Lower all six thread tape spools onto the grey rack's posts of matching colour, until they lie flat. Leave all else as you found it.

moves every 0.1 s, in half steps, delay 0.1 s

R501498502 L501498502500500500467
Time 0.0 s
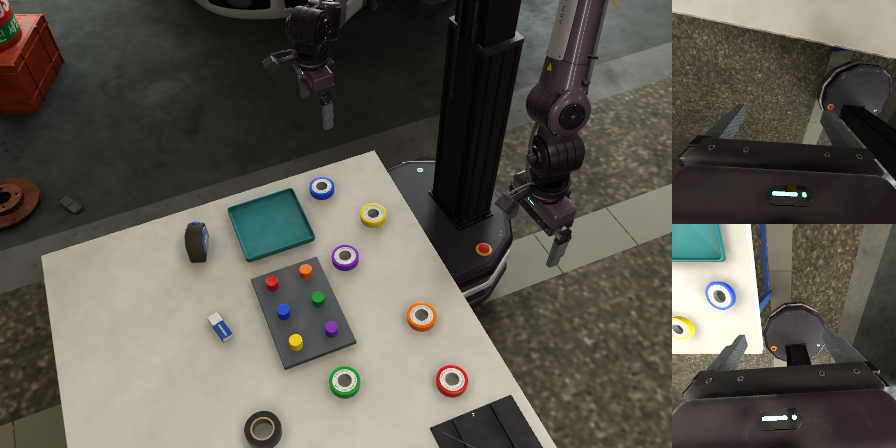C551 R474749532500600500455500589110e501725613 L573742435500600500455500589110e581606474

R497498511500506500500 L486502497497494502500
R490498522500514500500 L463508490494484506500
R482500536500522500500 L438512479492476510500
R476500549500528500500 L418518468488472512500
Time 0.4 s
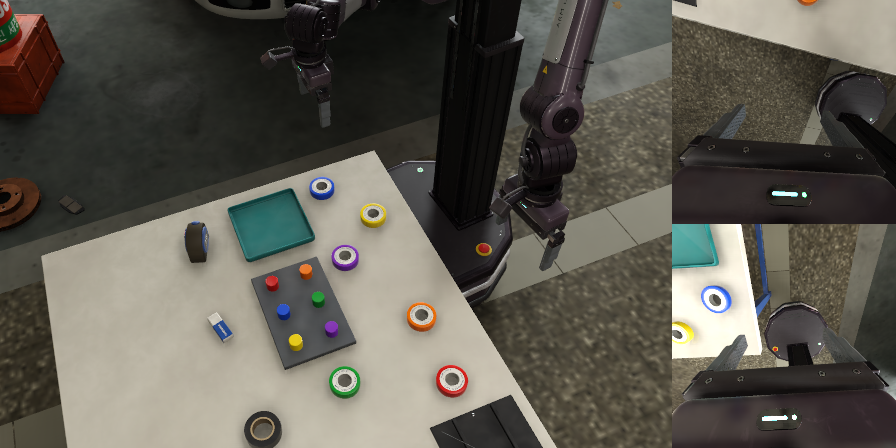C551 R472749535500600500462500592110e500725615 L567744433497600497448501585108e582608474

R474500558500530500500 L406522464487470513500
R474500558500532500500 L400522462487468513500e504556467
R473498556500532500500 L399522461487468513500e498560466
R473500556500530500500 L400524462487468513500e503576466
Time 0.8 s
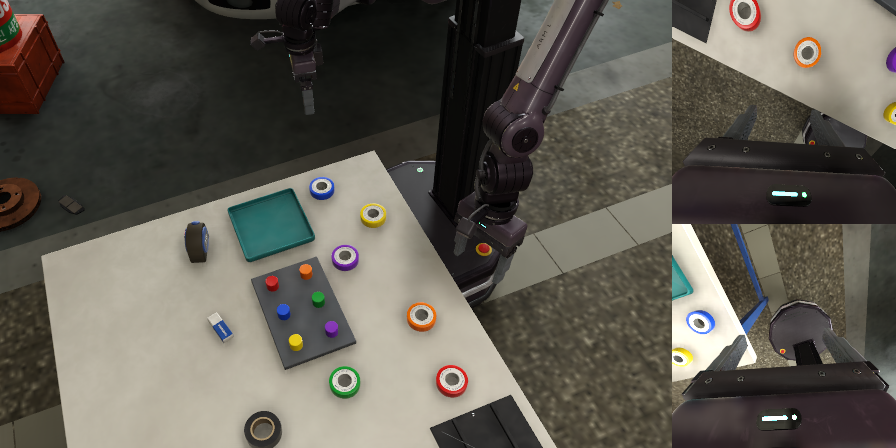C551 R466749547500600500485500599110e500727623 L546749424490599487429502571077e584618468

R478500548500526500500 L406532464485470514500
R484500540500520500500 L415544467484470512500
R489498525501512502500e506500510 L441552475487472510500
R496498512 L468552486491478508500
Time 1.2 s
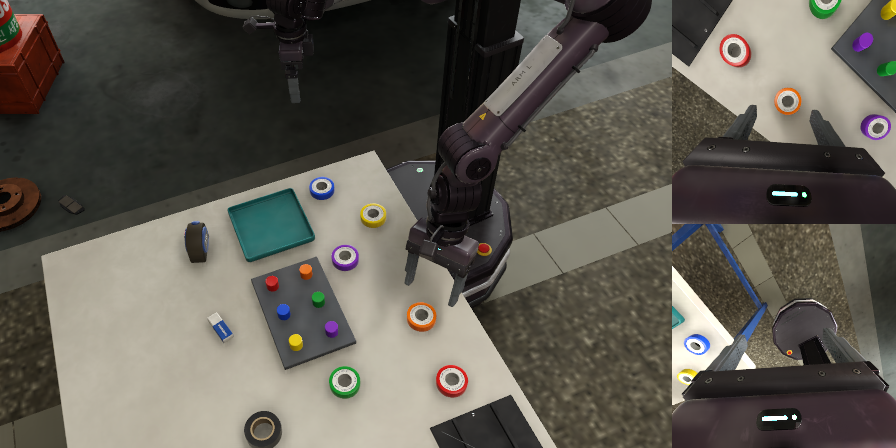C551 R462749557500600500502500600110e501727631 L526758416485595474415501552077e586638461

L488536496494488506500
R502500503500500500500 L498514501
hold
hold
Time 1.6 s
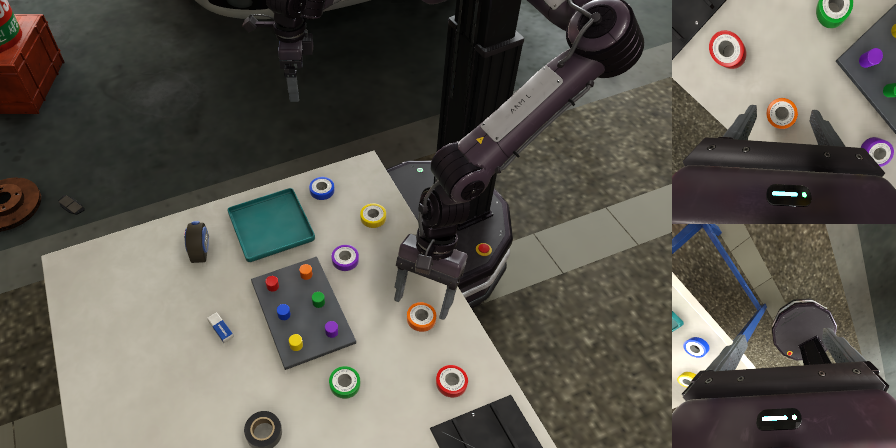C551 R462749557500600500503500600110e502727631 L523764414485594470411500545077e589653461

hold
hold
R501498502
Re508500493 L503496505
hold
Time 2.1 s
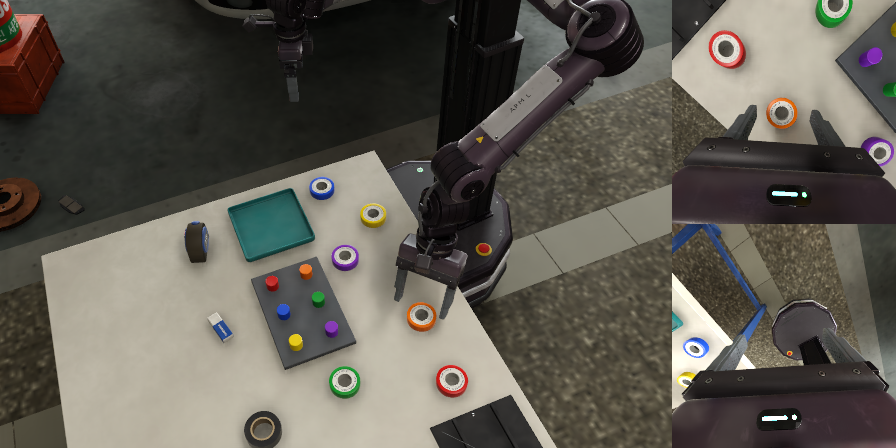C551 R461749557500600500503500600110e502727631 L523764414484594469411500545077e589653461

R502498503
hold
hold
L502524503
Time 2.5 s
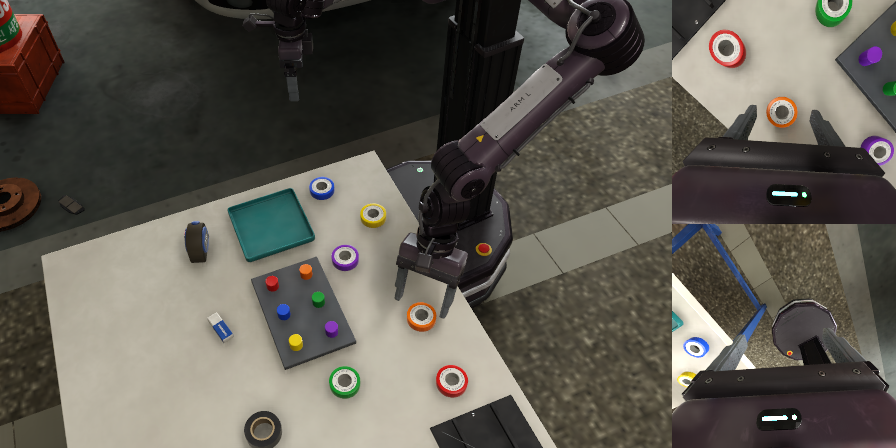C551 R461749557500600500503500600110e503727631 L523764415484594469411500545077e589652461

L502550503
L502550503
L501530502498500501467
L501516502
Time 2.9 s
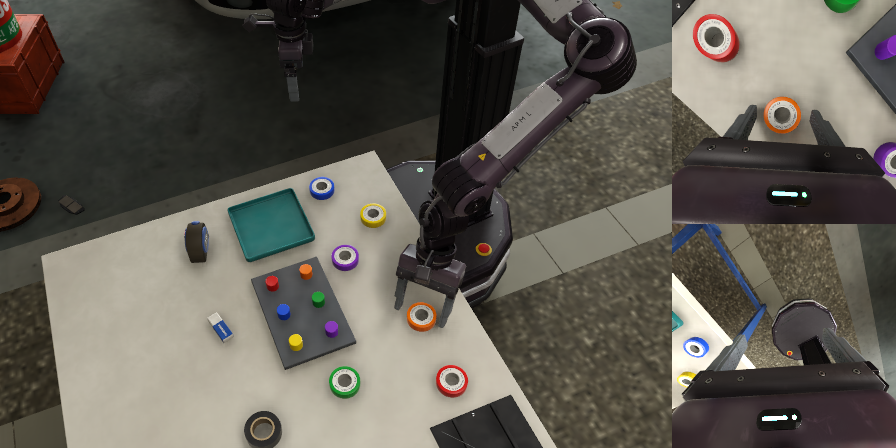C551 R462749557500600500503500600110e503727631 L523773415484594470411500545077e590663462

L502506503
hold
hold
hold
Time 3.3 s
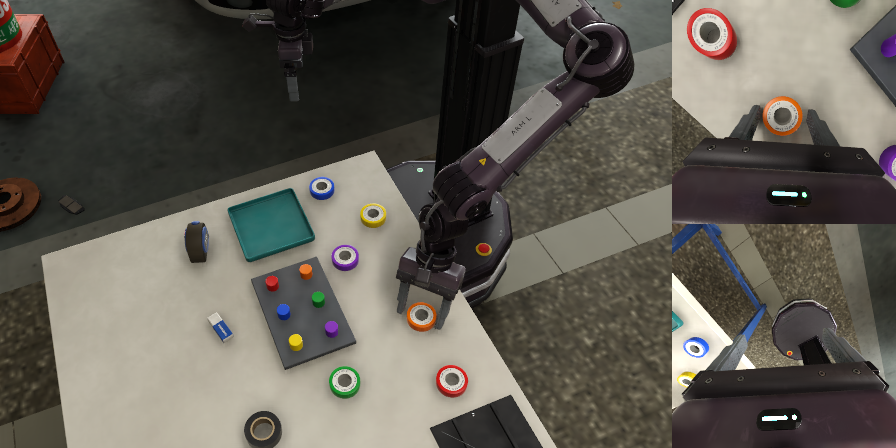C551 R461749557500600500503500600110e503727631 L523775415484594469411500545060e590665463

hold
hold
hold
L499472503
L496446505
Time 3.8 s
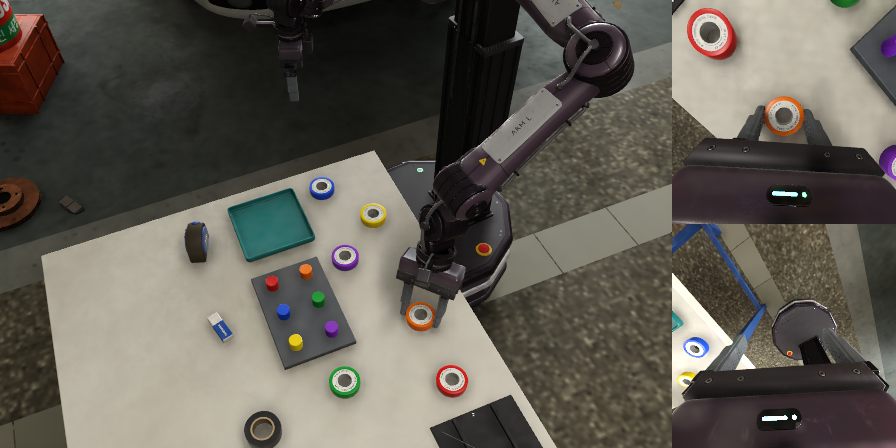C551 R461749557500600500503500600110e503727631 L523775415484594469411500545054e590665463

L473432517
L445436529
L420456537
L406482545502498499500
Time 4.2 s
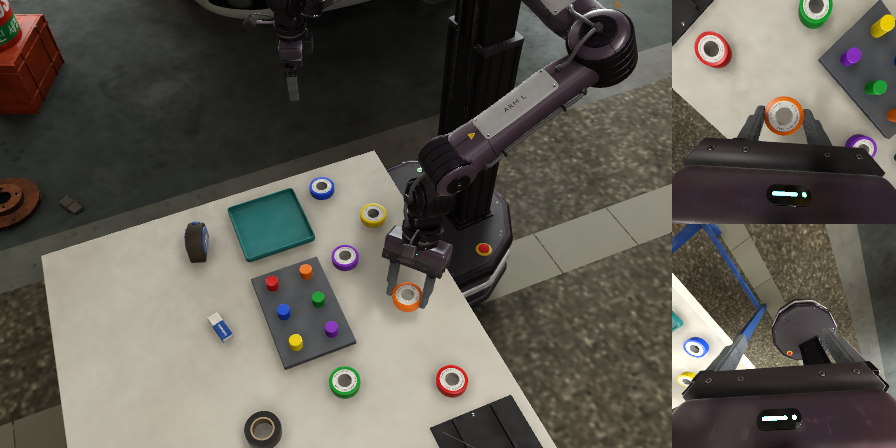C551 R461749557500600500503500600110e503727631 L515761419484594469411500545054e589659461

L400494547
L396498549
L396498549
L399498549
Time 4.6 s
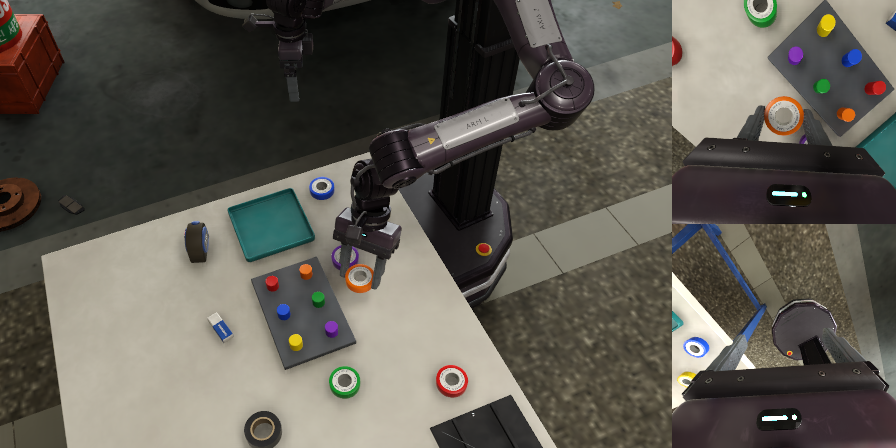C551 R461749557500600500503500600110e503727631 L492761429485594470411500545054e579683464

L406498545
L415500542
L436506534498500501500
L458510523
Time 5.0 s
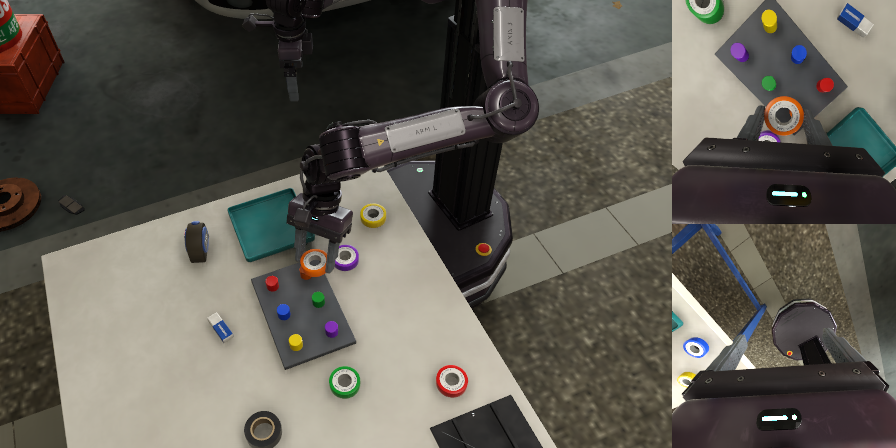C551 R461749557500600500503500600110e503727631 L472761438485594470411500545054e559694468

L481512511
L496512505
hold
hold
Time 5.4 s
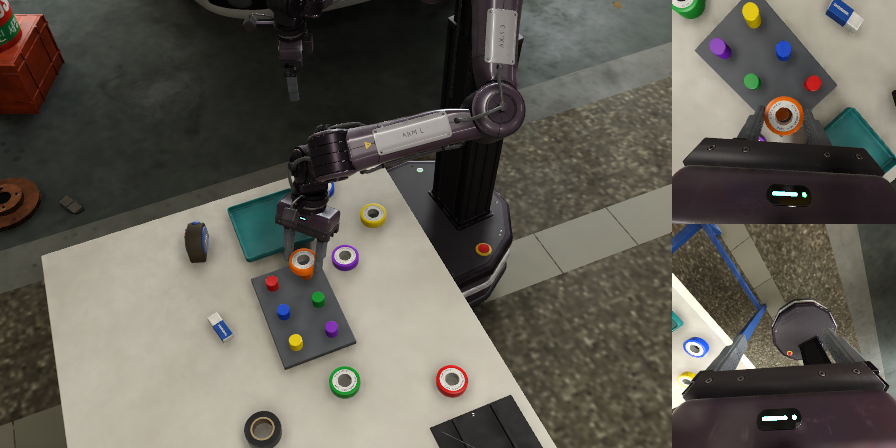C551 R462749557500600500503500600110e503727631 L468764440485594469411500545054e555697469

L501498502
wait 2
L503506501
L504514500
L503514501
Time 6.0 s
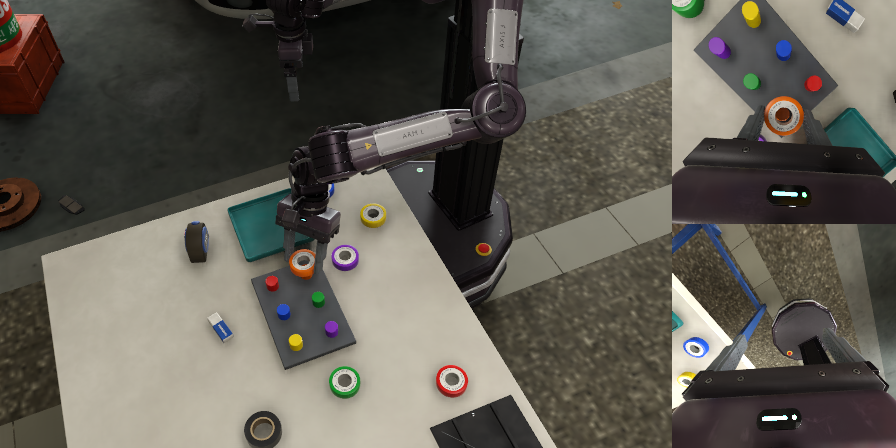C551 R461749557500600500503500600110e503727631 L469765439485594469410500545054e555697469

L502514503
L500518504
L502522503
L501524502
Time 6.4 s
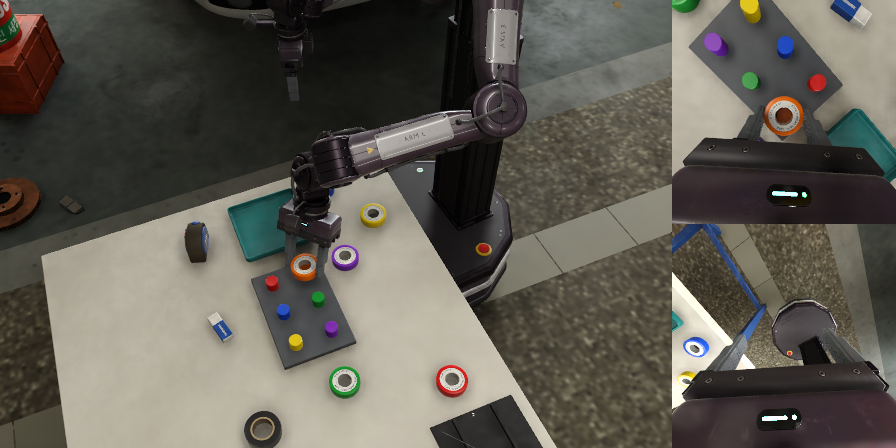C551 R462749557500600500503500600110e503727631 L469768439485594469410500545054e555697470

L501514502
L501504502
hold
hold
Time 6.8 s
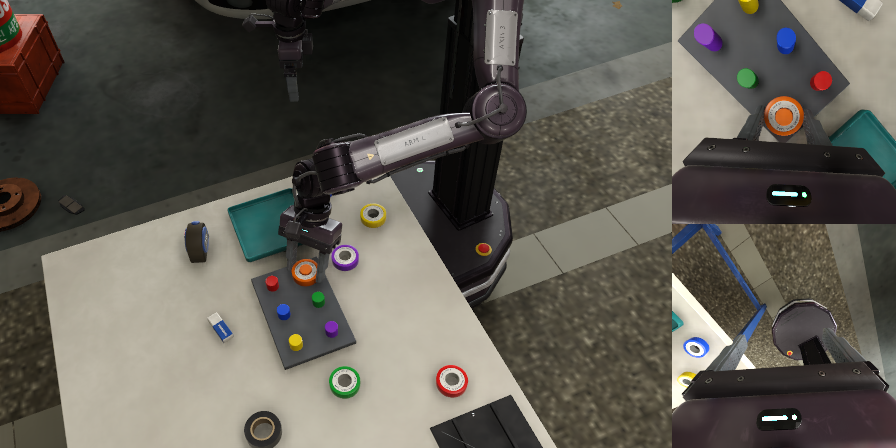C551 R461749557500600500503500600110e503727631 L469772439484594469411500545054e556698470

hold
L501500502500500500523
hold
hold
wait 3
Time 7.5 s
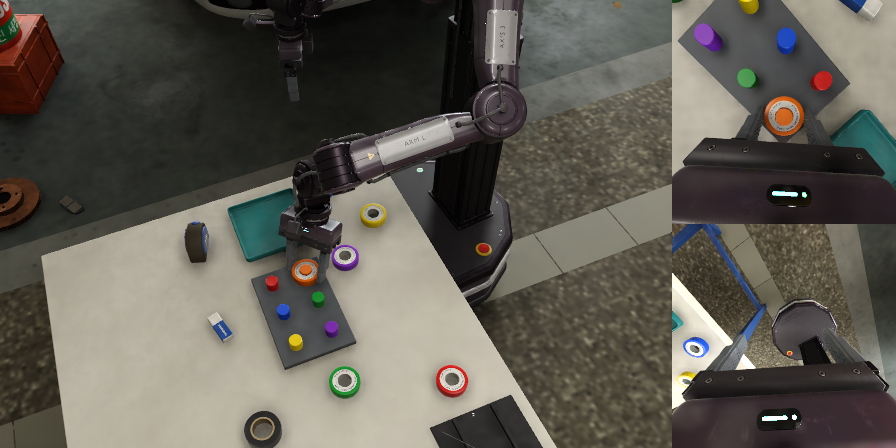C551 R461749557500600500503500600110e503727631 L469772439484594469410500545064e556698470

L500496504
hold
hold
hold
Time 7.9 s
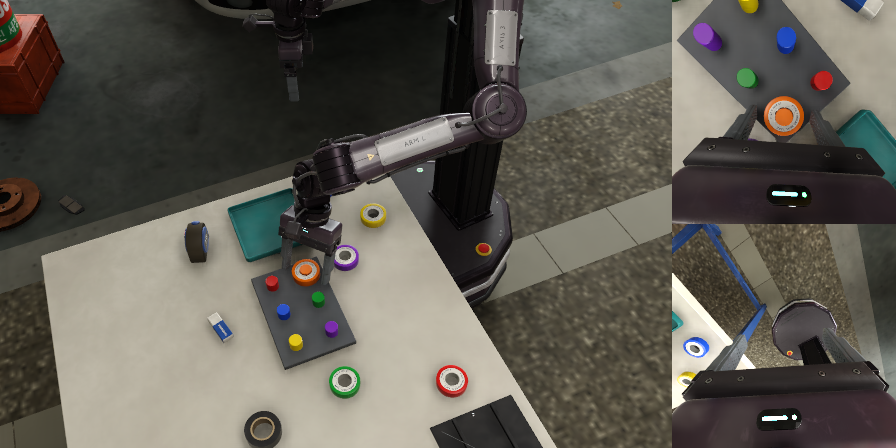C551 R461749557500600500503500600110e503727631 L469772439484594469411500545077e556698470

L501474502
L505450509
L527444533497500502500
L552454559494500501500e551490492
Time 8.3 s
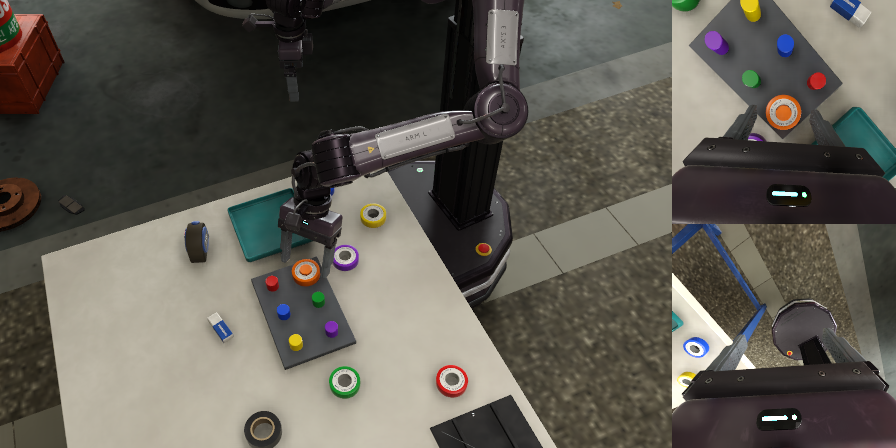C551 R461749557500600500503500600110e503727631 L470766441484594469411500545077e556697470

L569472575492500502500
L573490582492500502500
L575500585493500504500
L574500584493500504500
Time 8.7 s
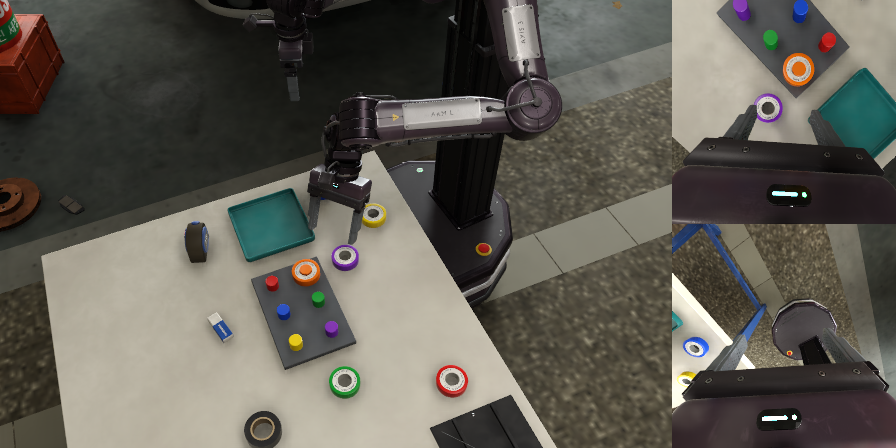C551 R462749557500600500503500600110e503727631 L484761457481591463411500545077e570695469

L571502583492500502500
L565506577492500502500
L552514559495500503500
L535518539497500502500
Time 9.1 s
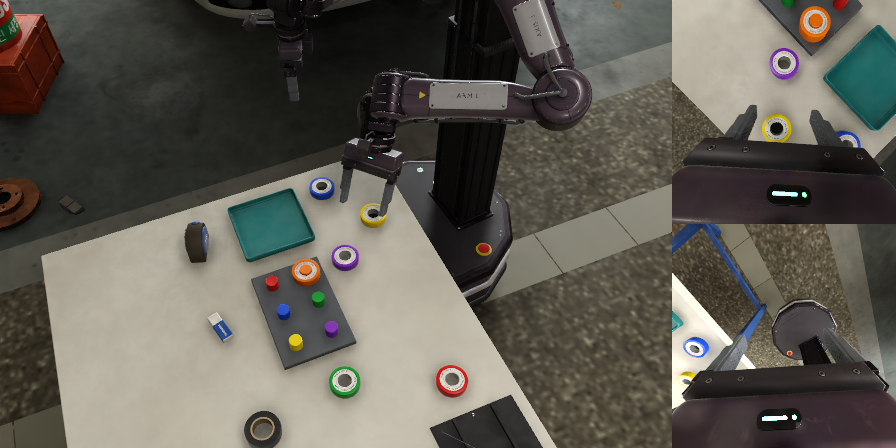C551 R461749557500600500503500600110e503727631 L499762474479588458411500545077e582691470

L517512520
L505504509
hold
hold
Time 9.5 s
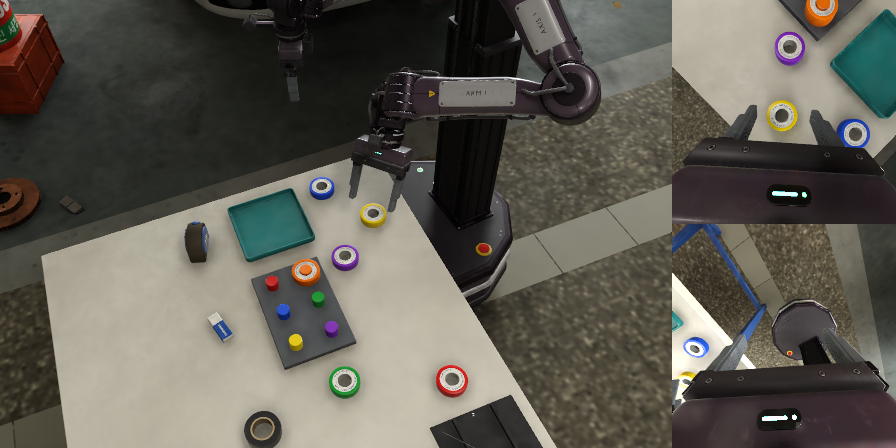C551 R461749557500600500503500600110e503727630 L502764477478588457411500545077e586688469

L501526502
L501552502
L500546500
L500530500498500501467
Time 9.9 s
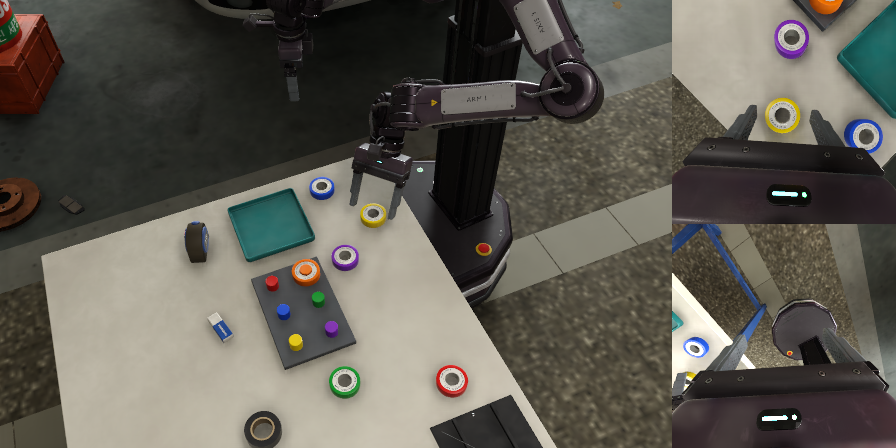C551 R462749557500600500503500600110e503727630 L503771477479588457411500545077e586686468

L501516502
L501506502
hold
hold
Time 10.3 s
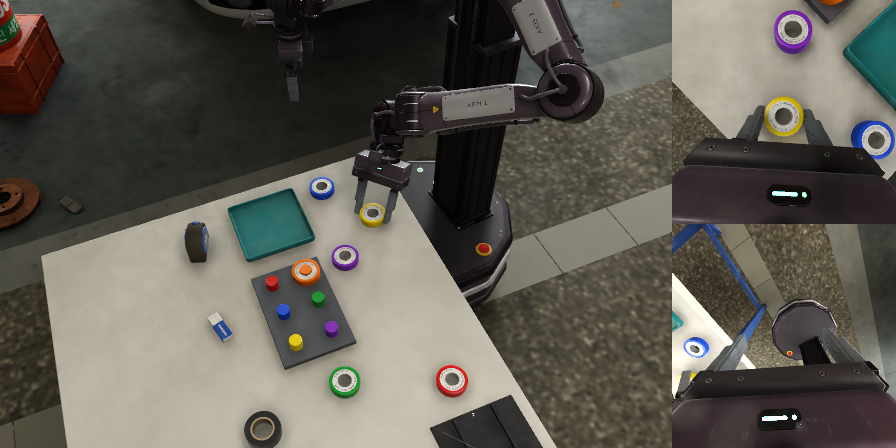C551 R461749557500600500503500600110e503727630 L502775477479588457411500545054e585686468

hold
hold
L499478503500500500490
L497454499e500504500
L490438480500500500500e496506500
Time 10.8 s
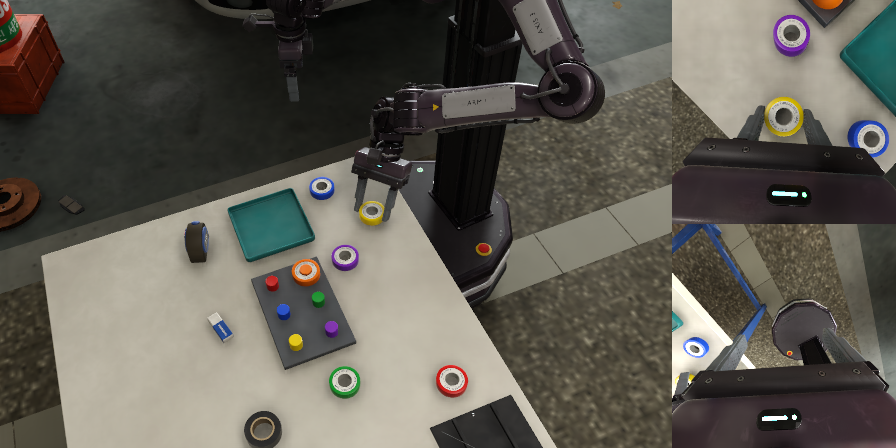C551 R461749557500600500503500600110e503727630 L502771477478588457411500545054e585686468

L481436458
L472454435
L462478418
L456490412
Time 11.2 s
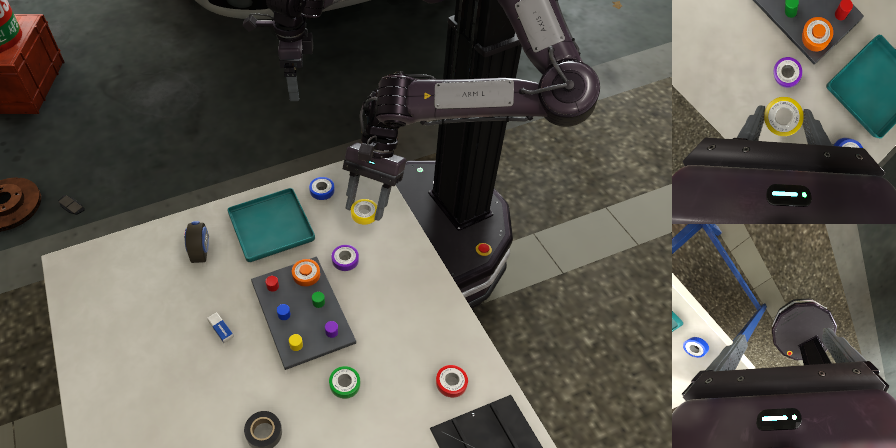C551 R461749557500600500503500600110e503727630 L497761466478588457411500545054e584686468

L457494414
L457496414
L457496414
L458496415
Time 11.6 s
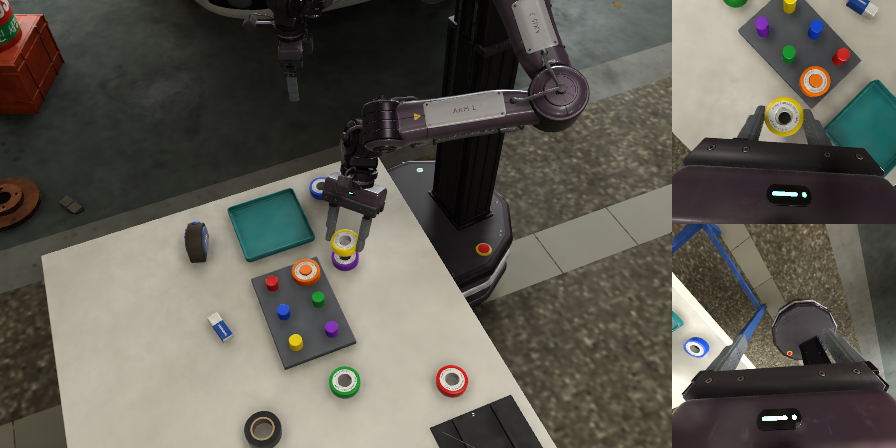C551 R461749557500600500503500600110e503727630 L487760446479588457411500545054e579687466

L460496414
L459498413
L457498414
L457496414
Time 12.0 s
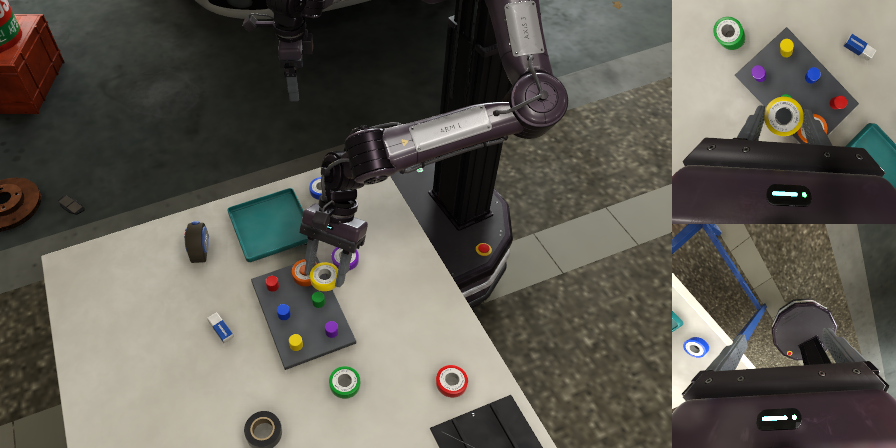C551 R461749557500600500503500600110e503727631 L478760426479588457411500545054e570690466

L460496414
L461498421
L465500427
L474504446
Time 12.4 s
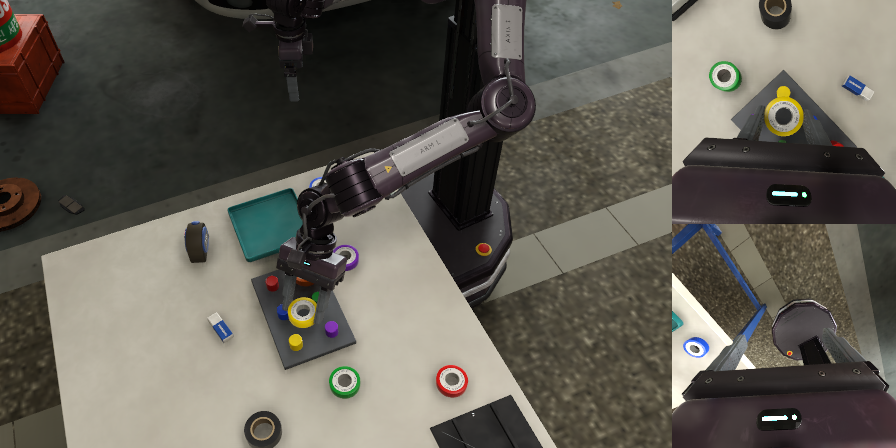C551 R461749557500600500503500600110e503727631 L468761407478588458411500545054e557691466

L484508465
L493510485
L499510498
L502506503
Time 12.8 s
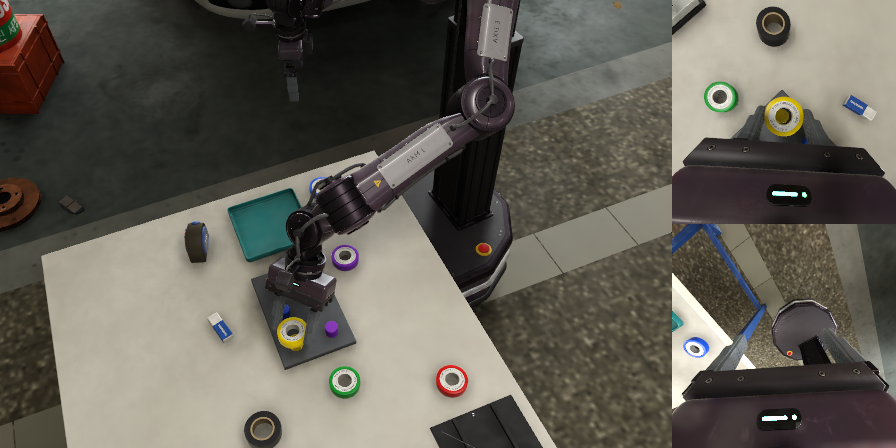C551 R461749557500600500503500600110e503727631 L465763400478588457411500545054e549691466

L502500503
hold
hold
L504504502
L505512501
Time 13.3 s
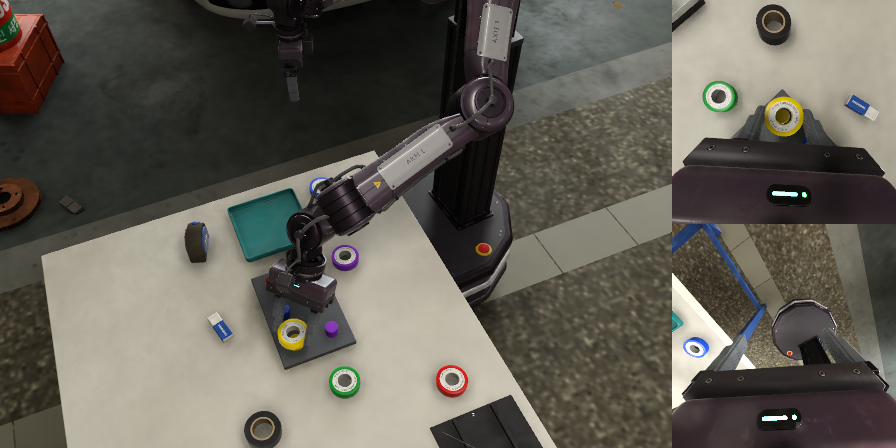C551 R461749557500600500503500600110e503727631 L465764400478588457411500545054e548691466

L504516502
L501514502
L500516504
L502520503
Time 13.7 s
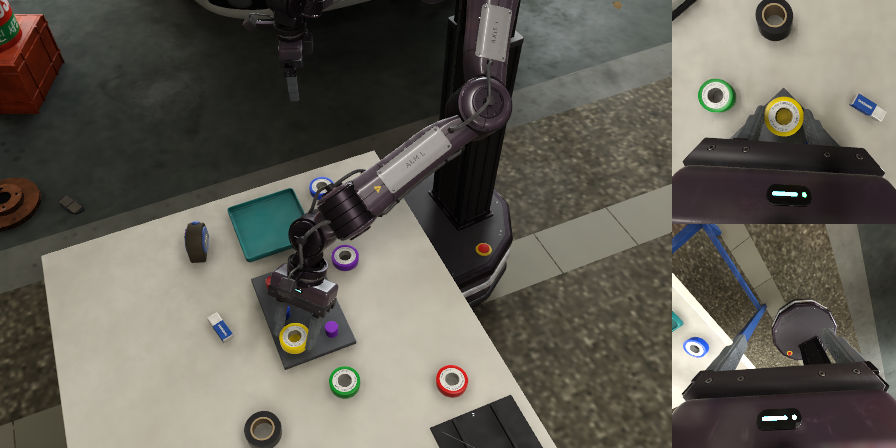C551 R462749557500600500503500600110e503727631 L465768400478588457411500545054e548692467

L501518502
L501512502
L502504503
L502500503
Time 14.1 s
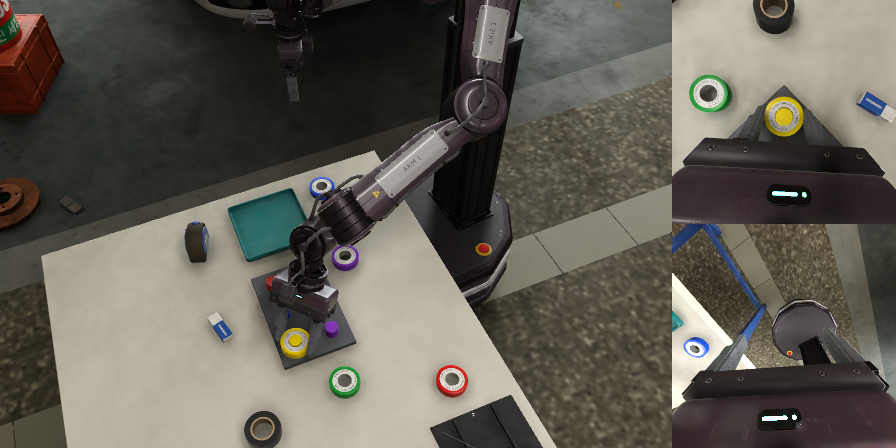C551 R461749557500600500503500600110e503727631 L465772400478588457411500545054e547693468

hold
hold
L501498502500500500523
hold
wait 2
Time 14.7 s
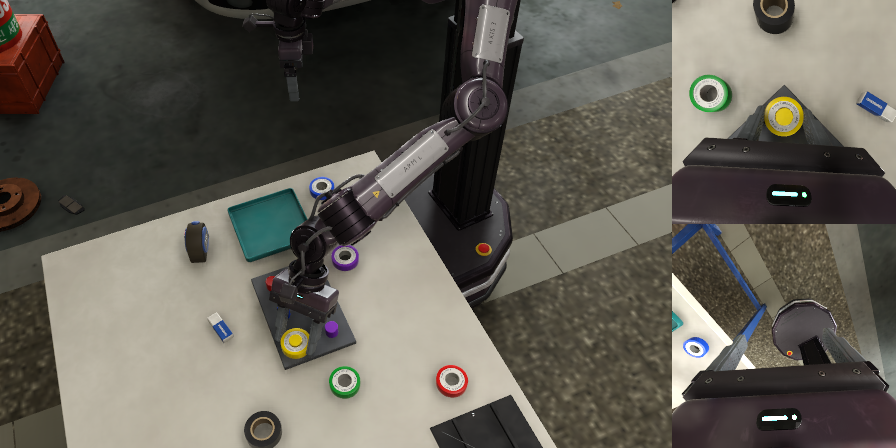C551 R461749557500600500503500600110e503727631 L465772400478588457411500545054e547693468

hold
hold
hold
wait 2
L502478503
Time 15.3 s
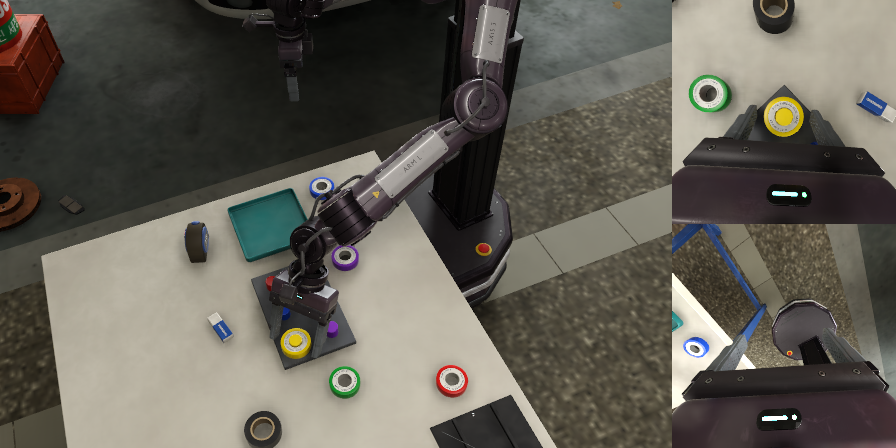C551 R461749557500600500503500600110e503727631 L465772400478588457411500545077e547693468

L505458501e506484487
L522450487498500501500
L539452472
L557468459498500501500
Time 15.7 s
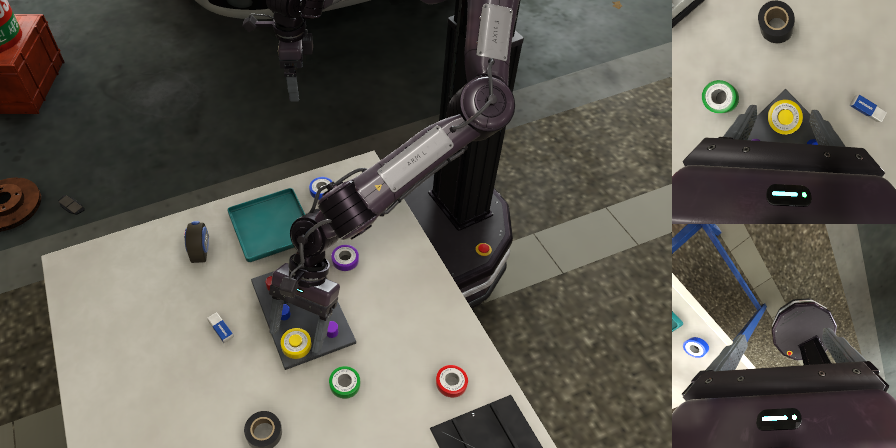C551 R461749557500600500503500600110e503727631 L467765398478587456411500545077e550690465

L563484450497500502500
L565496449497500502500
L561502454497500502500
L546510468497500502500
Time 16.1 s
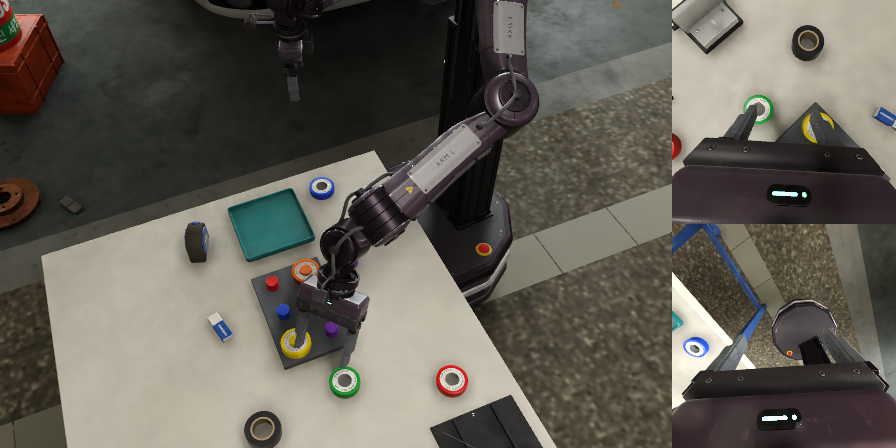C551 R462749557500600500503500600110e503727631 L480761388477586455411500545077e558687463

L530516480
L515512491
hold
hold
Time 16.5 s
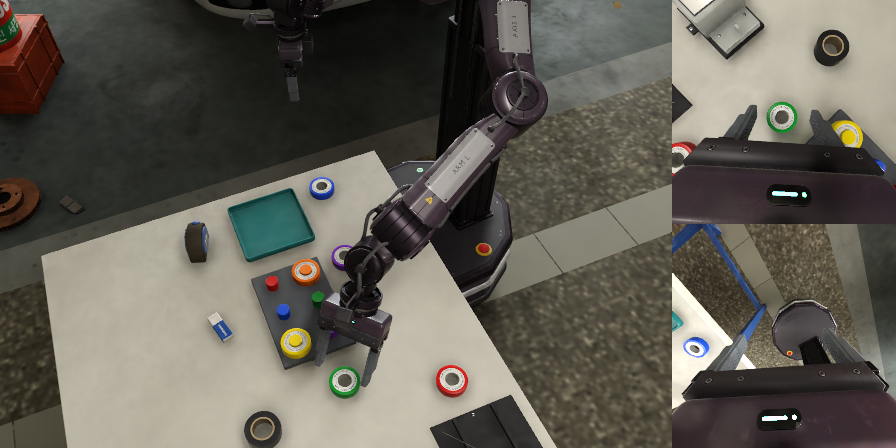C551 R461749557500600500503500600110e503727631 L487764382476585454411500545077e560686463

hold
hold
hold
L502524503
L500548504
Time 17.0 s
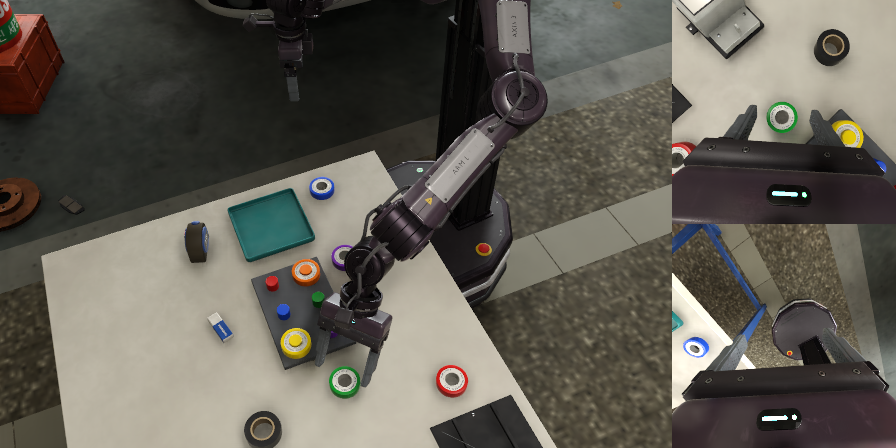C551 R462749557500600500503500600110e503727631 L487764382476585454411500545077e560686463

L500546504
L502528503497500499467
L502514503
L502506503
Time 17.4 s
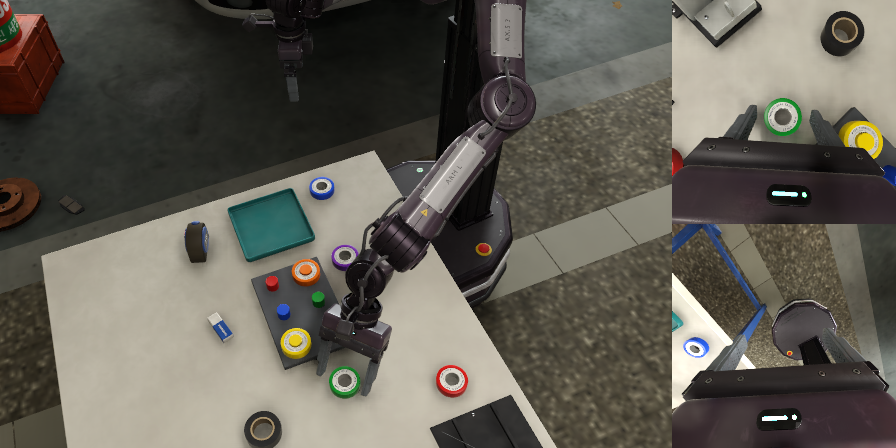C551 R461749557500600500503500600110e503727631 L487774382476585453411500545077e557690465

hold
hold
hold
hold
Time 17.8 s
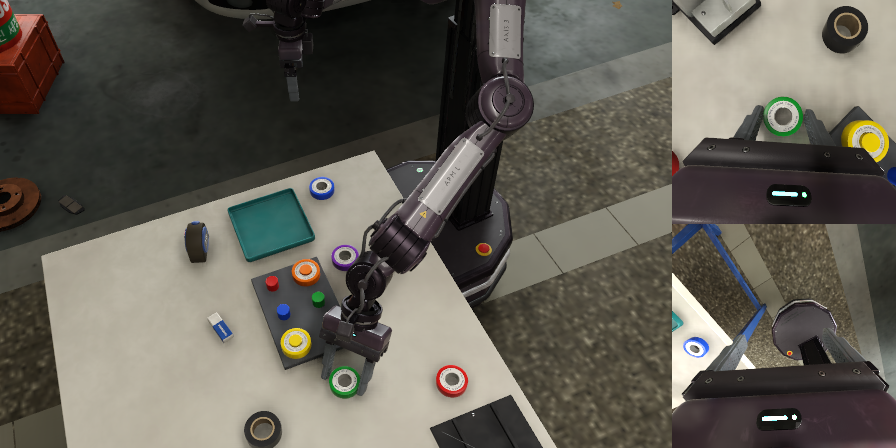C551 R461749557500600500503500600110e503727631 L487775382477585453411500545054e556690465

hold
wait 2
L502474503
L501450509
L494436529
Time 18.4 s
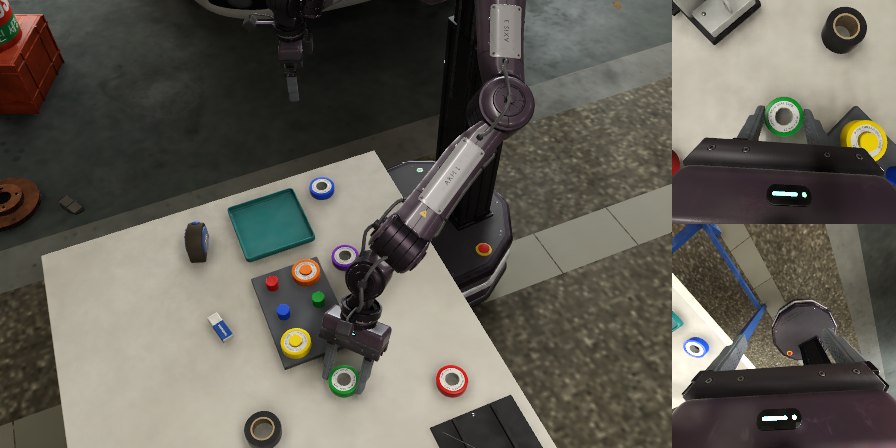C551 R461749557500600500503500600110e503727631 L487773382477585453411500545054e557690465

L485436553e536478490
L478454576
L474478593
L472494601
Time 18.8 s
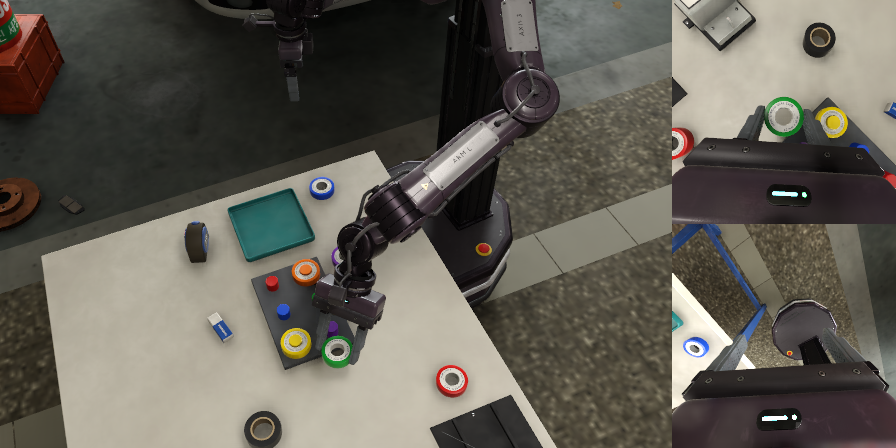C551 R462749557500600500503500600110e503727631 L484761392476585453411500545054e566686463

L471498599
L473500594
L475502586
L481506565
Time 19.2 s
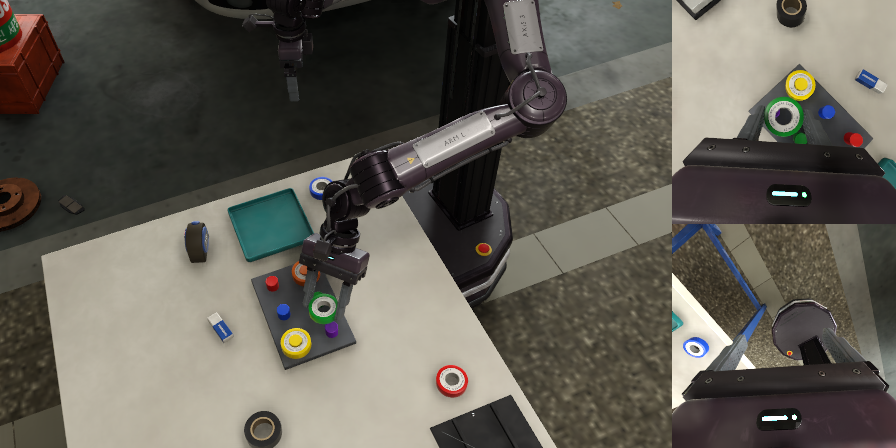C551 R461749557500600500503500600110e503727631 L478760413477585453411500545054e569688464

L486510543
L495514522
L500514507
hold
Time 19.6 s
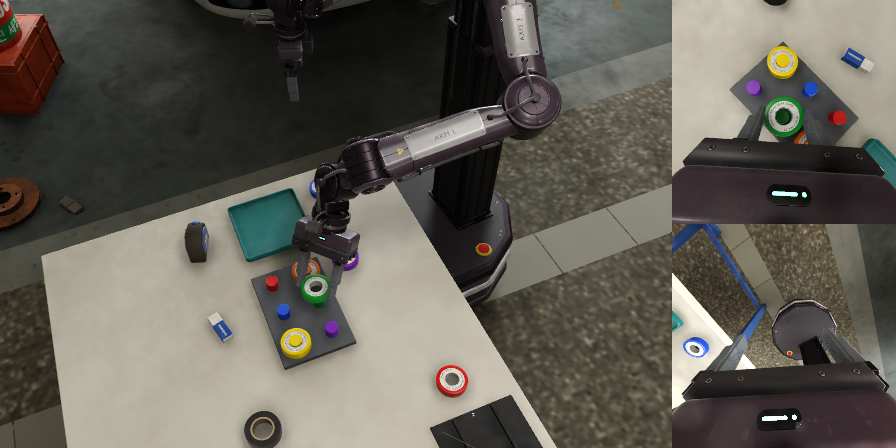C551 R461749557500600500503500600110e503727631 L475763423477585453411501545054e568691466

L502500503
hold
hold
L501504502
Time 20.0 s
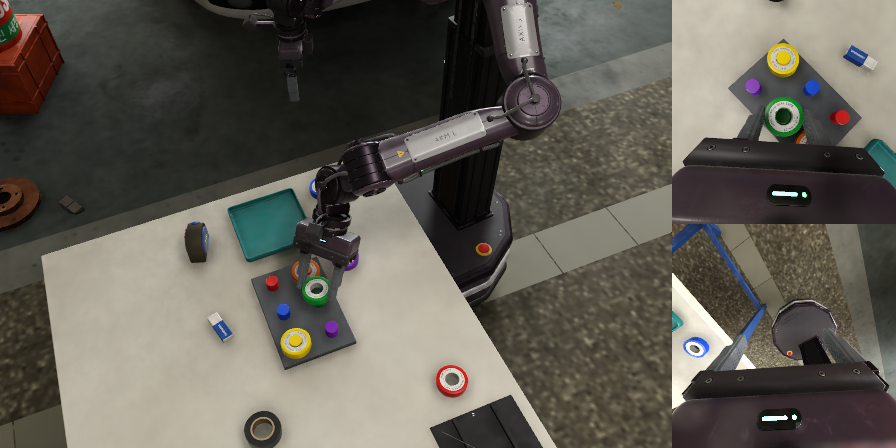C551 R461749557500600500503500600110e503727631 L475764423477585453411500545054e568691466

L502512499
L502514499
L501514502
L502516503
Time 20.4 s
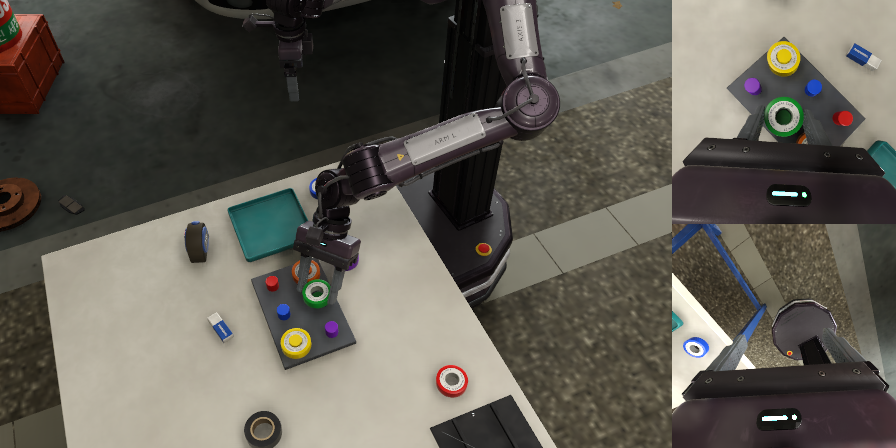C551 R461749557500600500503500600110e503727631 L475766422477585453411500545054e568692466

L502520503
L501524502
L500514500
L501506502
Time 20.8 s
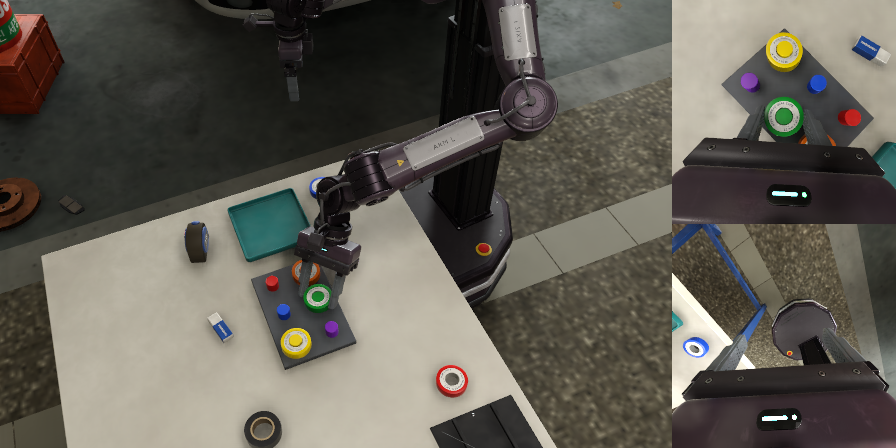C551 R461749557500600500503500600110e503727631 L475771423477585453411500545054e567693467

hold
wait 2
L501498502500500500523
hold
hold
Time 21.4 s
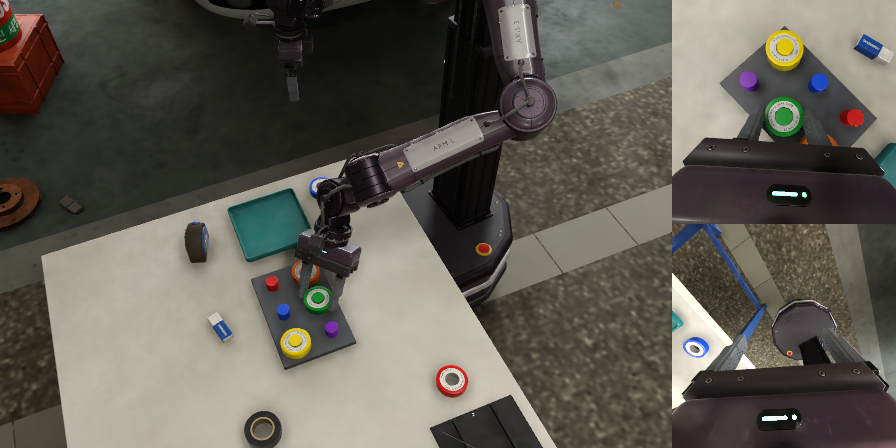C551 R461749557500600500503500600110e503727631 L475772423476585453411500545054e567693467

hold
L499498503
hold
hold
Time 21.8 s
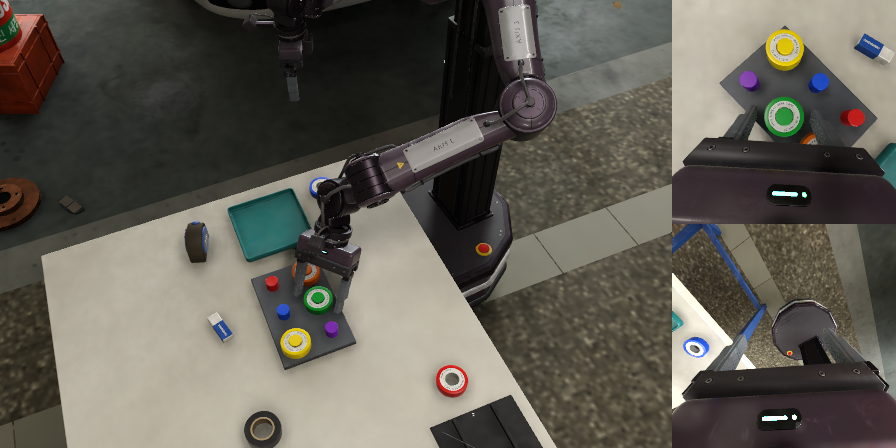C551 R461749557500600500503500600110e503727630 L475772423476585453411500545077e567693467

hold
L502478503
L504458507502500499500e502486492
L512448528508500498500e504484491
L521452550511500495500
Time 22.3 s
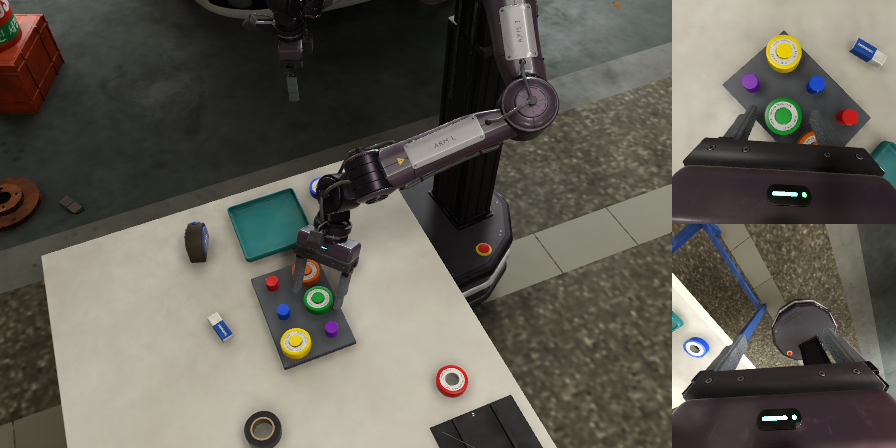C551 R461749557500600500503500600110e503727631 L475768423477585453411500545077e568692467

L534470571512500493500
L539486579514500492500
L539500584514500492500
L536508579514500492500
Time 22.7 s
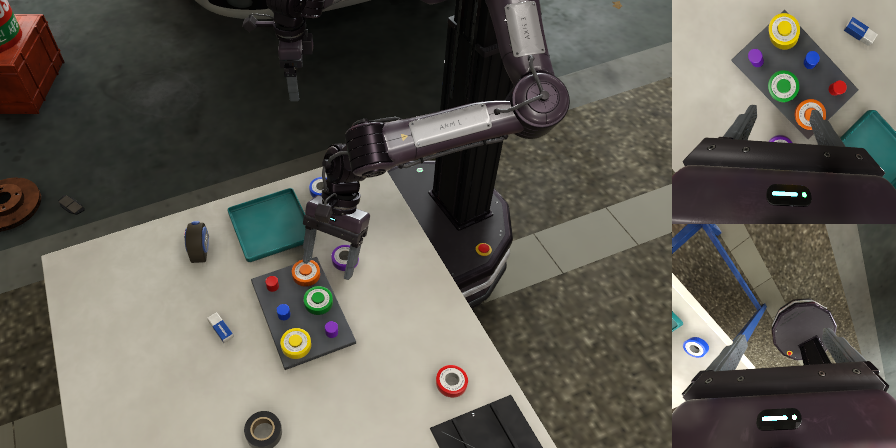C551 R462749557500600500503500600110e503727631 L481761436480590461411500545077e571690466

L527516561510500494500
L518520541509500495500
L512514523
hold
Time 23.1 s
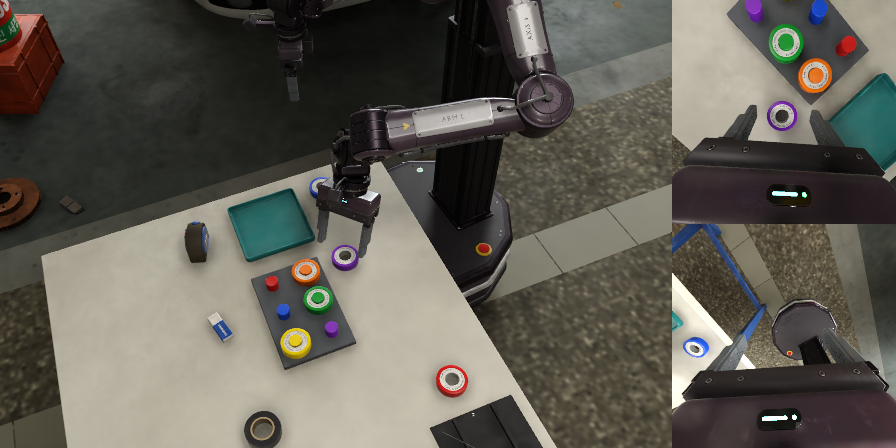C551 R461749557500600500503500600110e503727630 L487764449484594468411500545077e573692468

hold
hold
L499526503
L498550501
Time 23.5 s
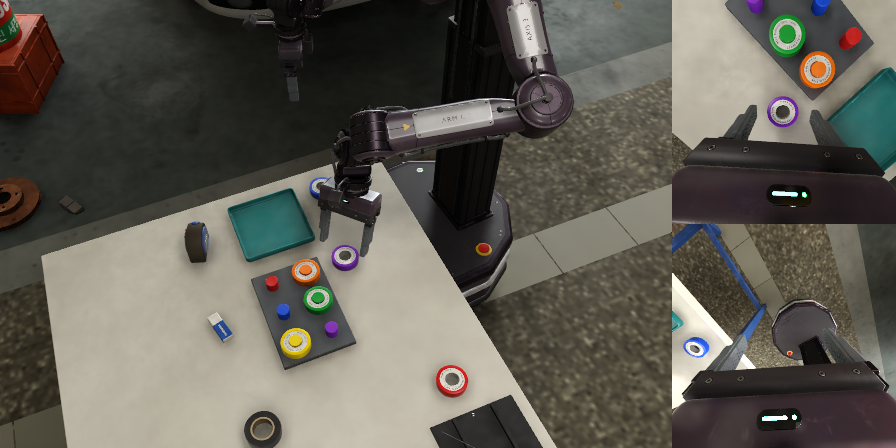C551 R461749557500600500503500600110e503727630 L488765450485594469411500545077e574692468

L501548502
L501530502498500501467
L502516503
L502506503
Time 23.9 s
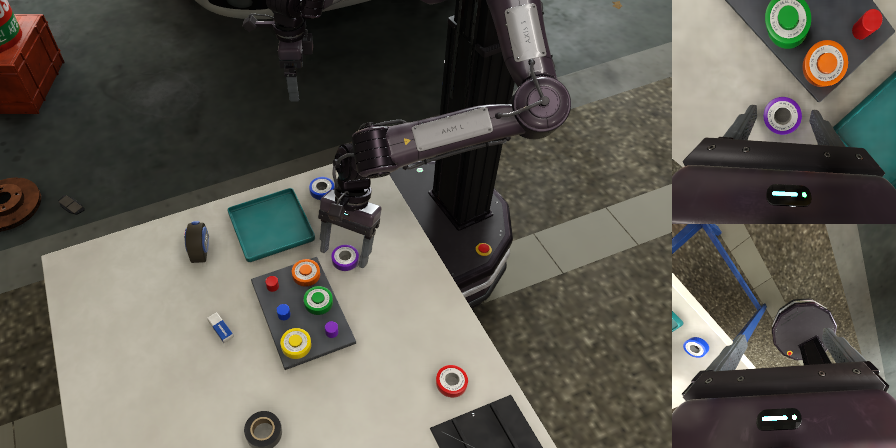C551 R461749557500600500503500600110e503727630 L488774450485594469411500545077e574695469

hold
hold
hold
hold
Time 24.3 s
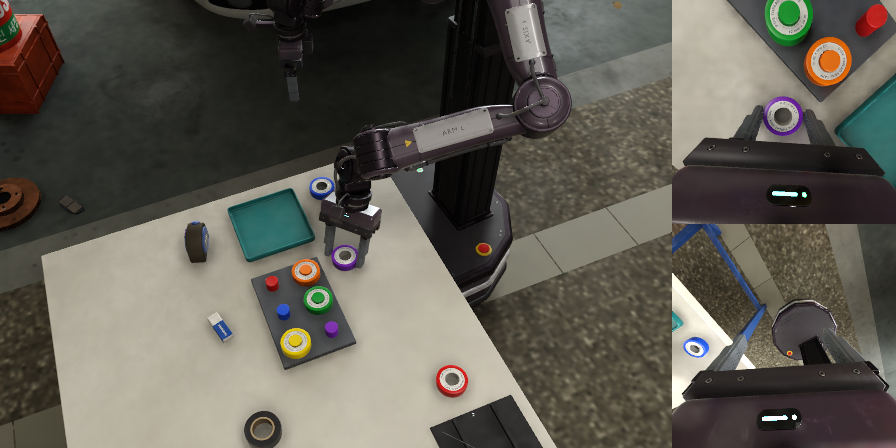C551 R461749557500600500503500600110e503727631 L488775450484594469411500545054e574695470

hold
hold
L501474502
L501450497
L496438474
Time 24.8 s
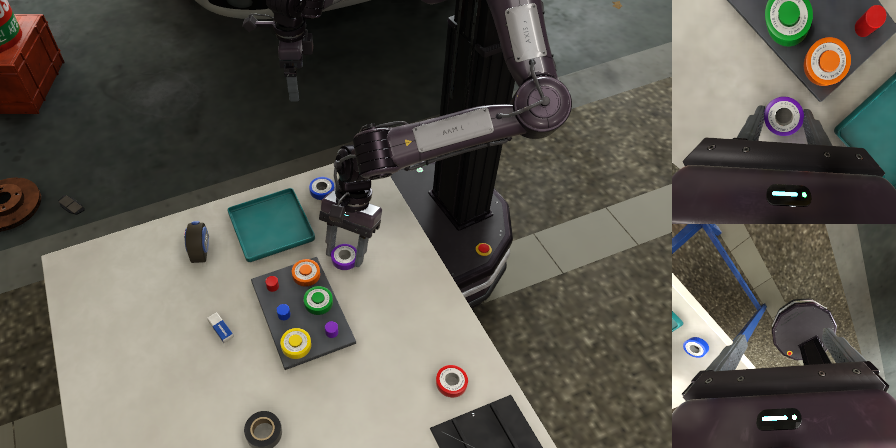C551 R461749557500600500503500600110e503727630 L488773450484594469411500545054e574694469

L492438449
L491456424502498499500
L488478407
L487492401
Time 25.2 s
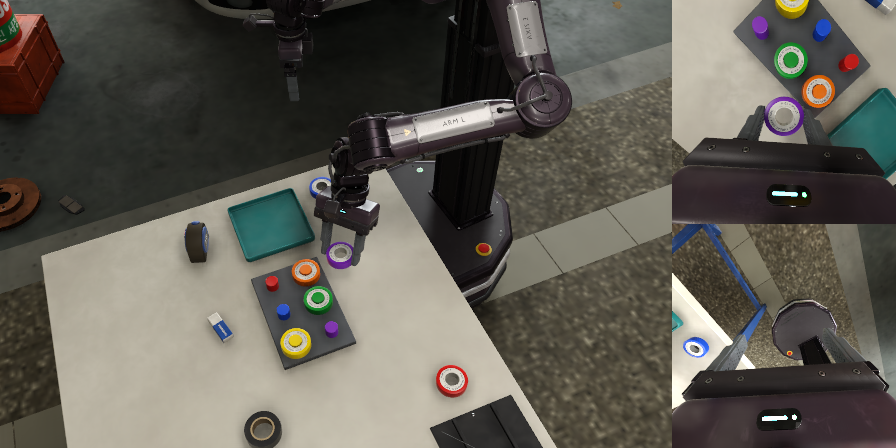C551 R461749557500600500503500600110e503727630 L486762439485594469411500545054e572691467

L488496402
L489498408
L488500418
L490504438
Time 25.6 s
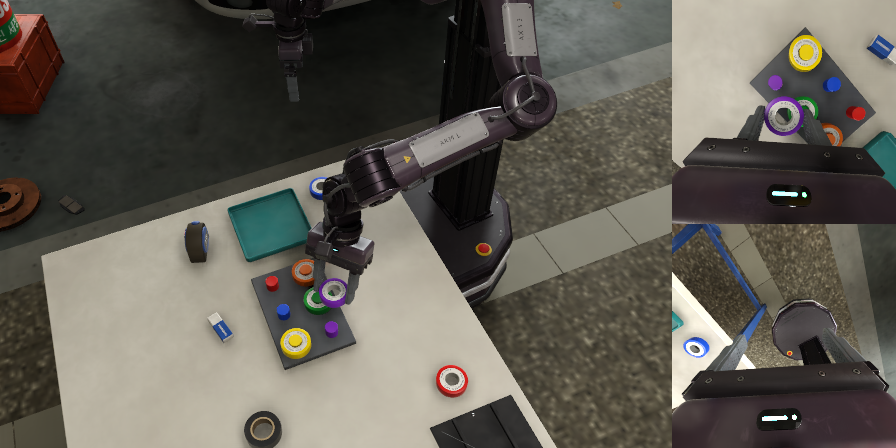C551 R461749557500600500503500600110e503727631 L483761417485594470411500545054e564690465

L494508459
L500512481
L502512496
hold
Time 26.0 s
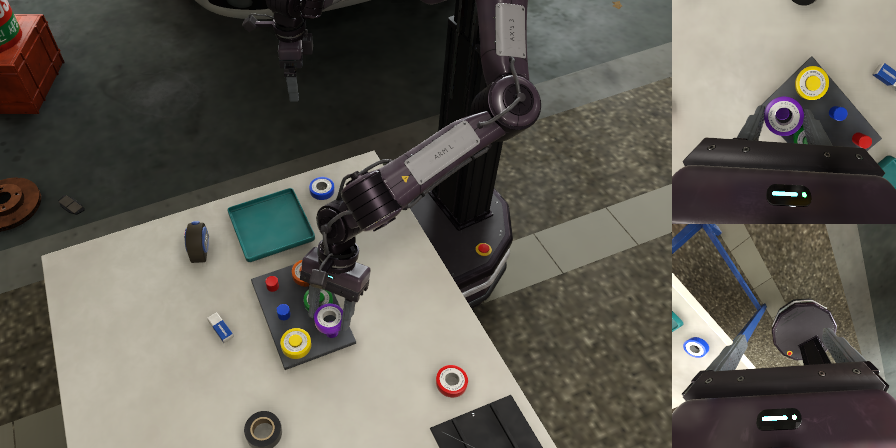C551 R461749557500600500503500600110e503727631 L481763407485594469411500545054e559689464

L500500504
hold
hold
L502506503
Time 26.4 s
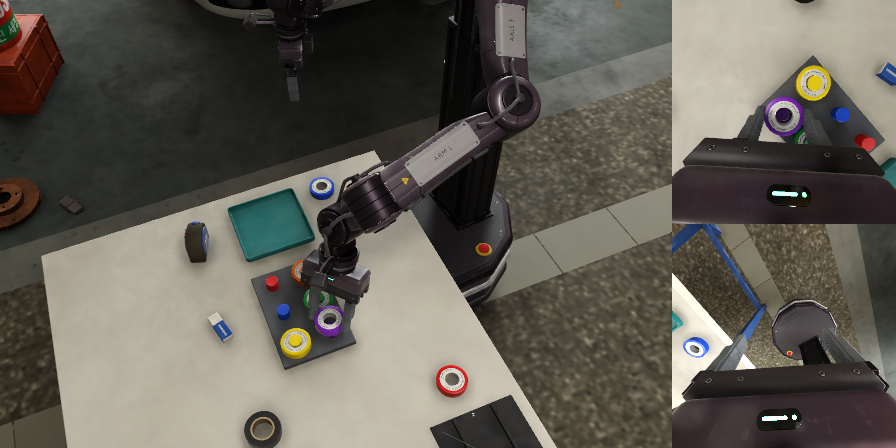C551 R461749557500600500503500600110e503727631 L481764407485594469411500545054e558690465

L504514502
L503516501
L501514502
L501516502
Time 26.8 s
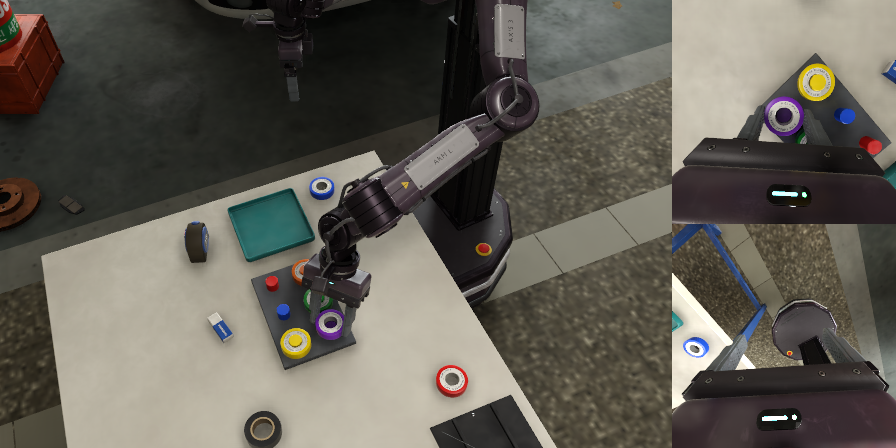C551 R461749557500600500503500600110e503727631 L482768407485594469411500545054e558691465

L502518503
L502516503
L501512502
L501506502
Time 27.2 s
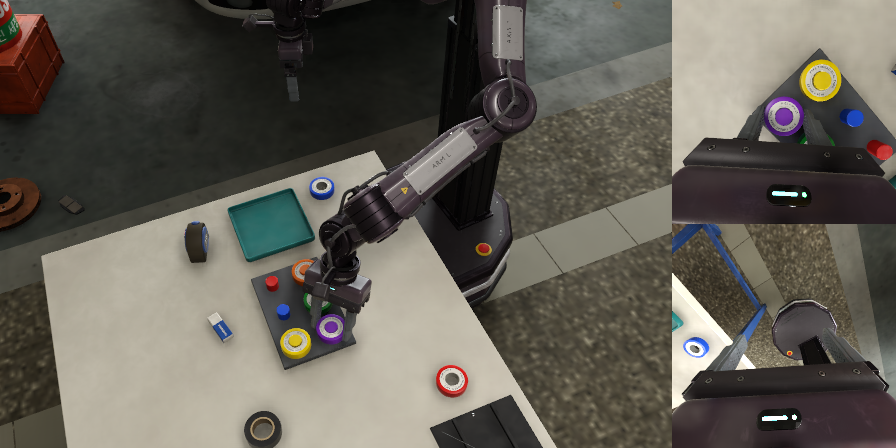C551 R461749557500600500503500600110e503727631 L482772407485594469411500545054e558692466

hold
L500500504
hold
L502500503500500500523
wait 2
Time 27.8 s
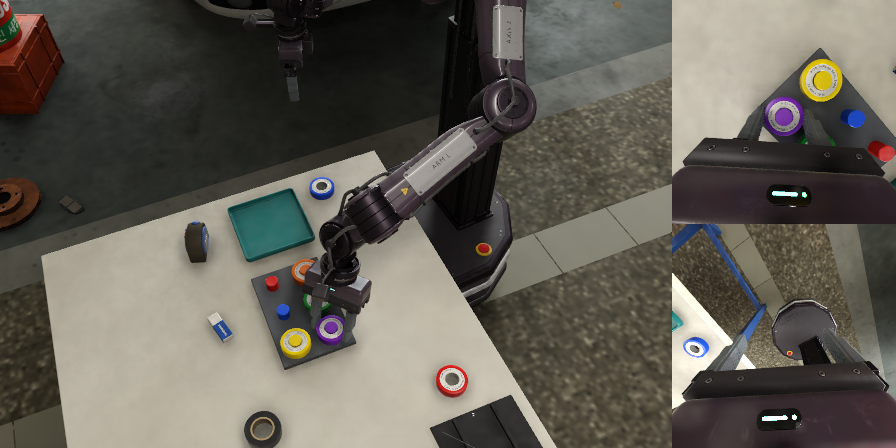C551 R461749557500600500503500600110e503727631 L482772407484594469411500545054e558692466

hold
L499498503
hold
hold
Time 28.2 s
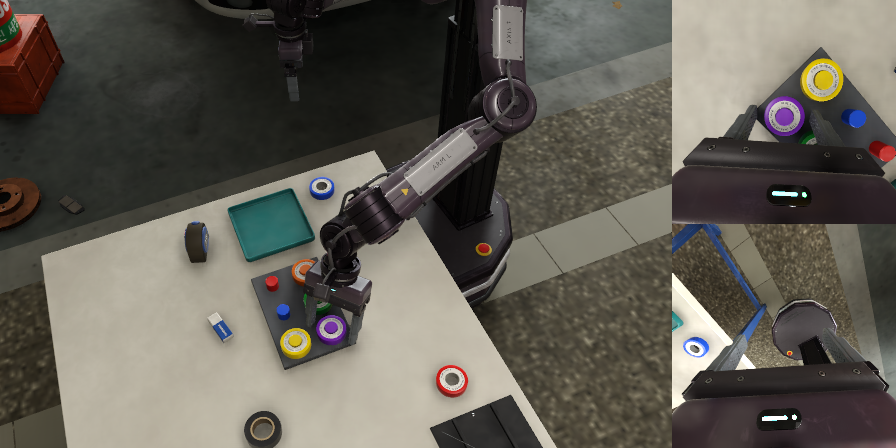C551 R462749557500600500503500600110e503727631 L482772407485594469411500545077e558692466

hold
L501476502
L507452500e507480489
L534444486
L563452473
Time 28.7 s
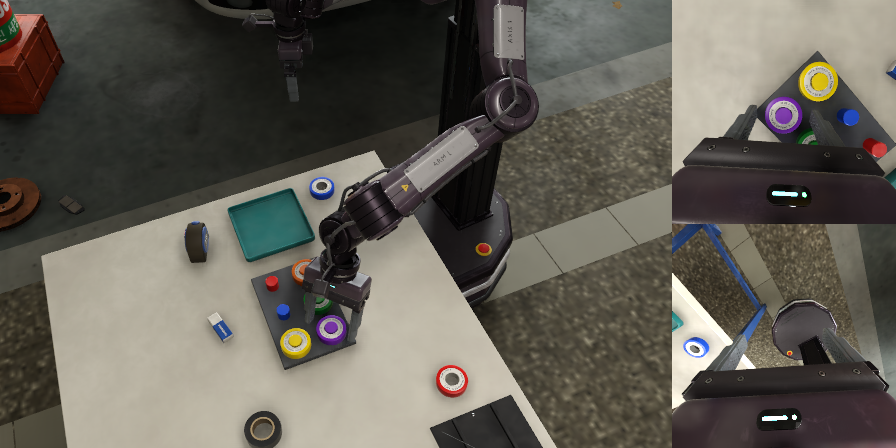C551 R461749557500600500503500600110e503727631 L482768407485594469411500545077e559690465

L584470465
L591486461
L594496459
L594498459
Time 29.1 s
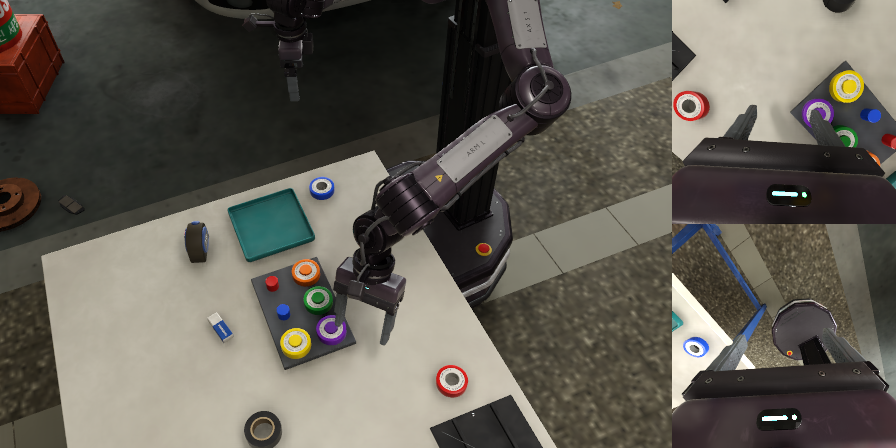C551 R462749557500600500503500600110e503727631 L498761399485594469411500545077e571683462

L594496459
L593496460
L591500461
L586504464
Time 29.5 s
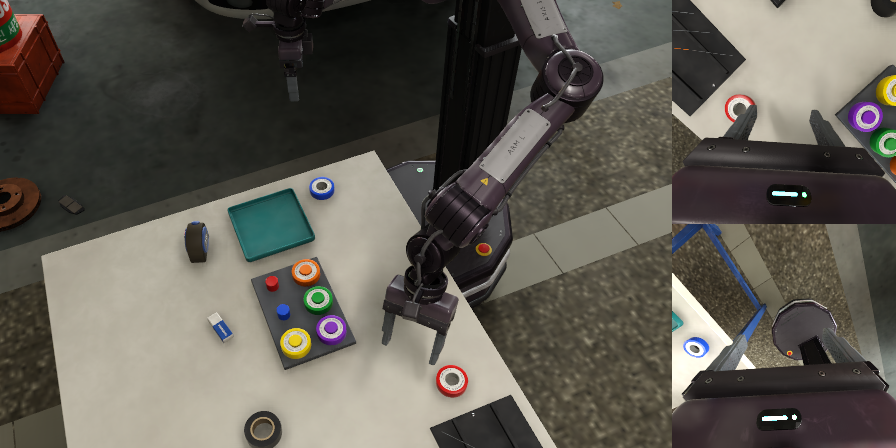C551 R461749557500600500503500600110e503727631 L519761389485594469411500545077e581676462

L566512474
L543518483
L522512494
hold
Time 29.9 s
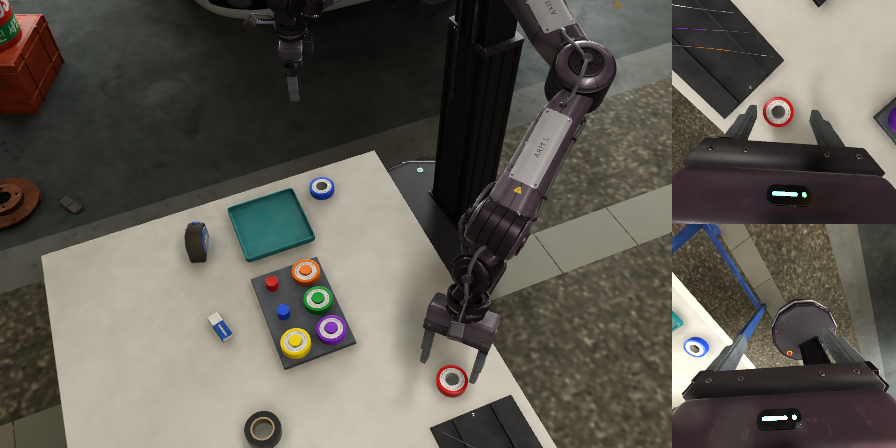C551 R462749557500600500503500600110e503727631 L533764382484594469411500545077e584673462

hold
hold
hold
L502524503
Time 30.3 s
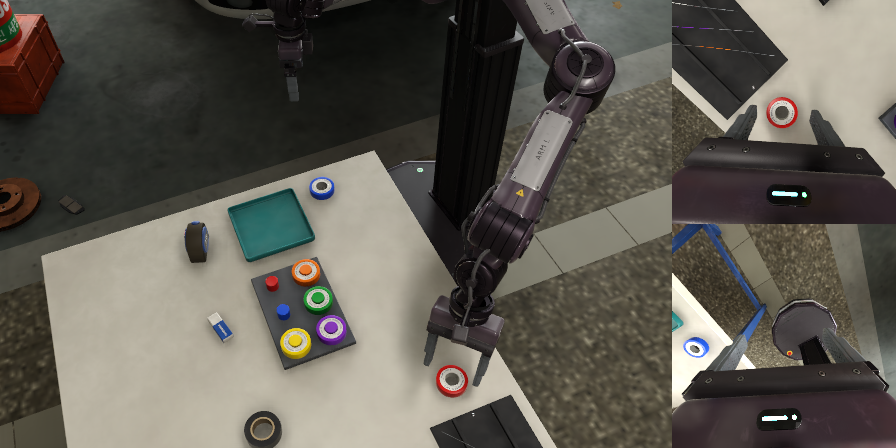C551 R461749557500600500503500600110e503727631 L534765382485594469411500545077e584673462

L502550503
L500548504
L499528503500500500467
L503514505
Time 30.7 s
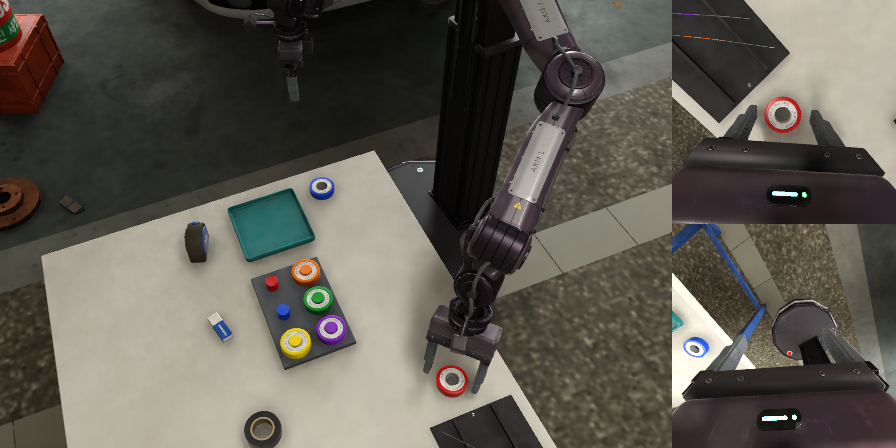C551 R461749557500600500503500600110e503727631 L534773382485594469411500545077e581679463

L501504506
hold
L502498503
hold
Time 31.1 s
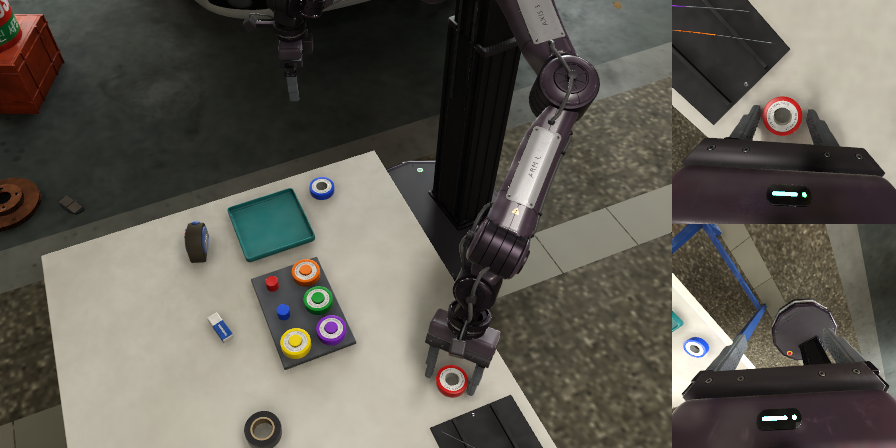C551 R461749557500600500503500600110e503727631 L534775382485594469411500545060e580680463

hold
hold
hold
L500472504
L497446507
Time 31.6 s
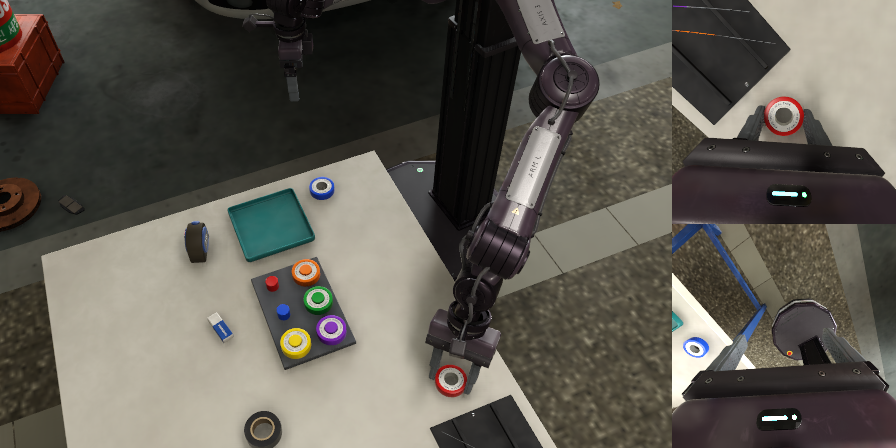C551 R461749557500600500503500600110e503727631 L534775382485594469411500545054e580680463

L475432520
L447436537
L426456552
L413480557
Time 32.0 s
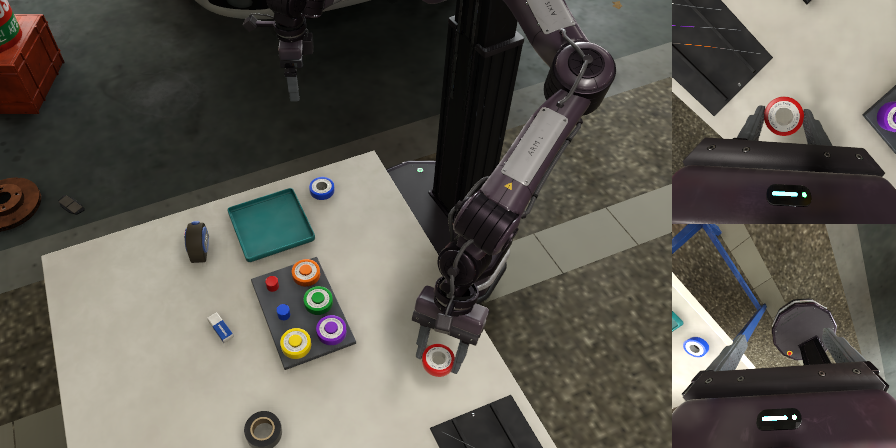C551 R462749557500600500503500600110e503727631 L526762387485594469410500545054e584674462

L406494561
L405496560e461534501
L406498561
L406496561
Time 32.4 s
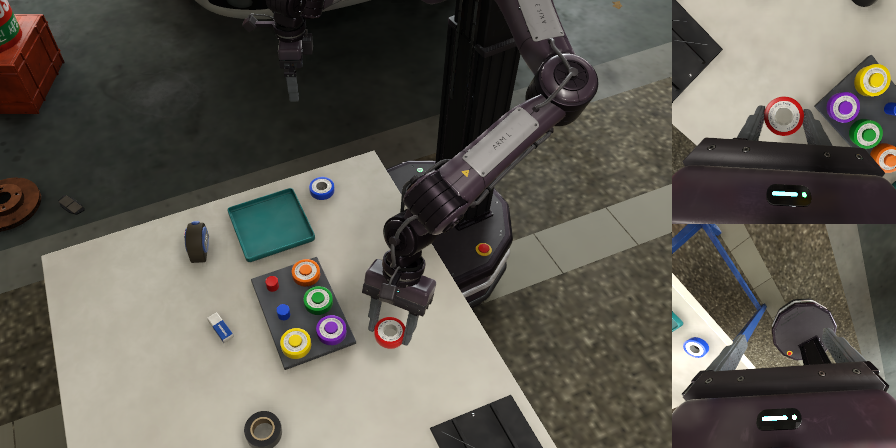C551 R461749557500600500503500600110e503727631 L505761400485594469410500545054e578679462

L408498560
L408498560
L406498561
L406496561
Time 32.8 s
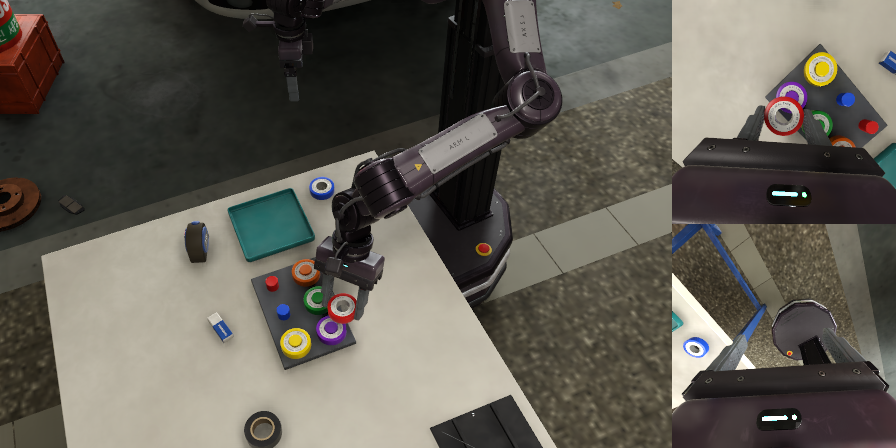C551 R461749557500600500503500600110e503727631 L485761413485594469411500545054e566687464

L408498560
L410498559
L413500557
L422502552
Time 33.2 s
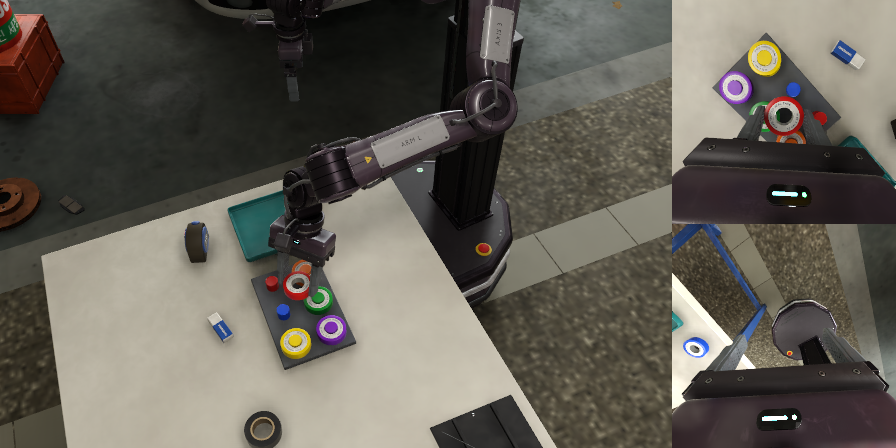C551 R461749557500600500503500600110e503727631 L464761426485594469411500545054e550693467

L440506541
L463508527
L482510513
L497512507
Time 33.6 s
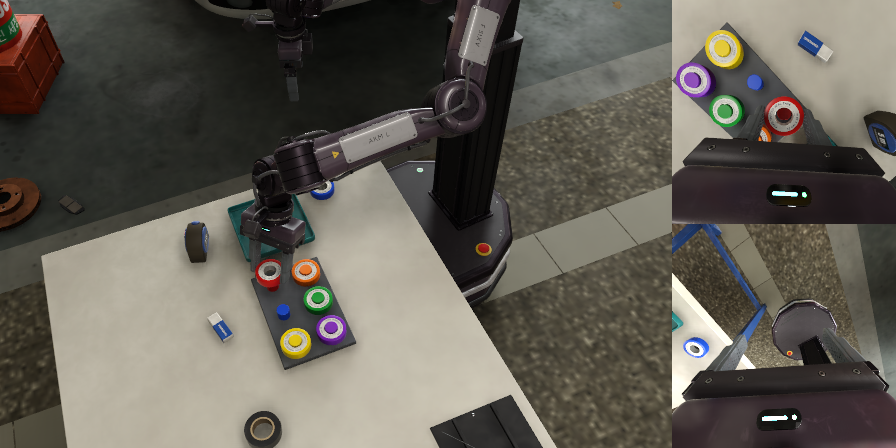C551 R461749557500600500503500600110e503727631 L452763433485594469410500545054e539695471

L502508503
L502502503
hold
hold
L501504502
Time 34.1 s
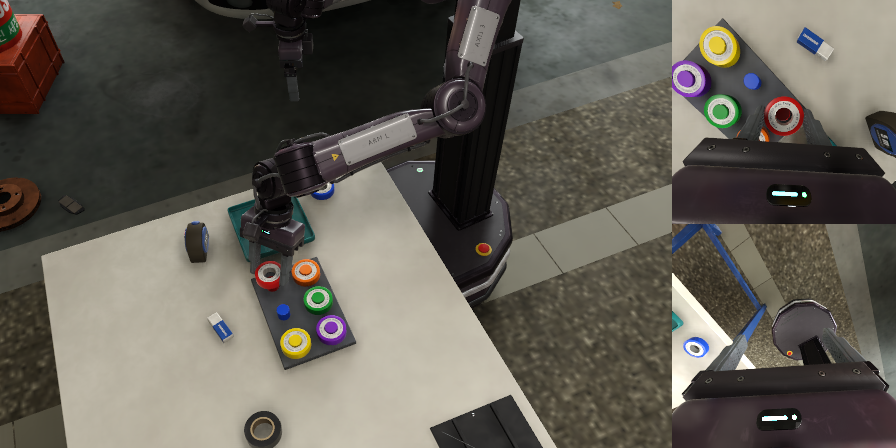C551 R461749557500600500503500600110e503727631 L452764433485594469411500545054e538696472

L503510501
L503514501
L501514502
L502516503
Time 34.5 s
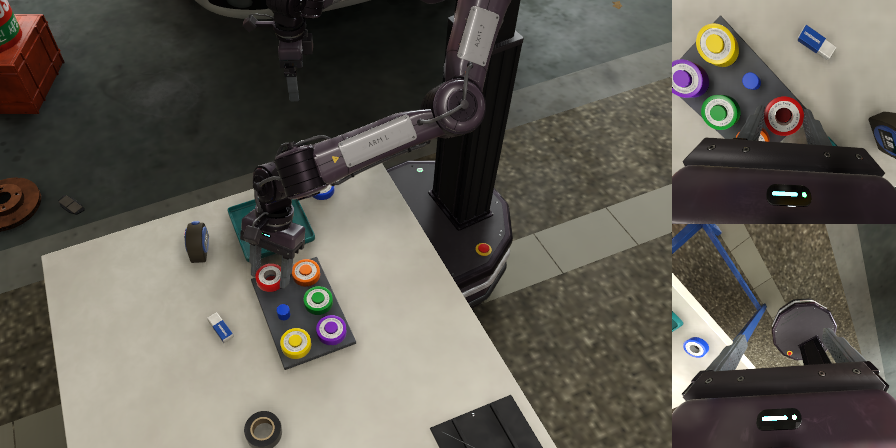C551 R461749557500600500503500600110e503727631 L452767433485594469411500545054e538696472

L502520503
L501526502
L498516501
hold
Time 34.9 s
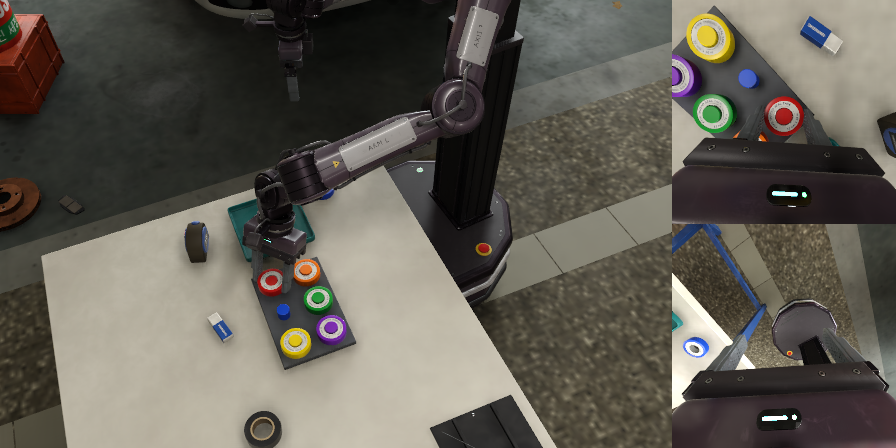C551 R461749557500600500503500600110e503727631 L453771433485594470411500545054e538697473

L502498503
hold
hold
L501498502500500500523
hold
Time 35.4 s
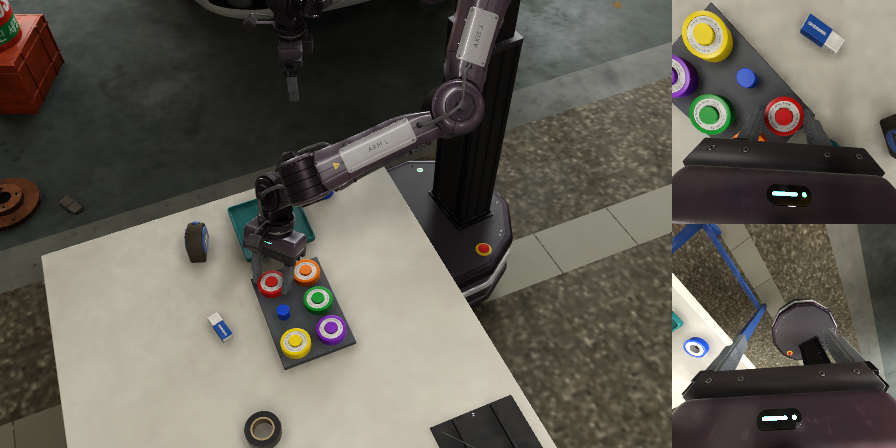C551 R461749557500600500503500600110e503727631 L452772433485594469411500545054e538697473

hold
hold
hold
hold
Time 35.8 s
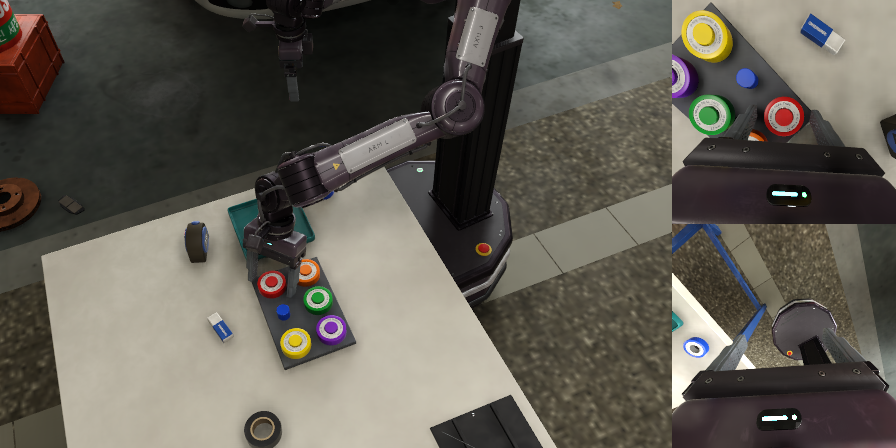C551 R461749557500600500503500600110e503727631 L452772433485594469411500545077e538697473

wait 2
L502474503
L503452510500502500500
L512448535500510500500e517494490
L523456568500516500500
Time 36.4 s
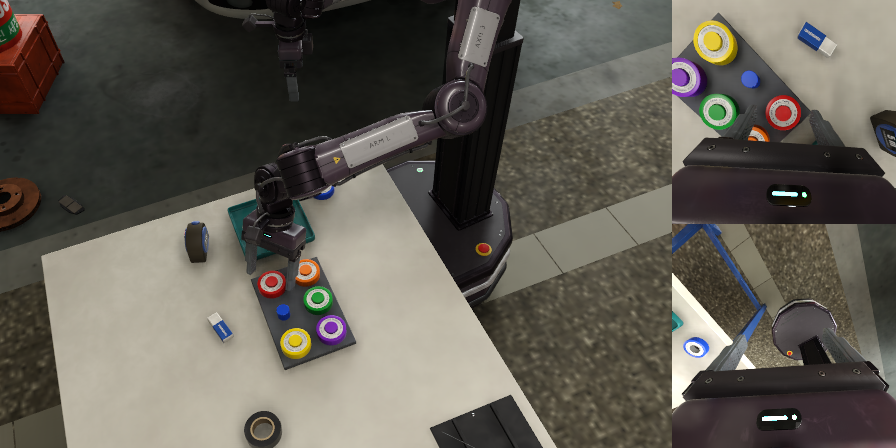C551 R461749557500600500503500600110e503727631 L453766434484594470411500546077e539696472

L531472586500518500500
L534488594500520500500
L534498599499520498500
L535500600499520498500
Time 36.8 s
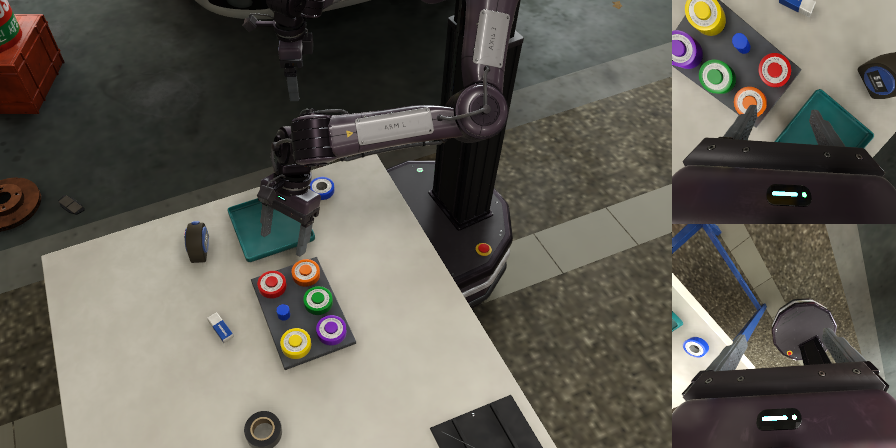C551 R462749557500600500503500600110e503727631 L459761453479594472419500559077e548699472

L533502601502520499500
L532500600502520499500e522502498
L532500600500520500500e516482483
L534500599500520500500e507472477
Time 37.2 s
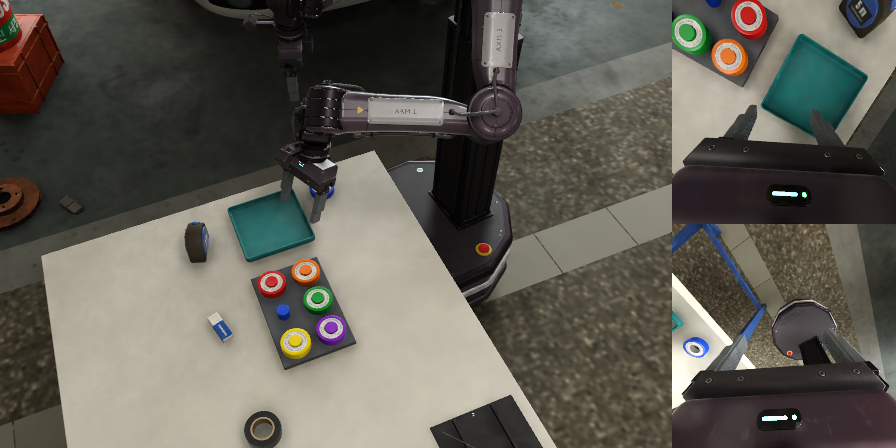C551 R461749557500600500503500600110e503727631 L466761474475594475429500570077e555701473

L533504597502520499500e500478484
L532508591502520499500e495484489
L525514572502518499500e498494497
L516518546502512499500e502504503
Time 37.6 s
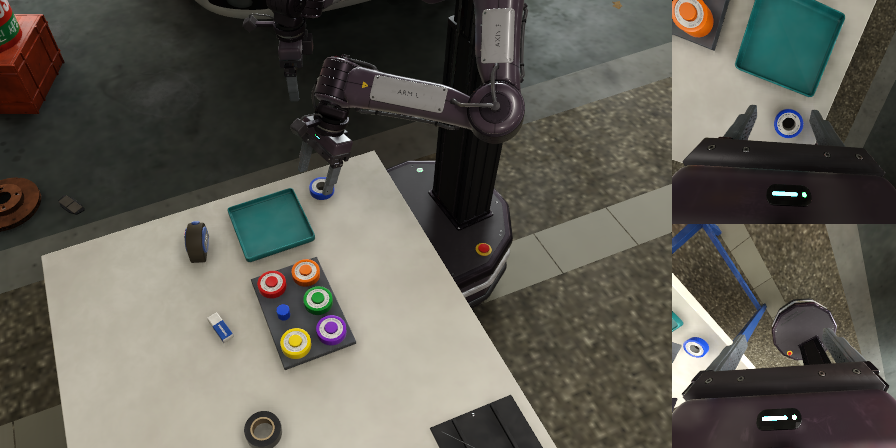C551 R461749557500600500503500600110e503727631 L473762494472594479440500580077e556696469

L510514524e502504503
L502504508500502500500
L501498502
L501498502
L501502502
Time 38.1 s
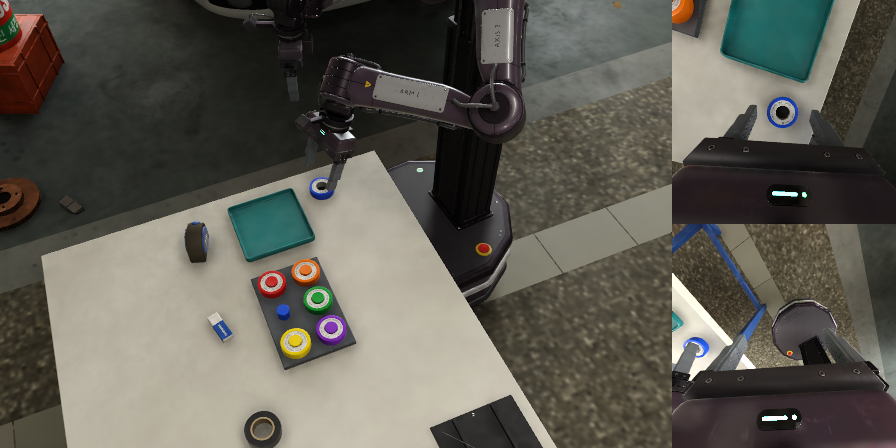C551 R461749557500600500503500600110e503727630 L475765498472594481443500582077e557697469

L501526502
L501548502
L504546502
L502530503500500500467
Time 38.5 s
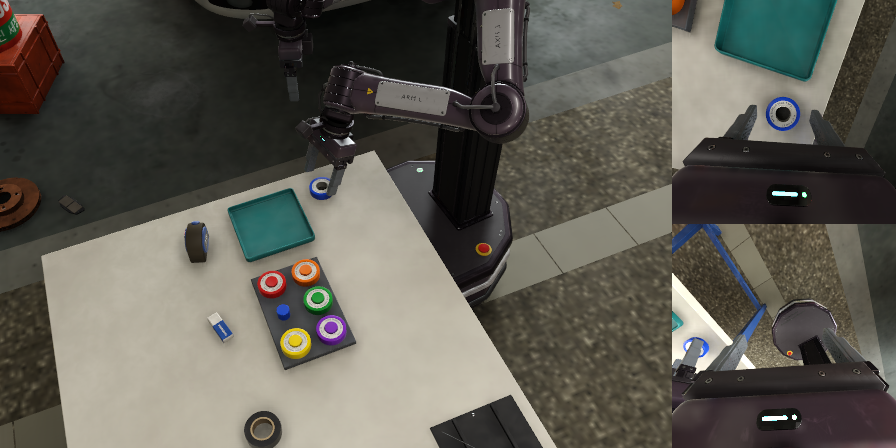C551 R461749557500600500503500600110e503727630 L475771498472594481443500582077e558698470

L499516503
hold
L502500503
hold
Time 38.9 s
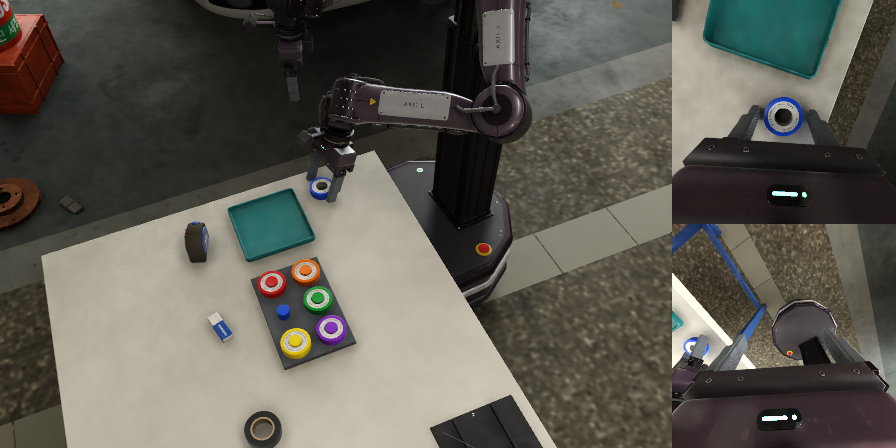C551 R461749557500600500503500600110e503727630 L475775498472594481443500582062e559698470

hold
hold
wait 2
L501474502
L500450496
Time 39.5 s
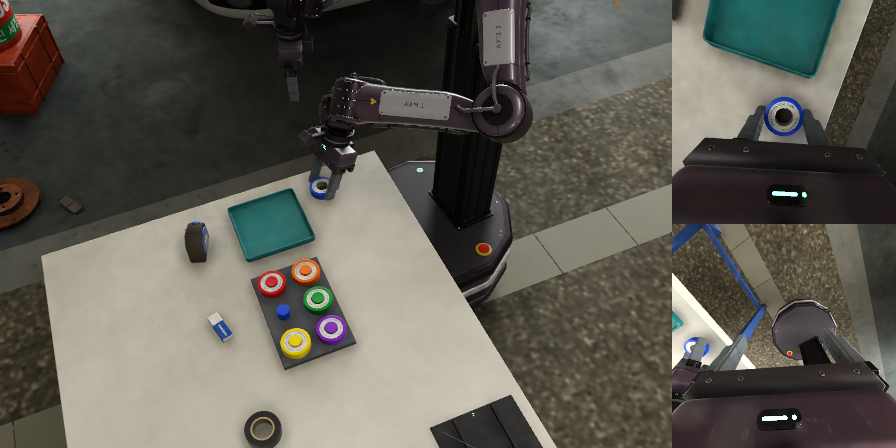C551 R461749557500600500503500600110e503727630 L475775498472594481443500582054e559698470

L494436471498492501500
L489436443500484500500
L484456416500482500500
L481482399499482498500
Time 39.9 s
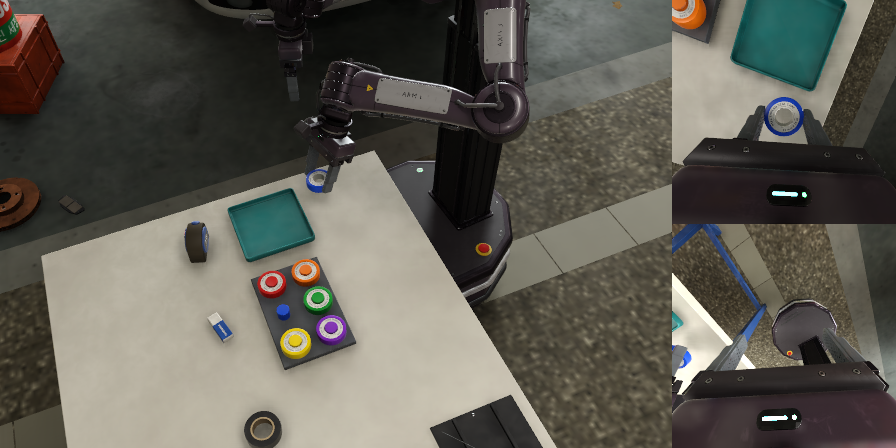C551 R461749557500600500503500600110e503727630 L474763491472594479439499579054e558696468

L481494395499482498500e497476483
L479496396498482501500
L479496396498484501500
L480496398500484500500
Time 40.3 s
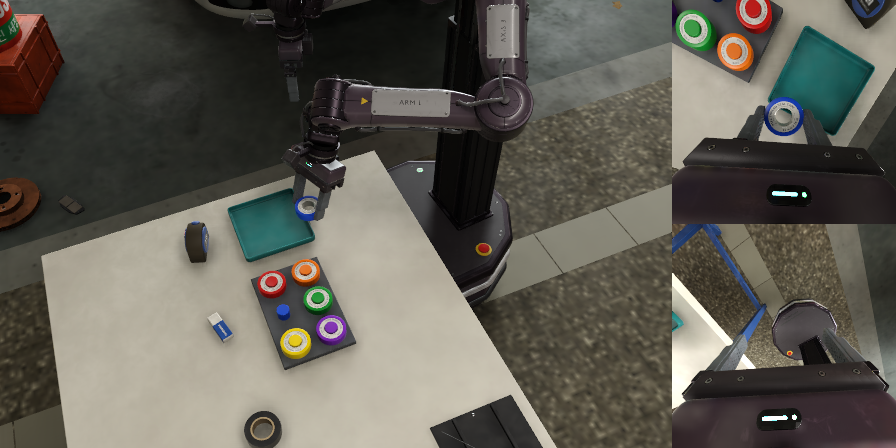C551 R461749557500600500503500600110e503727630 L469761468476594475428500570054e557691465

L481496395498482501500
L479496396498482501500
L480496398498484501500
L480496398498482501500
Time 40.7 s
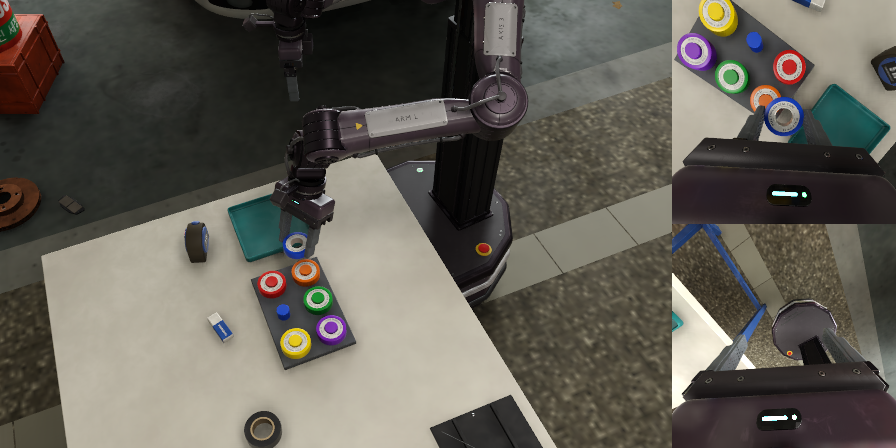C551 R461749557500600500503500600110e503727631 L464761445480594473420500560054e553689464

L483498403498482501500
L485500413498484501500
L488504435498486501500
L493508457498490501500
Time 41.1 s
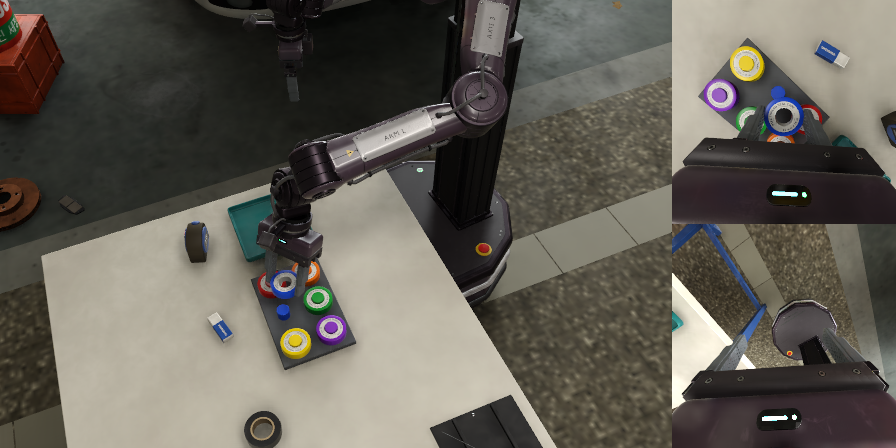C551 R461749557500600500503500600110e503727631 L460761423483594470413500549054e544687465

L496512481
L500512496
L501506502500500500500
hold
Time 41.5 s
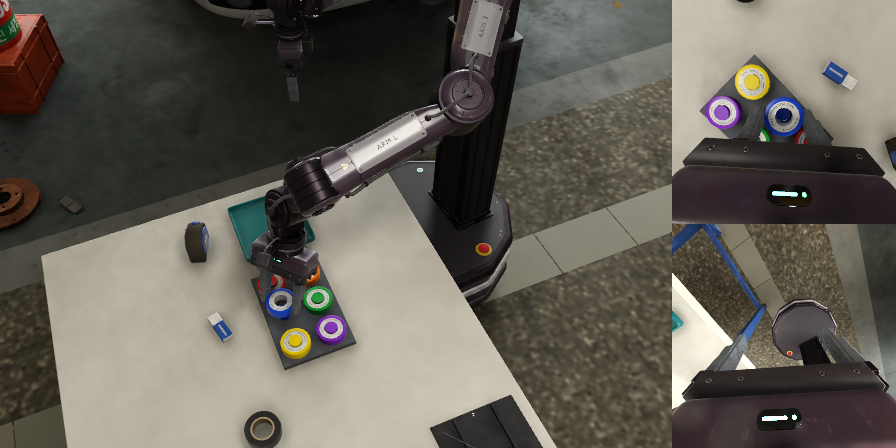C551 R461749557500600500503500600110e503727631 L459764416484594469411500545054e540687466

hold
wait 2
L501496506
hold
hold
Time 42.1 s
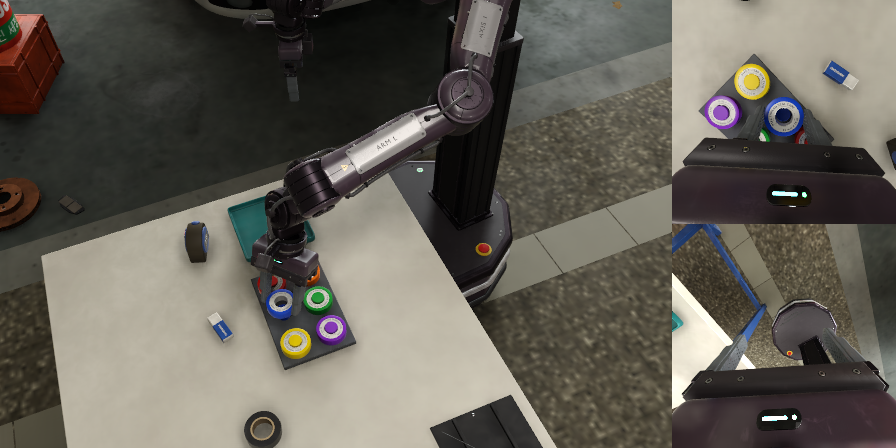C551 R461749557500600500503500600110e503727631 L459764417484594469411500545054e540687466

hold
L501506502
L502514499
L501516502
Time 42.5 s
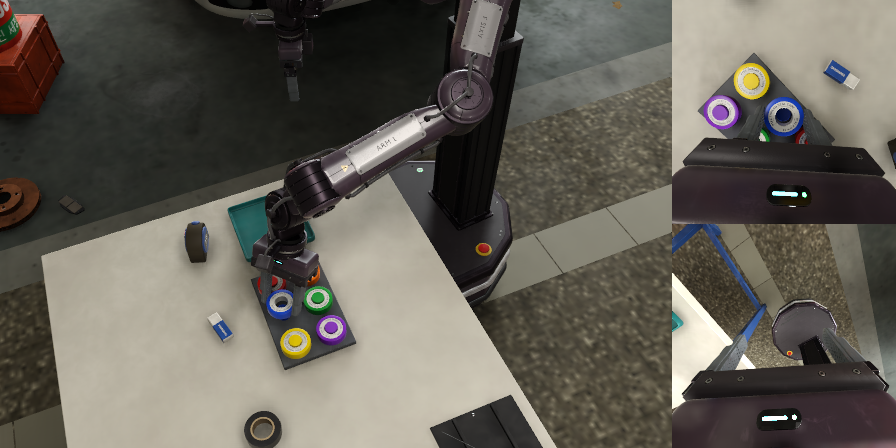C551 R461749557500600500503500600110e503727631 L459765417484594469411500545054e540687466

L501514502
L502516503
L501518502
L501518502
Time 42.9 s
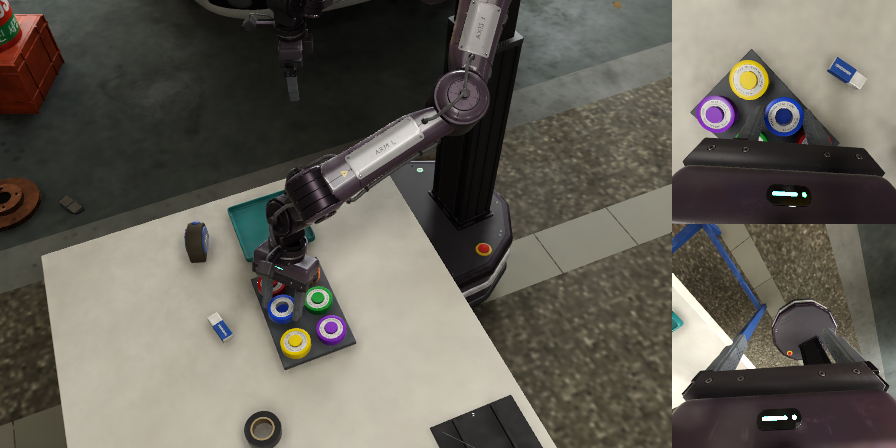C551 R461749557500600500503500600110e503727631 L459770416484594469411500545054e539688467

L502514503
L502506503
hold
hold
L501500502500500500523
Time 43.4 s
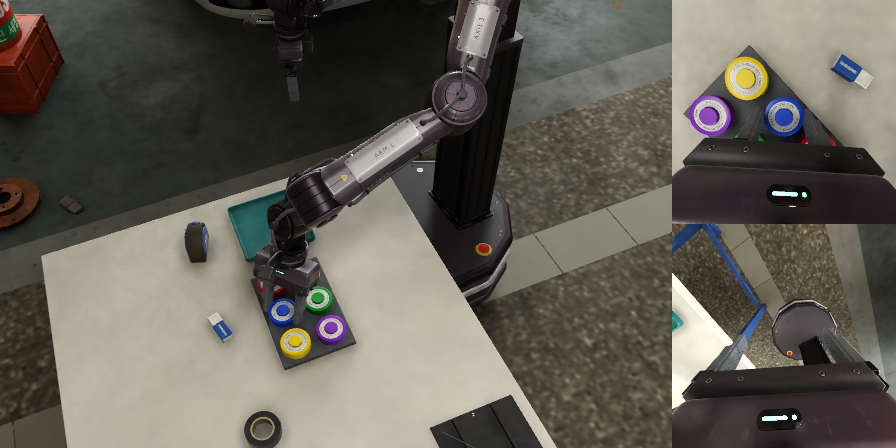C551 R461749557500600500503500600110e503727631 L459772416484594469411500545054e538689468

hold
hold
hold
hold
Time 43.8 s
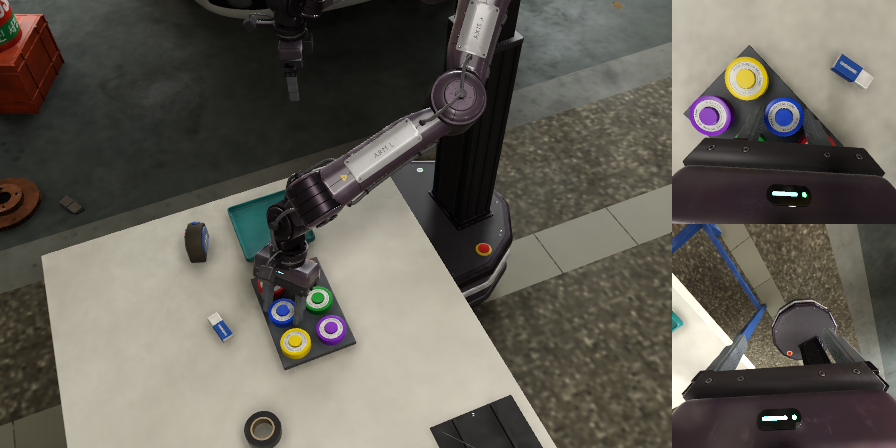C551 R461749557500600500503500600110e503727631 L459772416485594469411500545056e538689468

hold
hold
hold
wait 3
L502474503
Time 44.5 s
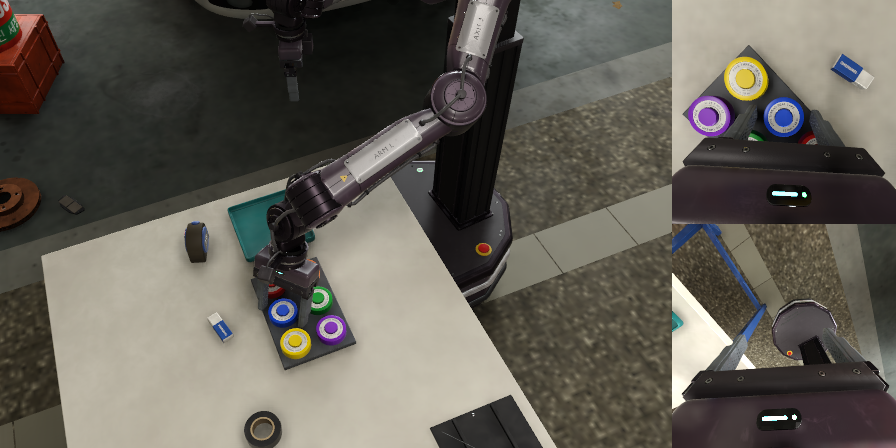C551 R461749557500600500503500600110e503727631 L459772416484594469411500545077e538689468

L503448505e506482487
L511426514e519476481
L523416526
L537422541
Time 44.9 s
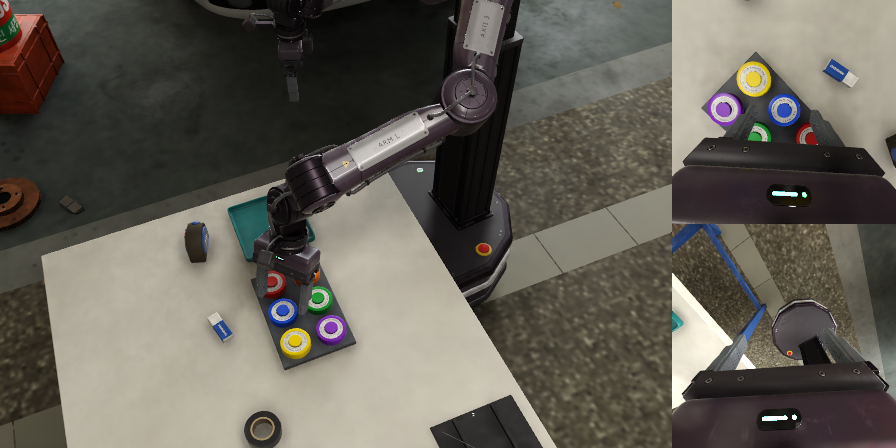C551 R461749557500600500503500600110e503727631 L460761418484594469411500545077e541686465

L547438554
L543454551
L534468540
L519484524
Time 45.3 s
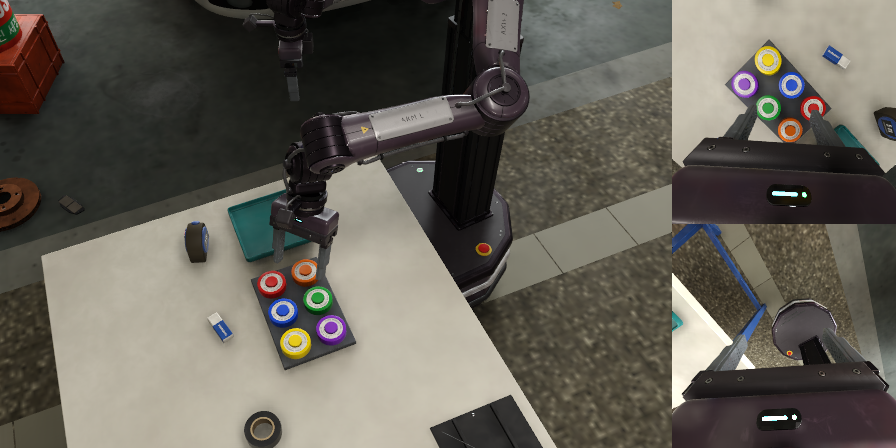C551 R462749557500600500503500600110e503727631 L469748428484594469411500545077e553683462

L506496510
hold
hold
hold
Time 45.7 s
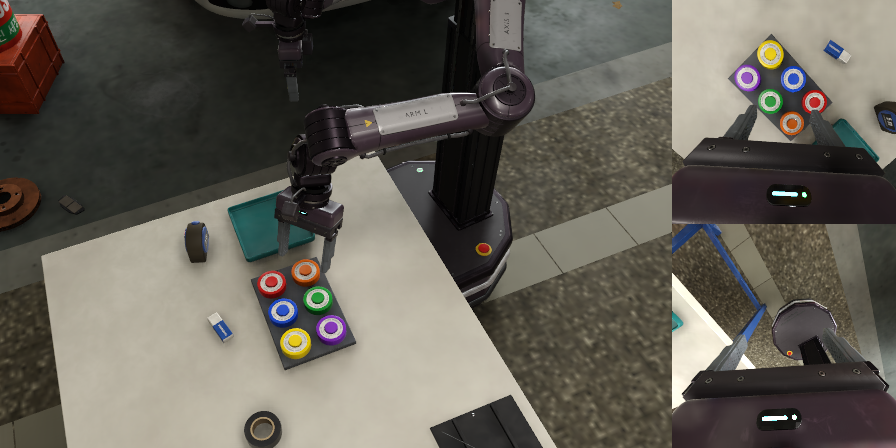C551 R461749557500600500503500600110e503727631 L470748429484594469411500545077e555683461

hold
hold
hold
hold
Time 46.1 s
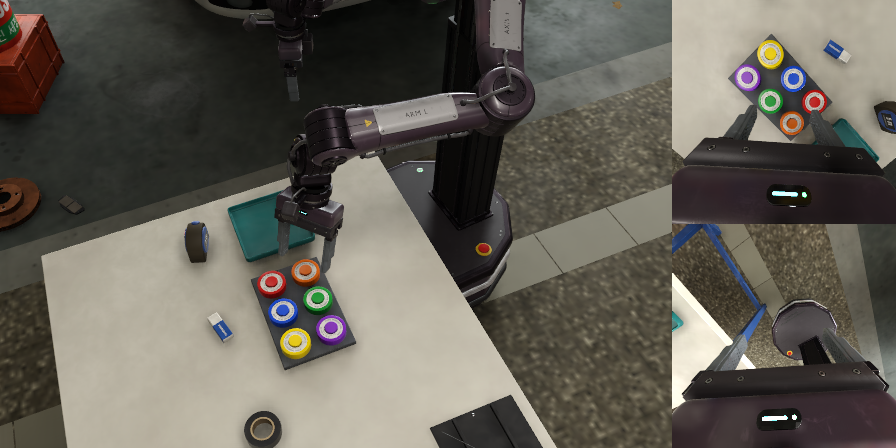C551 R461749557500600500503500600110e503727631 L471747429484594469411500545077e555683461

hold
hold
hold
hold
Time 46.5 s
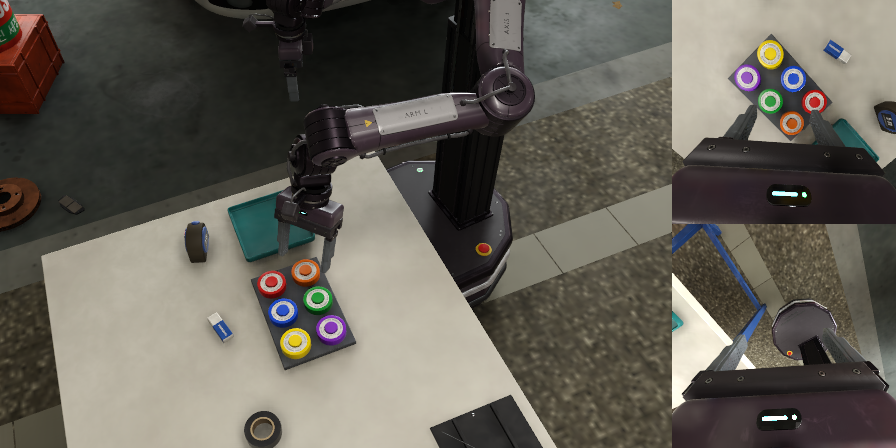C551 R461749557500600500503500600110e503727631 L471748429484594469411500545077e555683461

done
